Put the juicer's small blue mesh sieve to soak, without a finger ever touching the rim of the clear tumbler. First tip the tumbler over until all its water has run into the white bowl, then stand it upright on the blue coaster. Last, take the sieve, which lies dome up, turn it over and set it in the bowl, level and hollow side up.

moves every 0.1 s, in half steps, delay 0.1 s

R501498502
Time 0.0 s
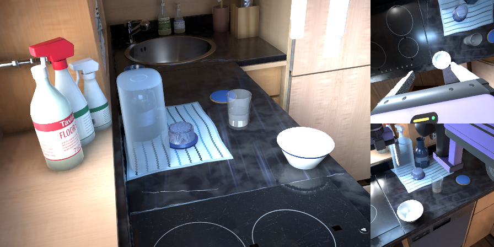C530 R557552408500600500479500598110e522505482

R497500510499502498500
R491504522499502496500
R482512545500506494500
R472520567499508490500
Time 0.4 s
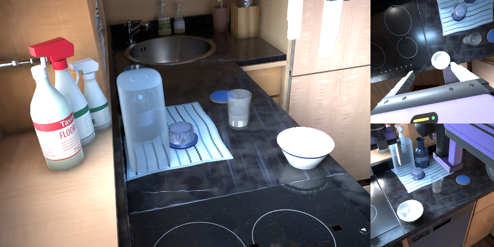C530 R556553411502600500481501598110e520506485

R464526580497510486500
R460528586497512486500
R461528588499512485500e488522617
R461530588499512485500e500508621
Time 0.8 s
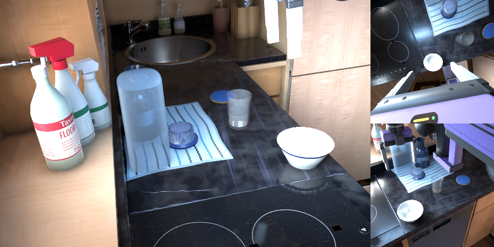C530 R547559428512599497489504599110e514515504

R459530588499512485500e504526615
R458528587499512485500e507546606
R460528586499512485500e513550597
R460530586499512485500e519554597
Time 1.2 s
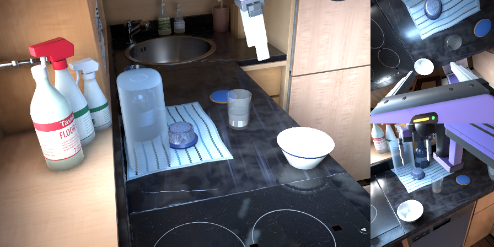C530 R537567449524597494500506600110e515524535

R463536581499512484500e524554587
R466544571498514482500
R472556559497518480500
R476568547498520475500
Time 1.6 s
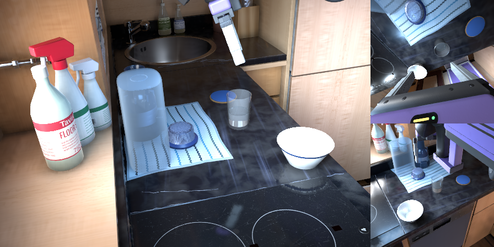C530 R529578465536592488512508599110e521538553

R478576540497520473500
R479578537497522473500
R481578536497522473500
R478580535498522475500e533562527
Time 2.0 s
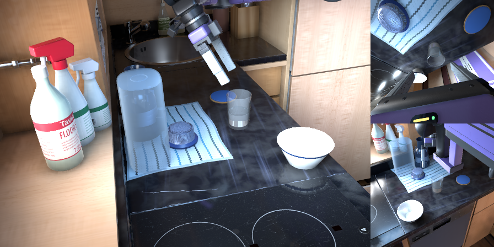C530 R524595473552583479530506595110e528555562

R478578535498522475500
R480572533496520476500
R483558525497516480500
R489540518500512487500
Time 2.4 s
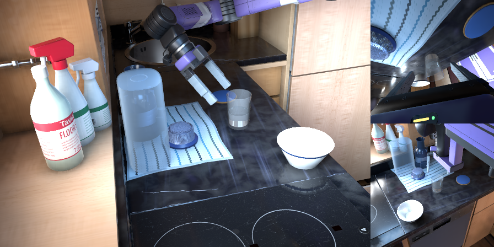C530 R520610480562572469543502590110e533565565

R495522510500506494500
hold
hold
hold
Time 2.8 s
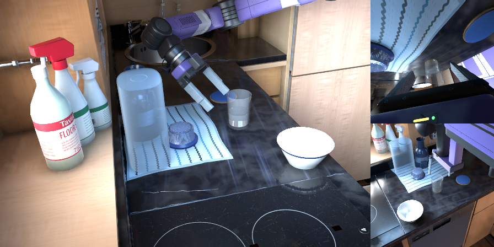C530 R519614481564569466547500588110e535570565

hold
hold
R502494499
hold
hold
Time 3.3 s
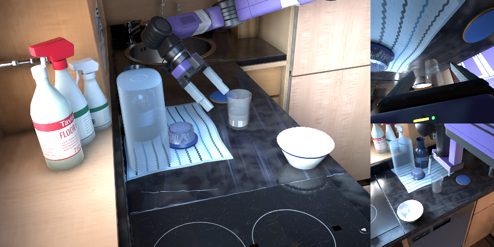C530 R519613481564569466547500588110e535569565

R502498499
R509500495
R518504490500502500500
R529510486
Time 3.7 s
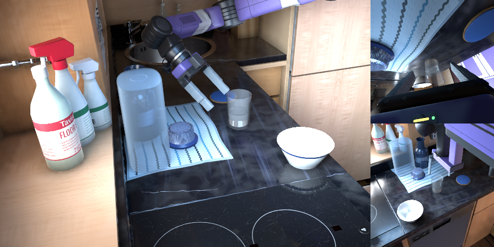C530 R520614481564569466547500588110e536570565

R538516481
R544518474
R548520473e511516502
R546518475
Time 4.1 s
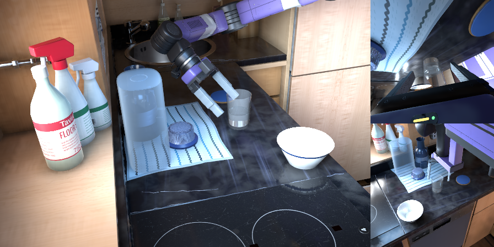C530 R527617477564569466547500588110e538574566

R543516477
R532512482
R519506489
R509502495
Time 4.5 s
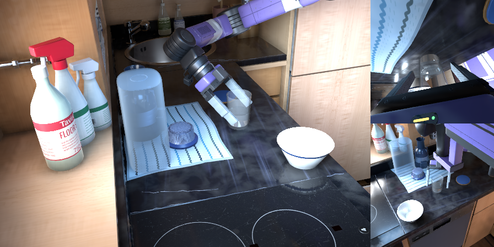C530 R536621472564569466547500588110e540578566

R504498499
hold
R502498499501500502460
R502498499501500502460
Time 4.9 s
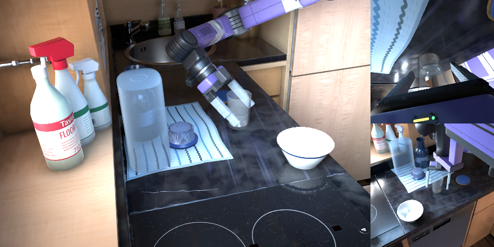C530 R537622471563569466547500588110e540578566

R501498502500500500460
R501498502500500500460
R502498499500500500468
hold
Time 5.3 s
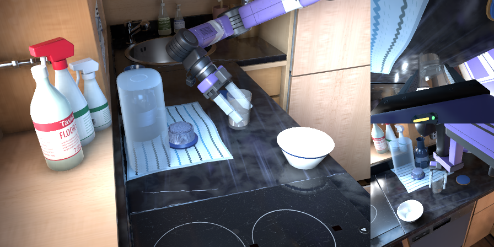C530 R537622472563570466547500588068e540578566

hold
hold
hold
R500494500
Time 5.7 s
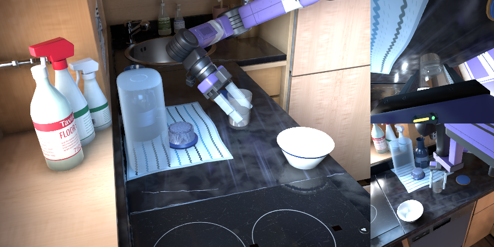C530 R537622471563570466547500588068e540578566

R500486500e500486500
R502470499e500472500
R502458499e500460500
R500448500e498454501
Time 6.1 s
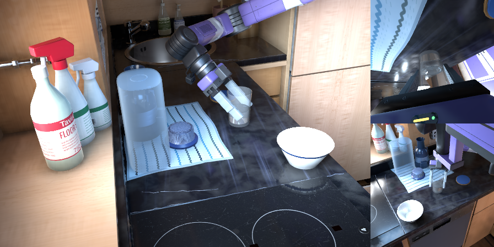C530 R537618471563570466547500588068e540572566

R500442500e496450501
R502448499e498456501
R502456499e500460500
R501458502e500460500
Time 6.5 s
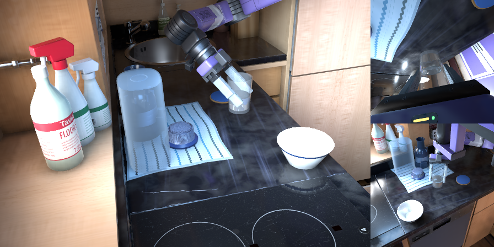C530 R537607471563570466547500588068e540563566

R501456502e500460500
R502460499e500460500
R502458499e500460500
R500458500e500460500
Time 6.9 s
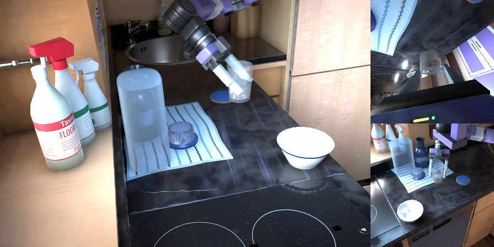C530 R537598471563570466547500588068e540554566

R500458500e500460500
R502460499e500460500
R502458499e500460500
R502462499e502462499
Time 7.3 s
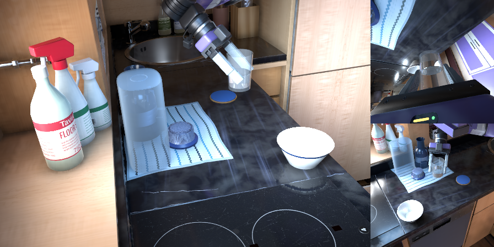C530 R537591471563570466547500588068e540547566

R500474500e502470499
R501488502
hold
hold
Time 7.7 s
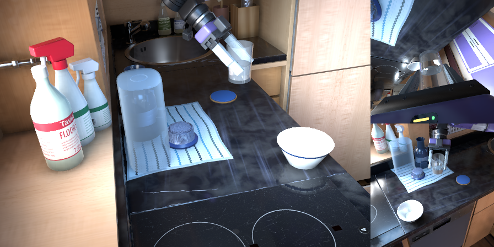C530 R537586471563570466547500588068e540541566

hold
hold
R504498488499496503500
R509502476500488506500
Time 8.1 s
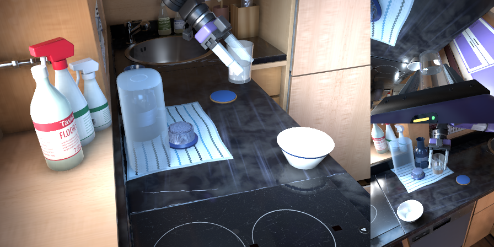C530 R537585472563570466547500588068e540541566

R515510457500480511500
R518514443497474516500
R520516436496470518500
R521516431496470520500
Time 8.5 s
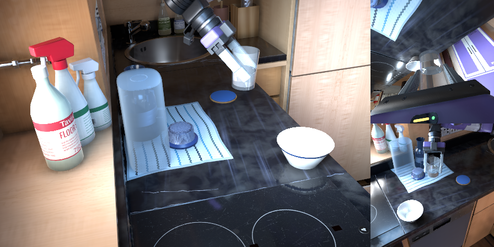C530 R540589461561575476531505595068e532541554

R520516430498470520500
R521516431498468518500e459484419
R519516432496468518500
R519516432496468518500
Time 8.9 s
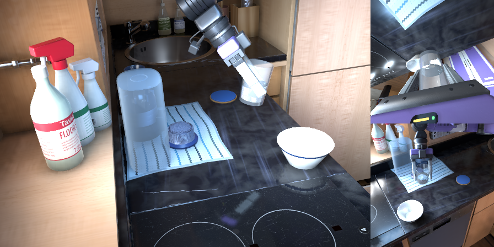C530 R544593446555583488507509599068e523539535

R521514431496468520500
R518514430496470520500
R518516430496470518500
R518516430496468518500e490484406
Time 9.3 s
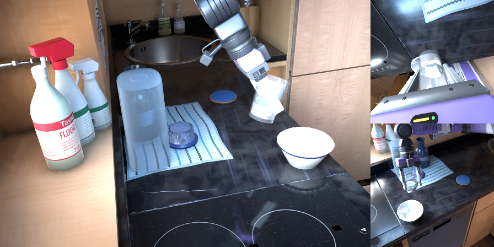C530 R548597433545589497484511598068e519537520

R517514433496470518500e493478407
R516512437498472518500
R513508453496478514500
R509504471497486510500
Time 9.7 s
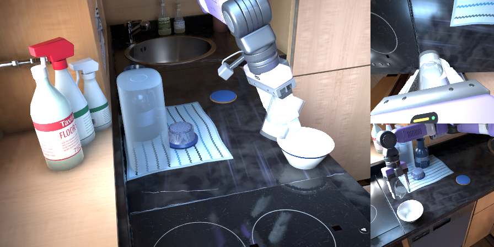C530 R552601416532595506458509590068e519533496

R504500488
hold
hold
hold
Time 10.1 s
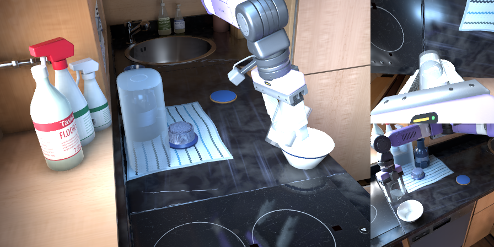C530 R553602413529596506455508589068e519533494

R501496502
hold
R499498504
hold
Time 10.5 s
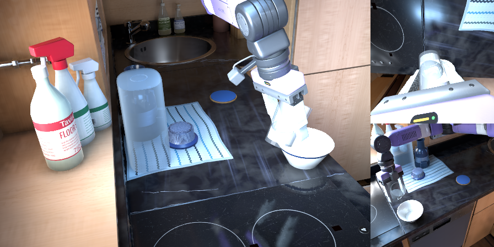C530 R553602413529596506455508589068e519533494

hold
hold
R500498500498498505500
R498502501493498511500
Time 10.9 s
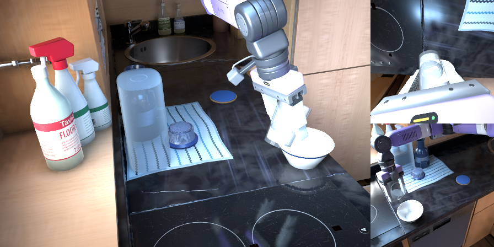C530 R552602414529596506455508589068e519533494

R497506499487500517500
R496510499483500525500
R496512499480500528500
R497510499478500529500e497500527
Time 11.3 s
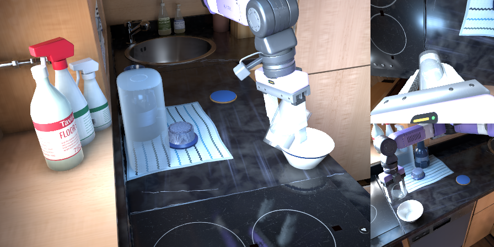C530 R551604413516599497453510588068e518533497

R497508499478500529500e499500522
R497508499479500531500e500506519
R497504499478500529500e503510516
R497498497480500528500
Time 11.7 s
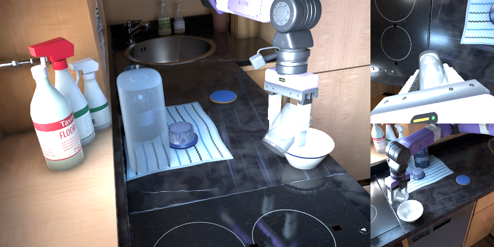C530 R551607413494598481450513586068e518534502

R494494496480500528500
R494492496480500528500
R494490496480500528500
R495490498480500528500e504512501
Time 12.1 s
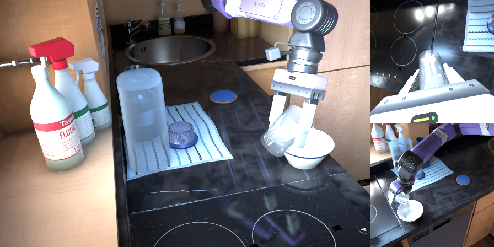C530 R549607412474591467447516583068e519537505

R497490499482500527500
R500488500482500527500
R503484503480500528500
R508480506480500528500
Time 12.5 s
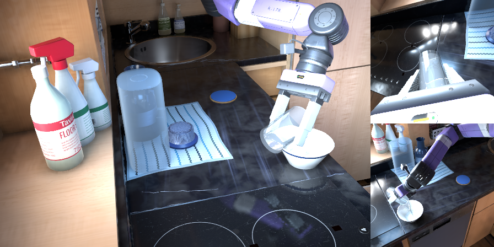C530 R548606411457578454444516581068e521541504

R512478509481500526500
R514478510481500526500e511518483
R515480512480500528500e511518477
R517480511482500527500e516522478
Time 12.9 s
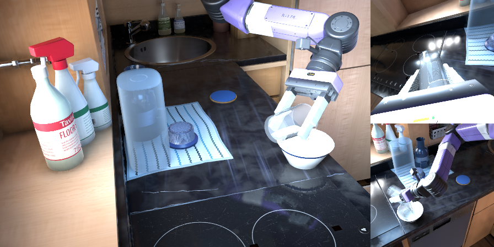C530 R550602413443560444440517578068e523546503

R514482510484500522500e521532495
R512484509487500517500e523538511
R506490506491500512500e519532517
Re513522514
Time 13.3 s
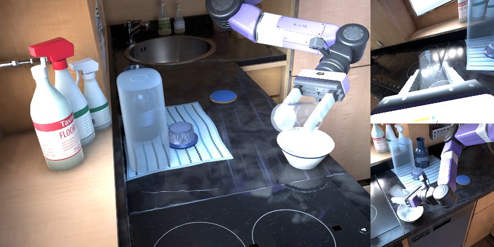C530 R553598415435543438437516576068e527552502

R501496502499500503500
hold
hold
R500498500
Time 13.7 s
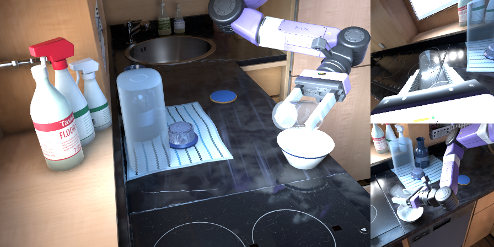C530 R554598415433540437437515576068e529554503

hold
hold
hold
hold
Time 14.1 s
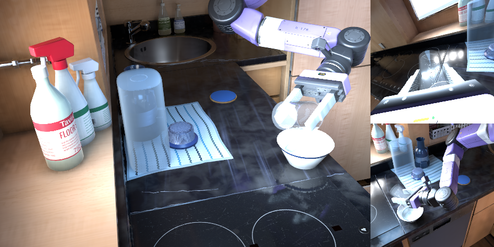C530 R553598415433540437437515576068e529554503

hold
hold
hold
R500498500502500495500
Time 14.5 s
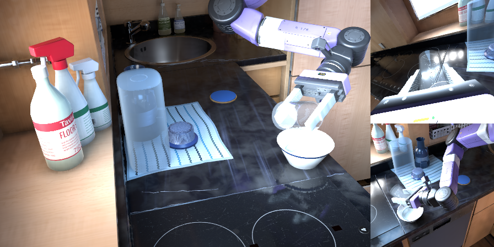C530 R553598415433540437437515576068e529554503

R497498497507500489500
R492498494513500483500
R487498492517500477500
R487498492520500472500
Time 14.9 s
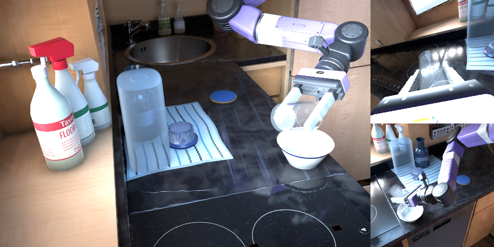C530 R552598414437548439438516577068e528553505

R488500491521500469500
R489502493521500469500
R490502497520500472500
R491502512520500472500e486476515
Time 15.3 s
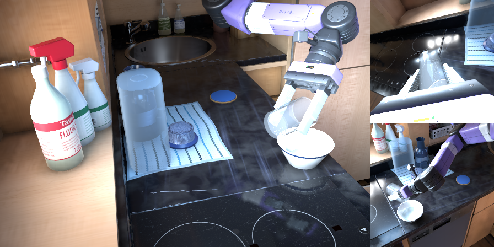C530 R550599412450570449442517580068e525549508

R489502529521500469500e485472531
R489504559520500467500e487472560
R487508585520502467500e491472584
R486510598521502469500e496470597
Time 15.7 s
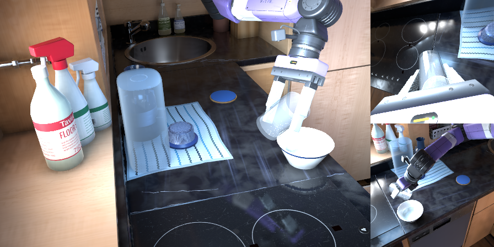C530 R547600418467586462446516583068e522544516

R485510603521502469500e503466599
R486510605521502469500e506464597
R484508607521502469500e512462589
R484508607521502469500e516464581
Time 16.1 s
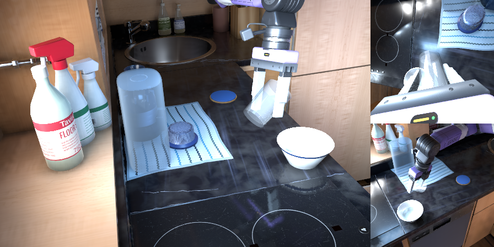C530 R544603440488596476451516586068e523537537

R486508606523502469500e517466574
R486508605522502467500e518468564
R484506605522502467500e520472557
R484506607521500469500e519472548
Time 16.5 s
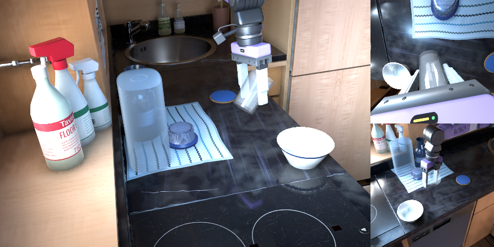C530 R540605463511599491456513589068e526530554

R486504606522500471500
R486504605523502469500
R484504605523502469500
R484504607523500469500
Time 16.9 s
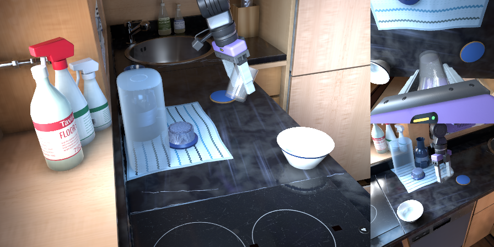C530 R536606488537593507460509591068e531524565

R486504605523500469500
R485502603523500469500e499488504
R484502601522500471500e495490498
R487508585519500476500e495500493
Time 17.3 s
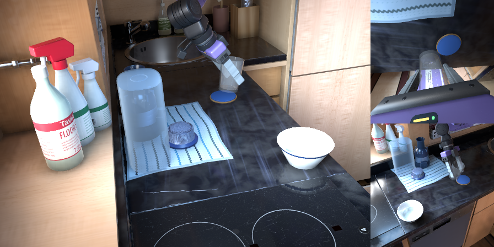C530 R533607508556581519462505592068e532523566

R491516565515500482500e488496485
R494528538509498490500e482492479
R497536516e486504479
R501538504502500499500e495518485
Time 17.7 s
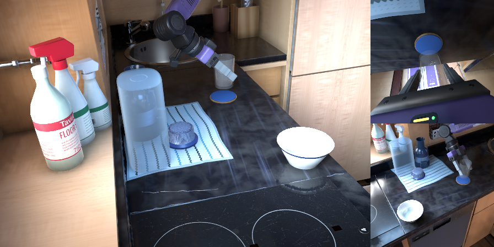C530 R530611522567570526463501593068e530522564

R502536499
R500526500
R500516500
hold
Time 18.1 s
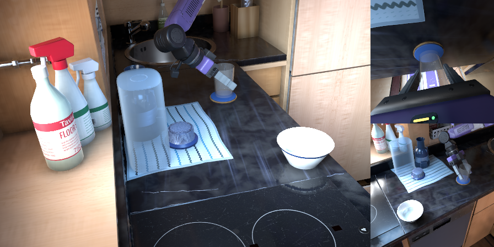C530 R530619523567569527463500593068e529527561

hold
R502502499500500500540
R502502499500500500540
R502502499500500500540
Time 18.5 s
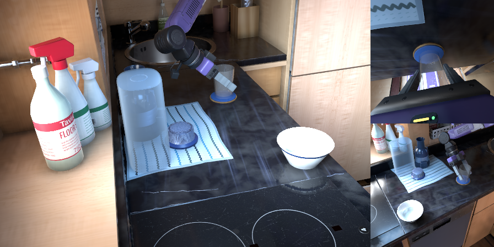C530 R530620523567570527463500593070e529527561

hold
hold
hold
R499494498
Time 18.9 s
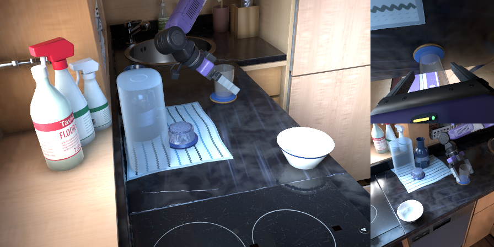C530 R530620523567569527463500593110e530527561

R490488495
R476478491
R458462483
R448452478
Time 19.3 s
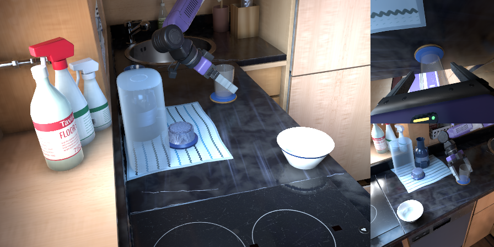C530 R527618522567570527463500593110e528526559

R455458480
R468472488e484482478
R485484495
R497494497
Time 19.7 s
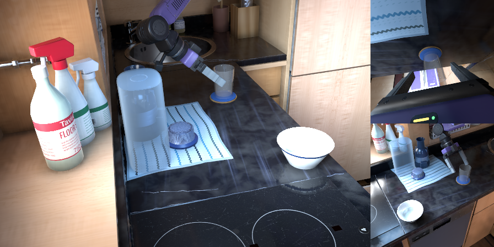C530 R518610518567569527463500593110e524522554

hold
hold
hold
hold
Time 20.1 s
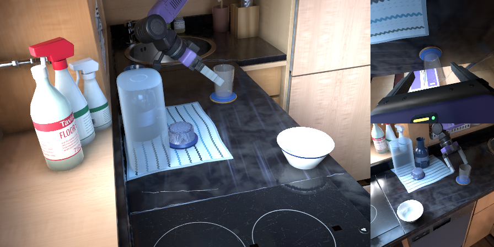C530 R517610517567569527463500593110e524521553

hold
R502498499
hold
hold
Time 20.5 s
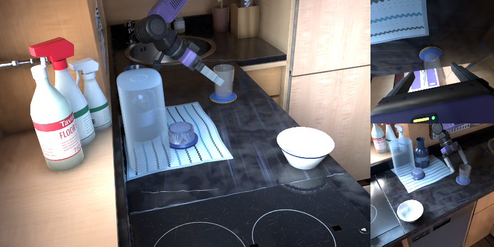C530 R517610517567569527463500593110e524521553

R501488491499500504500
R499474484498502511500
R495454474495504521500
R492440465493506530500
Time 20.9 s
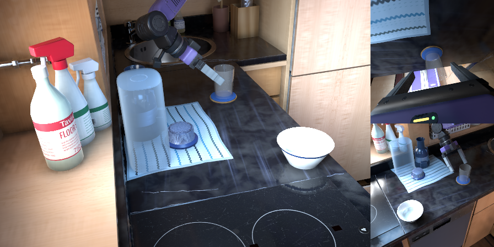C530 R517606515563574525464499593110e525517557

R491430456492506532500e510434535
R491430455490506533480
R491444455491508535500
R489462457491506535500
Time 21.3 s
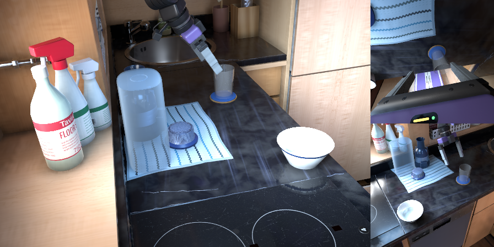C530 R515594507546587519468496595103e526506562

R489488457491504535500
R489512457491504535500
R488522460491504535500
R489524462491504535500e503506503
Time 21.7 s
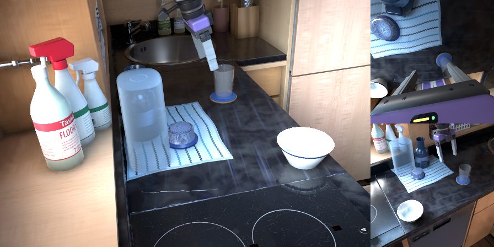C530 R512591496518598511473494596090e528502566

R488524460492504537500
R488524460492502537500
R488524460491502535500
R488522460491502535500
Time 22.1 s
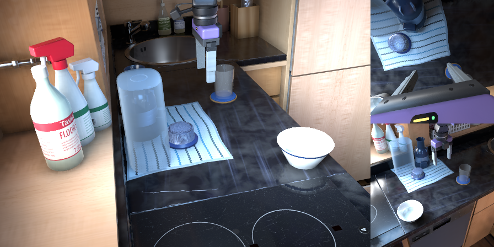C530 R509597488495600506477493597090e528504565

R488520460492502537500
R489520462492504537500
R489520462492504537500e491546475
R489520462492502537500
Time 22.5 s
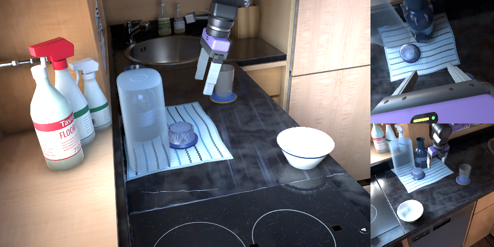C530 R507602480469595500481494598090e527513562

R490520459492502537500
R490518459492504537500
R489518462492502539500
R489518462492502539500e497560450
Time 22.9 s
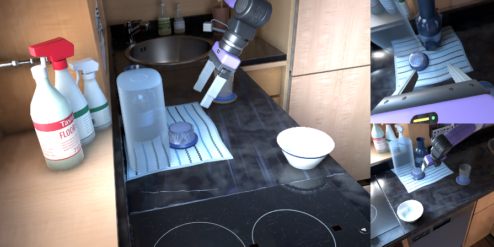C530 R504607470441581494485496599090e525529552

R489516462492504537500e498558446
R491516463494504536500e502558444
R492516465494502536500e506558443
R493512467493502534500e507552447
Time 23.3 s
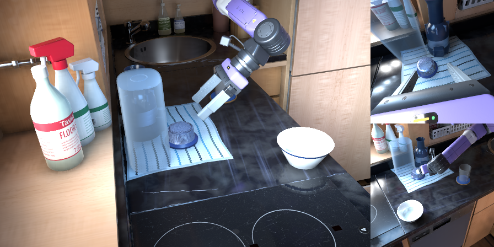C530 R502611462424564492488498599090e525539543

R495508474494502525500
R499504484497502516500
R500502494499500509500
hold
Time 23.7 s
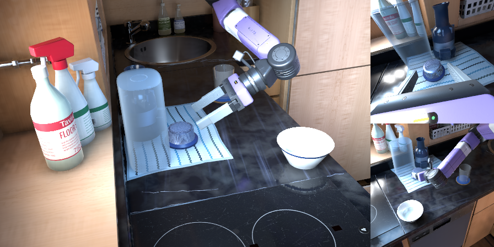C530 R501613456413548491490500599090e527548534

R500498500
hold
hold
hold
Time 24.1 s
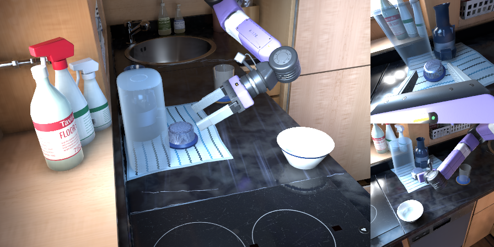C530 R500614456412547490489500599090e527548534

R496502499
R487506500
R478514499
R470522498
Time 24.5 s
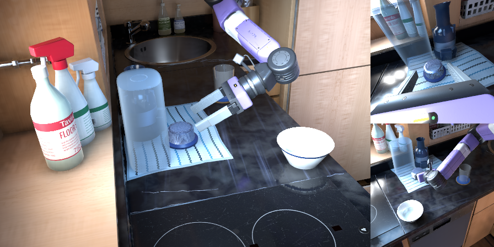C530 R499615456412547490489500599090e527548534

R465526497e498498494
R463526498e497496492
R465526497e500500494
R469524496e500504494
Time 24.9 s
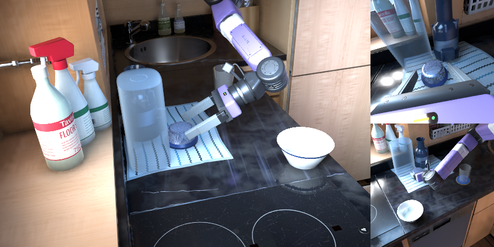C530 R491620455412547491489500599090e527548533

R476516498
R485508499
R494502500
R500500500
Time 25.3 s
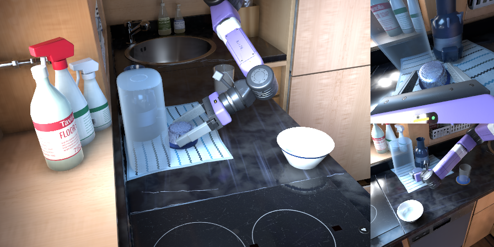C530 R486625455412547491489500599090e527548532

hold
R502498499500500500497
hold
hold
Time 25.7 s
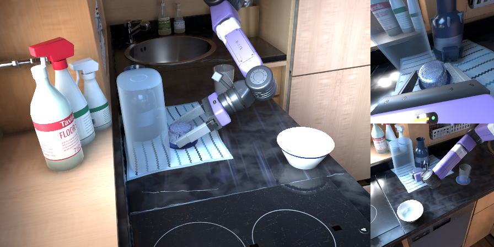C530 R486625455412547491489500599090e527549532

hold
hold
hold
R501498502500500500497
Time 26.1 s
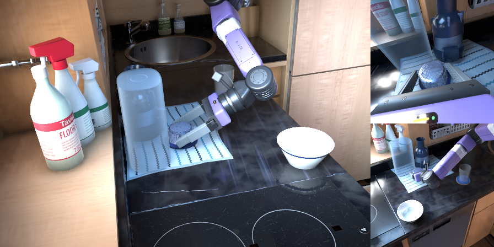C530 R486625455412547491489500599087e527549532

hold
R500498500500500500497
hold
R502498499500500500497
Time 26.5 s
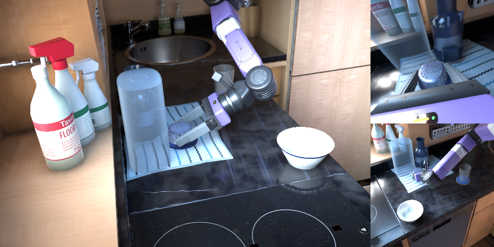C530 R485625455412547491489500599081e527549532

hold
R503496501500500500497
hold
R501498502500500500497
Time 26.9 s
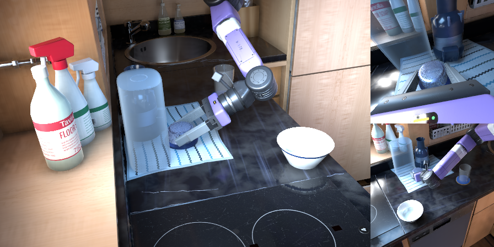C530 R486625455412547491489500599075e527549532

R500498500
hold
hold
R504488501
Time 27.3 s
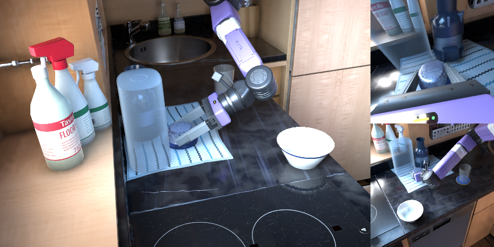C530 R486625455412547491489500599074e527549532

R509478501
R516462503499500496500e493482509
R525450504499502492500e489472517
R534446505500502481500e490468525
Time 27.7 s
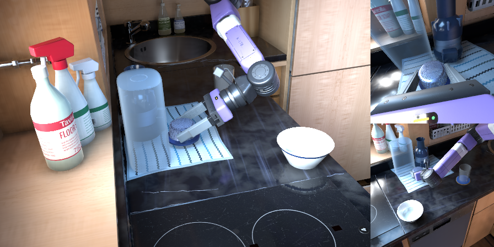C530 R488619455413549490489500599074e526545534

R541448507499502473500e492466532
R545448508497502467500e494464536
R548448509498502465500e495464534
R548448509498504463500e496466531
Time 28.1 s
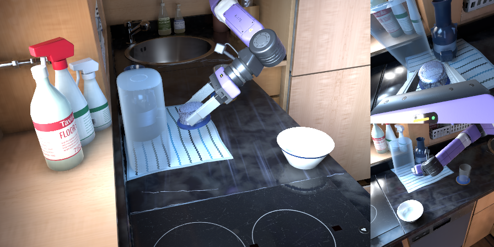C530 R497609457426566491491504600074e524537542

R548448509498504463500e499468528
R549452508498504463500e500474525
R551460508498502463500e502480523
R552474509498502463500e505488521
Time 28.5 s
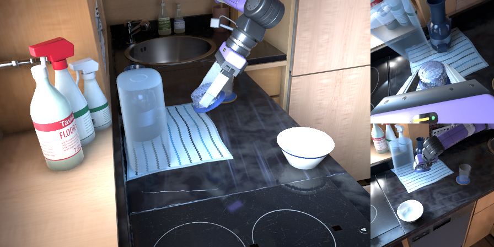C530 R508598458446584491495507600074e524532547

R552486509498504463500e508498518
R556496508498504463500e510504516
R558500507498504463500e510506516
R558500507498502463500
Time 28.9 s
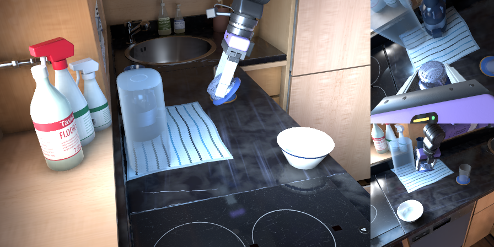C530 R519596461471595491500509600074e526532551

R556500508498502463500
R556498510498504463500
R556498508498504463500
R554498509498502463500
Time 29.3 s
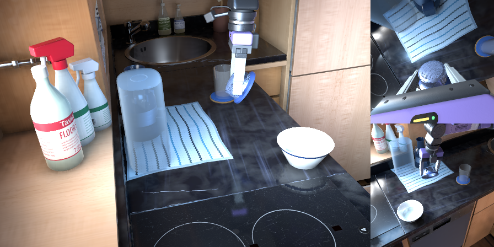C530 R530596462495599490504510599074e528534554

R551498508498502463500e513512512
R551496508498502463500
R551496506498504463500
R551494506498504463500
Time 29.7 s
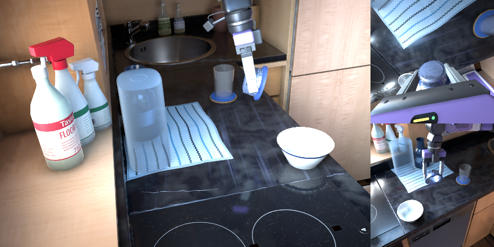C530 R543596464526596488509510599074e533539557

R549494508498502463500
R547498507498502463500
R544502506498502463500
R535514505498502465500
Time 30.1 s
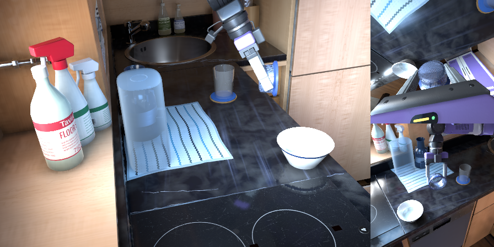C530 R553596466551585485514509599074e538546559

R528530501498502465500
R521542499498502463500
R516548499498502463500
R514552497500504464500
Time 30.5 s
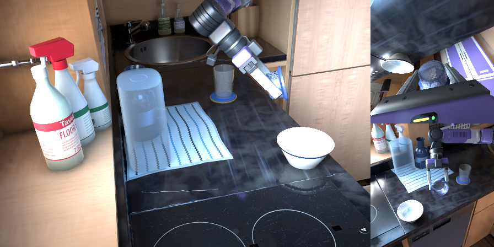C530 R558603466572567483518506598074e543555556

R512552498498504465500
R510550499499502466500
R510546499498502469500
R510534499498502477500
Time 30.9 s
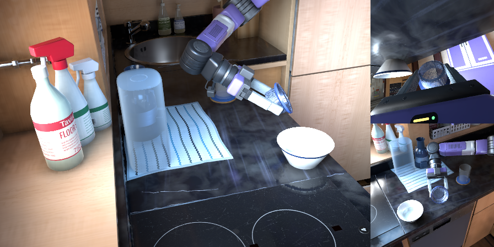C530 R561614465586548481521502598074e545562550

R508520499499500485500
R504508501500500494500
hold
R500498500
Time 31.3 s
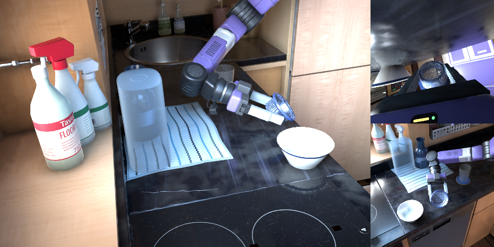C530 R562619465591536479522500598074e547567545

hold
hold
hold
R498502501500500500496
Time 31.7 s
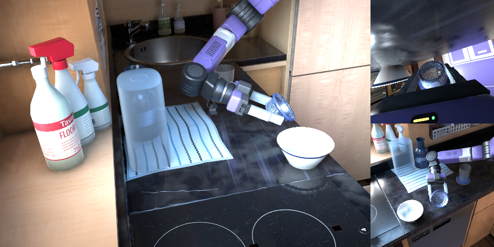C530 R562619465591536479522500598074e547567545

R496506501500500500509
R494510502e491496493
R491514503
R489516504
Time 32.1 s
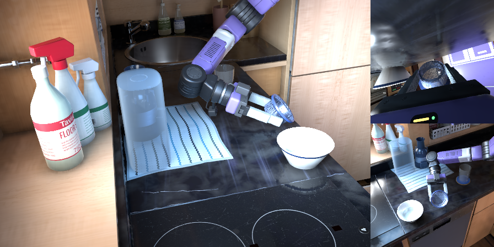C530 R561621465591536480522500598074e546566543

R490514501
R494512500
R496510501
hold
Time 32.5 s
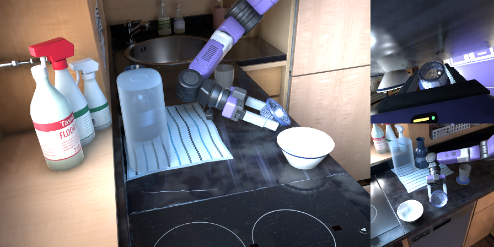C530 R559624466591536479522500598074e545566542

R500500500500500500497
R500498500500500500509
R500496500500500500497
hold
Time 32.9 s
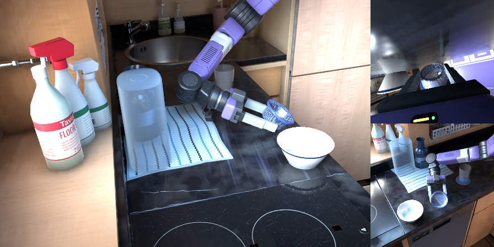C530 R558625466591536480522500598071e545567541

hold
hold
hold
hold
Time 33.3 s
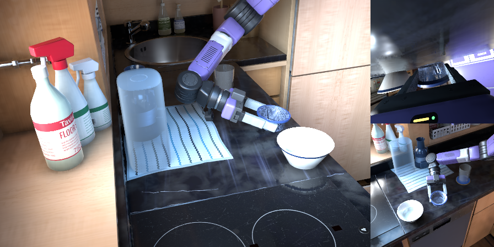C530 R558625466591536479522500598074e545567541

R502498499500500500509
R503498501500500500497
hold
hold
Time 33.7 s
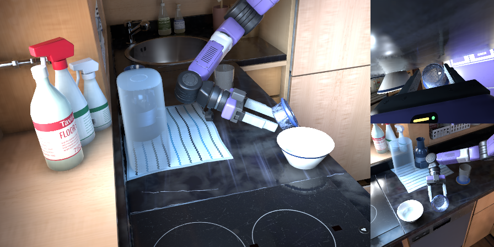C530 R558625466591536479522500598072e545567541

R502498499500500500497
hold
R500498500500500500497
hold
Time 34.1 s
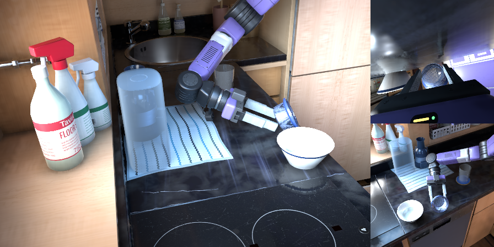C530 R558625466591536479522500598063e545567541

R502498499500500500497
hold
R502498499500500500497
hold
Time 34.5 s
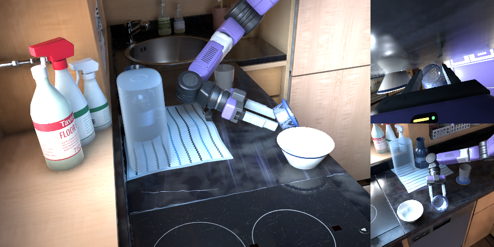C530 R558625466591536479522500598059e545567541

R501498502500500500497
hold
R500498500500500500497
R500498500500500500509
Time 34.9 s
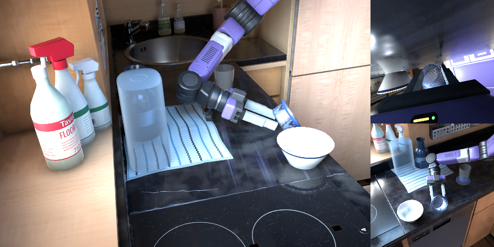C530 R558625466591536479522500598053e545567541

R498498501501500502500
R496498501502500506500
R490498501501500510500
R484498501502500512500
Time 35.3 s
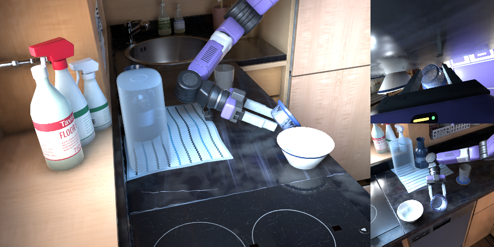C530 R557625466590538480522500598062e544566542

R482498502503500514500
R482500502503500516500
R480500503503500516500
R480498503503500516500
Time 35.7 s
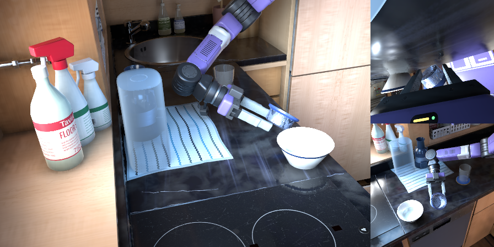C530 R554626466586547481522500598062e543564543

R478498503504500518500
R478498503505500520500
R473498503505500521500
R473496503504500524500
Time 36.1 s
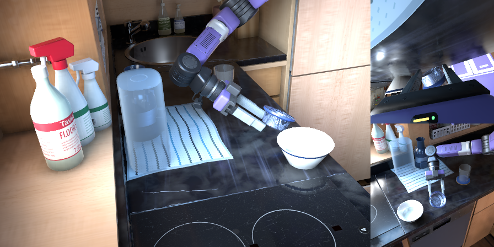C530 R549626467579559482522500598062e541560546

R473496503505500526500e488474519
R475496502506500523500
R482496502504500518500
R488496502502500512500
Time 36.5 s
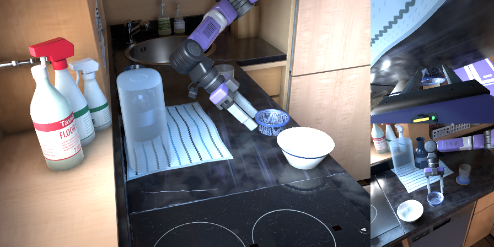C530 R543626468567573485522500598062e539555549

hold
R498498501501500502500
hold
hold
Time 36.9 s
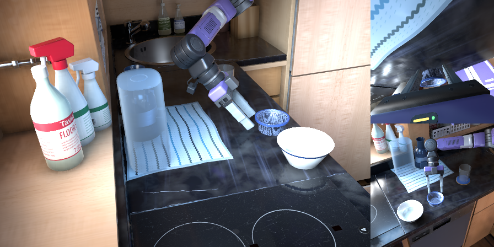C530 R541625468563576486522500598062e538554550

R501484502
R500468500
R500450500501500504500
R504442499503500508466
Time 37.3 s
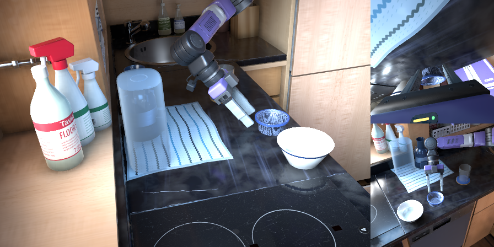C530 R541621468563577486522500598062e537552552

R511454496503500516500
R519474493504500524500
R523492492506500530500e494480513
R526500491509502531500
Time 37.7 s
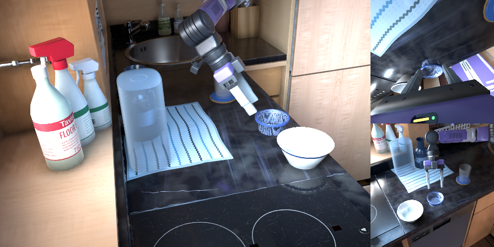C530 R543613467553584488521500598062e536548555

R526502489507502533500
R526502489507500533500
R526500491507500533500
R526500491507500533500
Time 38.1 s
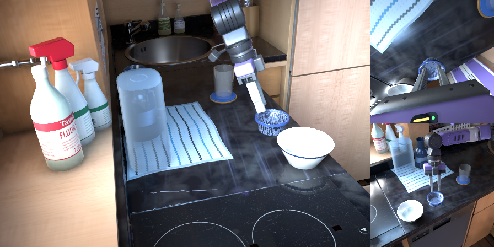C530 R549614465528596494522500597028e534545553

R526500491507500533500
R524500490507500532500
R516498492506500523500
R511496496503500514500
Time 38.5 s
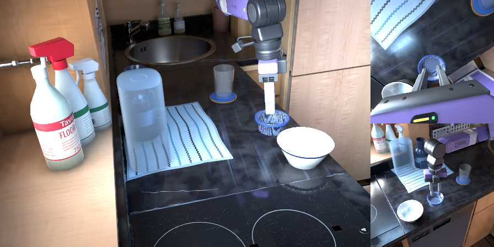C530 R553614463506600498522500597028e531546547

hold
R503498501501500502500
hold
R502498499
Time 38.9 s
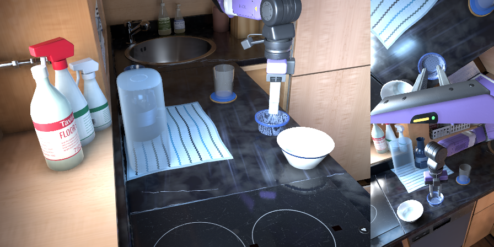C530 R555614462500600500523500597028e530547544

hold
hold
R501508502e500496500
R501520502
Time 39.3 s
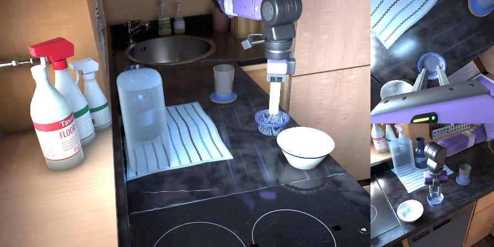C530 R555614462500600500523500597028e530547544

R502534499
R502542499
R500536500
R501524502500500500531
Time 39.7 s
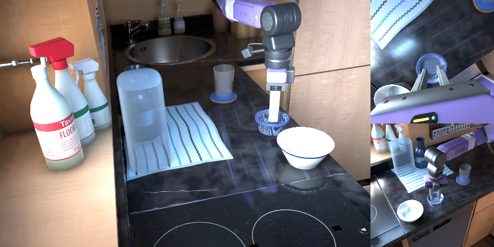C530 R555623462500600500523500597028e532550544

R503510501
R502502499
hold
hold
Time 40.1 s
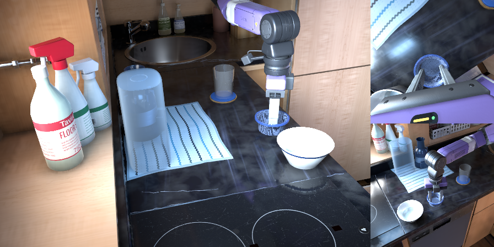C530 R555625462500600500523500597045e533550544

hold
hold
hold
hold
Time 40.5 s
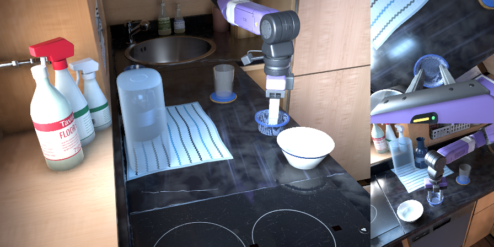C530 R555625462500600500523500597045e533550544

hold
hold
hold
hold
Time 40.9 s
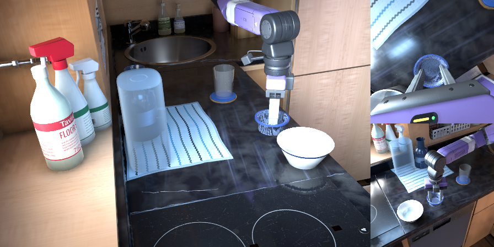C530 R555625462500600500523500597046e533550544

hold
hold
hold
hold
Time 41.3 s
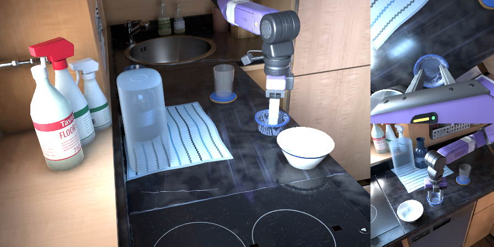C530 R555625462500600500523500597046e533550544

hold
hold
hold
hold
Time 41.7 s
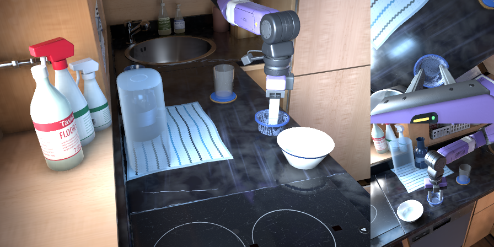C530 R555625462500600500523500597046e533550544

hold
hold
hold
hold
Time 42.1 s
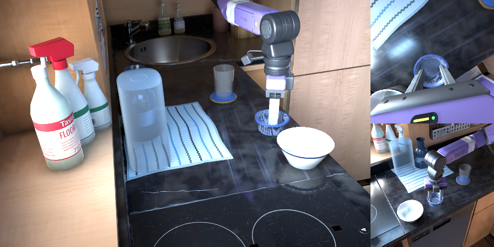C530 R555625462500600500523500597046e533550544

hold
hold
hold
hold
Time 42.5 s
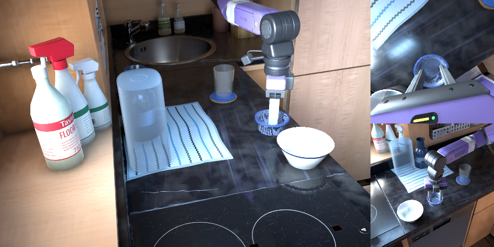C530 R555625462500600500523500597046e533550544

hold
hold
hold
hold
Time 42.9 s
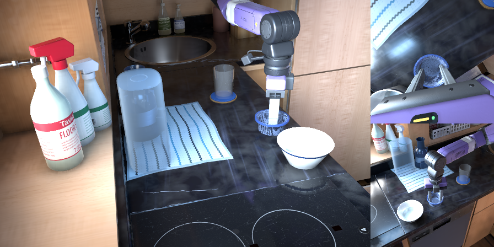C530 R555625462500600500523500597046e533550544

hold
hold
hold
hold
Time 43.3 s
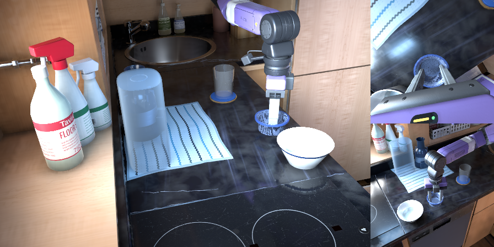C530 R555625462500600500523500597046e533550544

hold
hold
hold
hold
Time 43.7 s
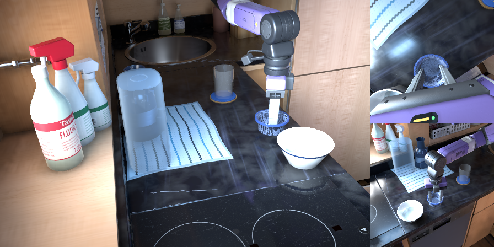C530 R555625462500600500523500597046e533550544

hold
hold
hold
hold
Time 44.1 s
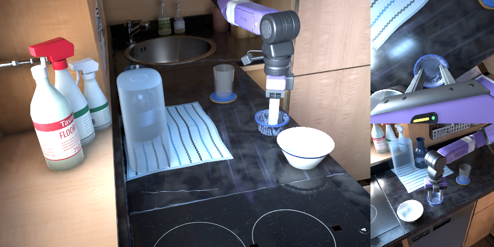C530 R555625462500600500523500597046e533550544

hold
hold
hold
hold
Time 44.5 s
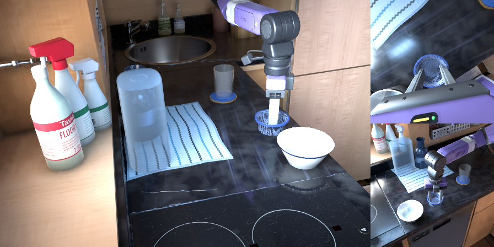C530 R555625462500600500523500597046e533550544

hold
hold
hold
hold
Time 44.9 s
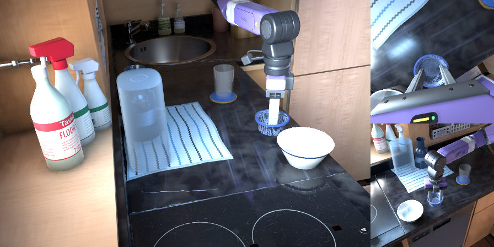C530 R555625462500600500523500597046e533550544

R500484500
R500466500
R502442499e482476496
R502424495
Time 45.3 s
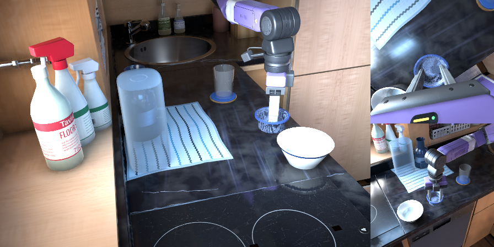C530 R555620462500600500523500597046e531548544

R506426481
R512442462
R520466436e476504419
R524486417e468490397
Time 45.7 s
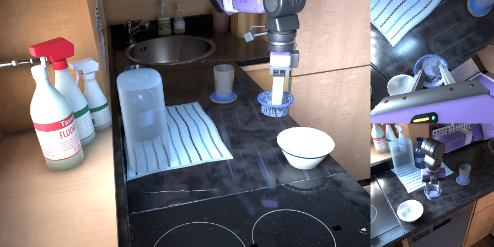C530 R557606456500600500523500597046e526546532

R528496410e469480386
R527498408e483490390
R529498412e499502399
R525496419e505506411
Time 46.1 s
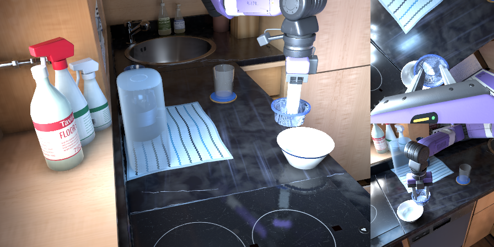C530 R562606439500600501523499597046e522544514

R519496440e507504436
R512498462e506502462
R507498483
hold
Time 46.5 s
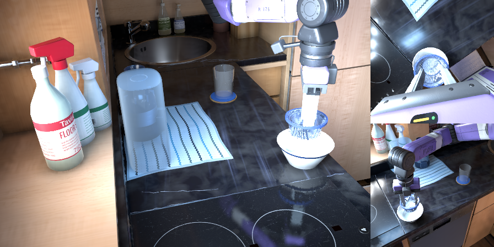C530 R566606425500600501523499597046e523544498

R501496502
hold
hold
hold
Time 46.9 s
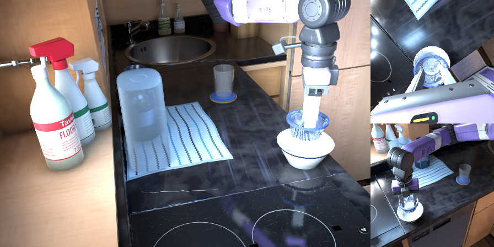C530 R566606424500600500523500597046e523544498

hold
R499496503
hold
hold
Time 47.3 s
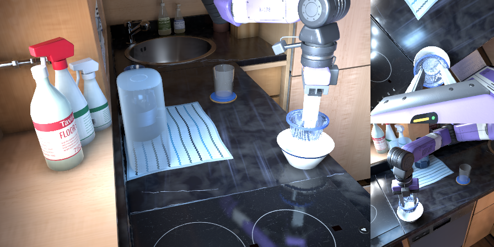C530 R566606425500600500523500597046e523544498

hold
hold
hold
hold
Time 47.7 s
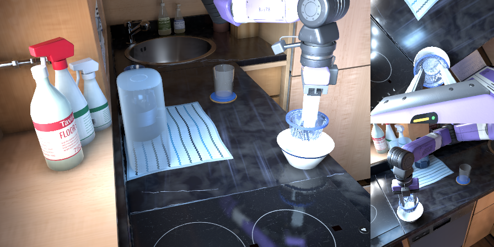C530 R566606425500600500523500597046e523544498

hold
hold
hold
hold
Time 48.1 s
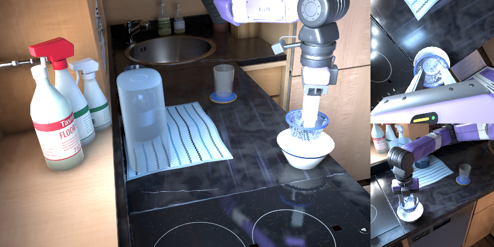C530 R566606425500600500523500597046e523544498

hold
hold
hold
hold
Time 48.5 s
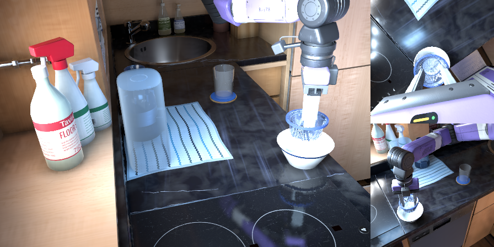C530 R566606425500600500523500597046e523544498

hold
hold
hold
hold
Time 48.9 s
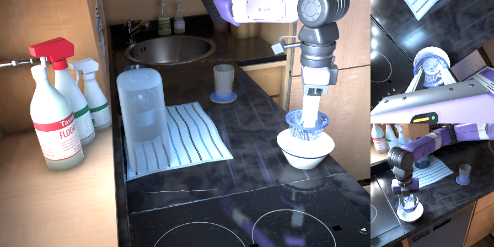C530 R566606425500600500523500597046e523544498

hold
hold
hold
hold
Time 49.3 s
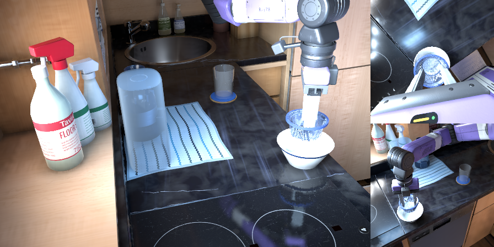C530 R566606425500600500523500597046e523544498

hold
hold
hold
hold
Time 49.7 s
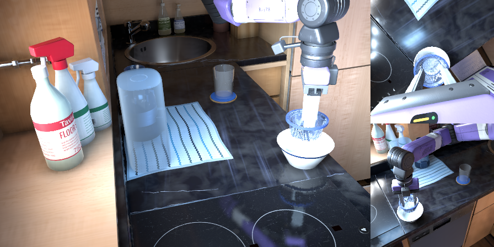C530 R566606425500600500523500597046e523544498

hold
hold
hold
hold
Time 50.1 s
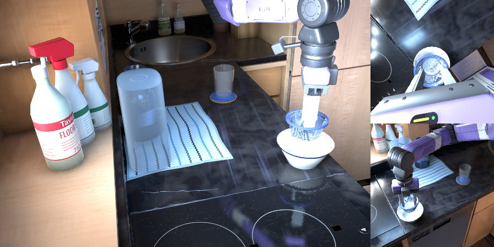C530 R566606425500600500523500597046e523544498

hold
hold
hold
hold
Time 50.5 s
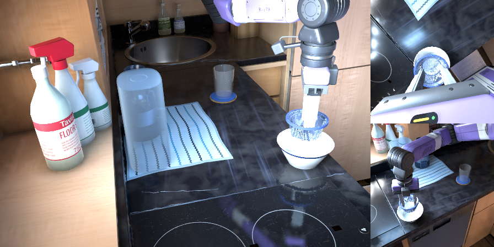C530 R566606425500600500523500597046e523544498

hold
hold
hold
hold
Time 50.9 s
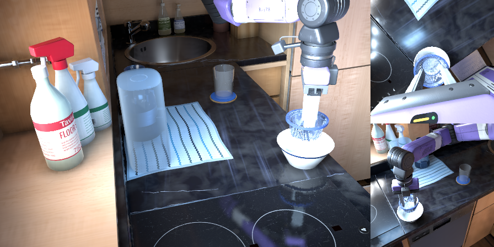C530 R566606425500600500523500597046e523544498

hold
hold
hold
hold
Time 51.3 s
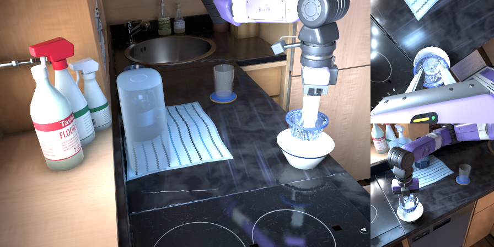C530 R566606425500600500523500597046e523544498

hold
hold
hold
hold
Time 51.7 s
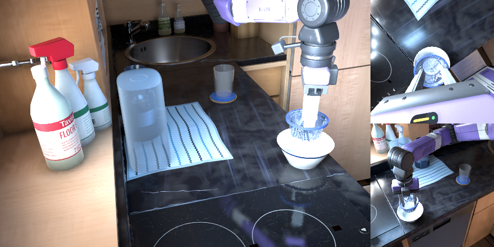C530 R566606425500600500523500597046e523544498

hold
hold
hold
hold
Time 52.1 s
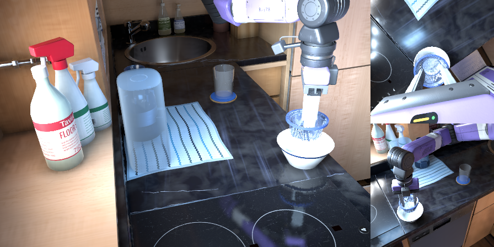C530 R566606425500600500523500597046e523544498

hold
hold
hold
hold
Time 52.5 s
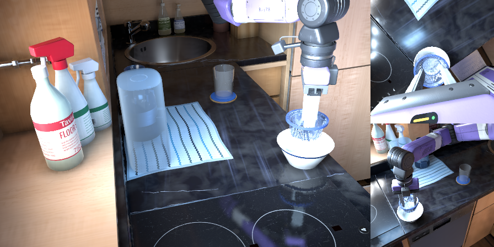C530 R566606425500600500523500597046e523544498

hold
hold
hold
hold
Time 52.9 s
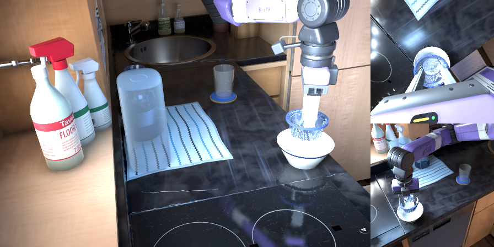C530 R566606425500600500523500597046e523544498

hold
hold
hold
R503506501
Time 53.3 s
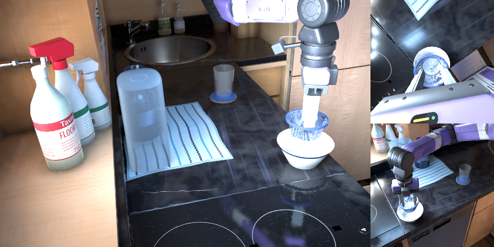C530 R566606425500600500523500597046e523544498

R503516501
R503530501
R503538501
R503536501
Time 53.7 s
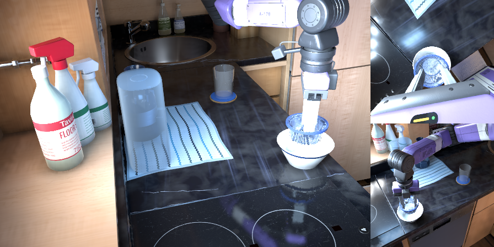C530 R566610425500600500523500597046e524547499

R503526501
R503516501
R501510502
R501508502e498498501
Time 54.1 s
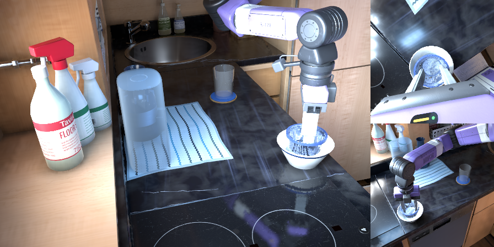C530 R567617425500600500523500597046e526550500

R501508502
R501508502
R501508502
R500508500
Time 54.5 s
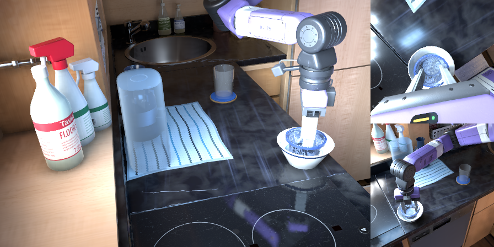C530 R567619425500600500523500597046e526550500

R500508500
R503506501
R503506501
R501504502
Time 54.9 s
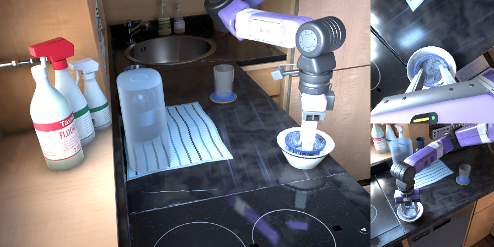C530 R567621425500600500523500597046e527551500

R501504502
hold
hold
R501498502500500500497
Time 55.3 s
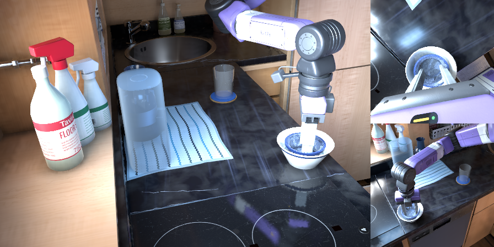C530 R567623425500600500523500597046e527552500

hold
R501500502500500500497
R503500501500500500497
R503498501500500500497
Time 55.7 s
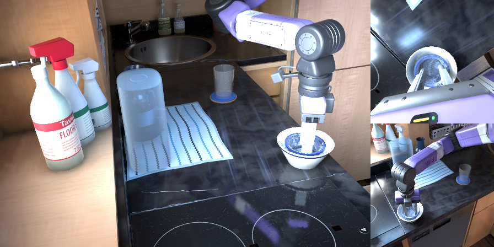C530 R566623425500600500523500597039e527552500

R503498501500500500497
R501498502500500500497
R501498502500500500497
R500496500500500500497
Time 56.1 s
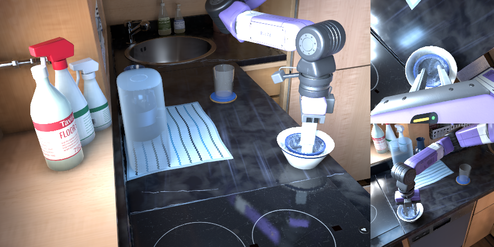C530 R567623425500600500523500597032e527552500

hold
hold
R501498502
hold
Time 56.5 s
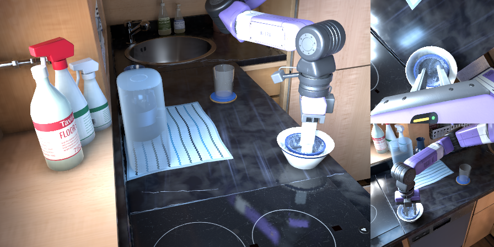C530 R567623425500600500523500597030e527552500

R501496502
R501486502
R500472500
R498452501e486478496
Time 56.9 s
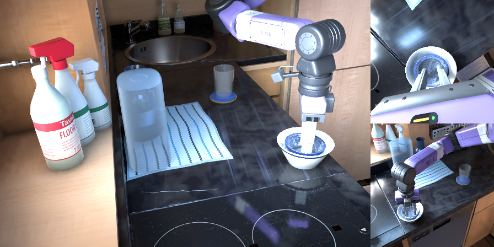C530 R567622425500600500523500597030e527552500

R492436503500500500540e482468496
R479424505500500500540e478462503
R467422507500500500540e478462510
R458428506500500500540e477460514
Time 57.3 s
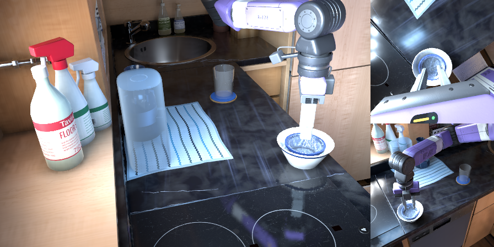C530 R563607425500600500523500597047e522543501

R456436507500498500540e480460515
R464452506502500499540
R479470505
R491486503500500500500
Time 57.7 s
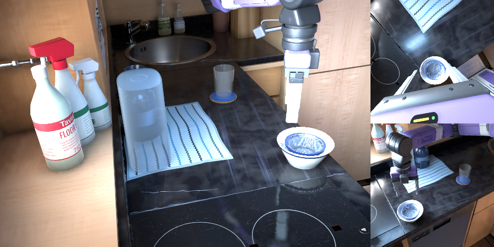C530 R555596426500600500522500597092e520538503

hold
hold
hold
hold
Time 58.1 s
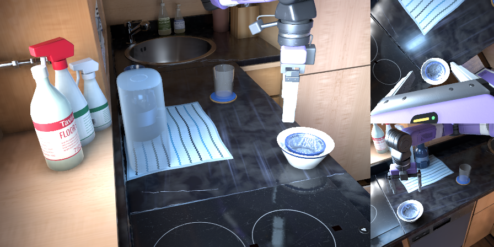C530 R554594426500600500522500597110e519537504

hold
R502498499
hold
hold
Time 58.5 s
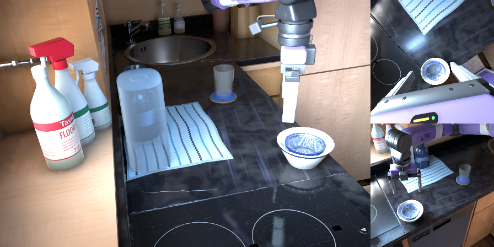C530 R554594426500600500522500597110e519537504

hold
hold
hold
hold
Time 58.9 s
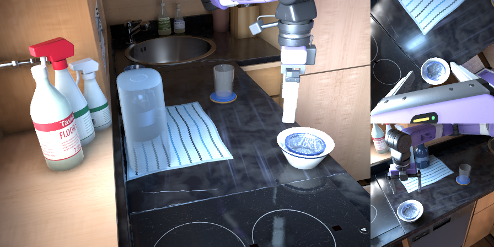C530 R554594426500600500522500597110e519537504

hold
hold
hold
hold
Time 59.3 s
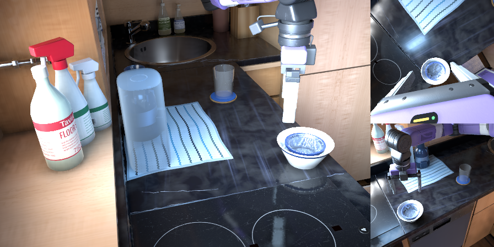C530 R554594426500600500522500597110e519537504

hold
hold
hold
hold
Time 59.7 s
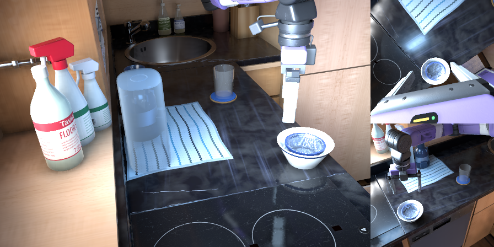C530 R554594426500600500522500597110e519537504

hold
hold
hold
hold
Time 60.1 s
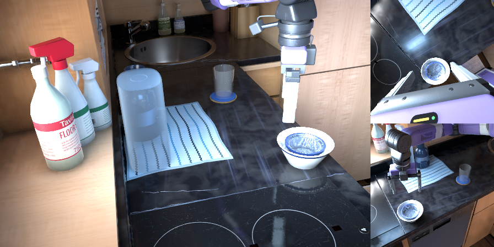C530 R554594426500600500522500597110e519537504

done
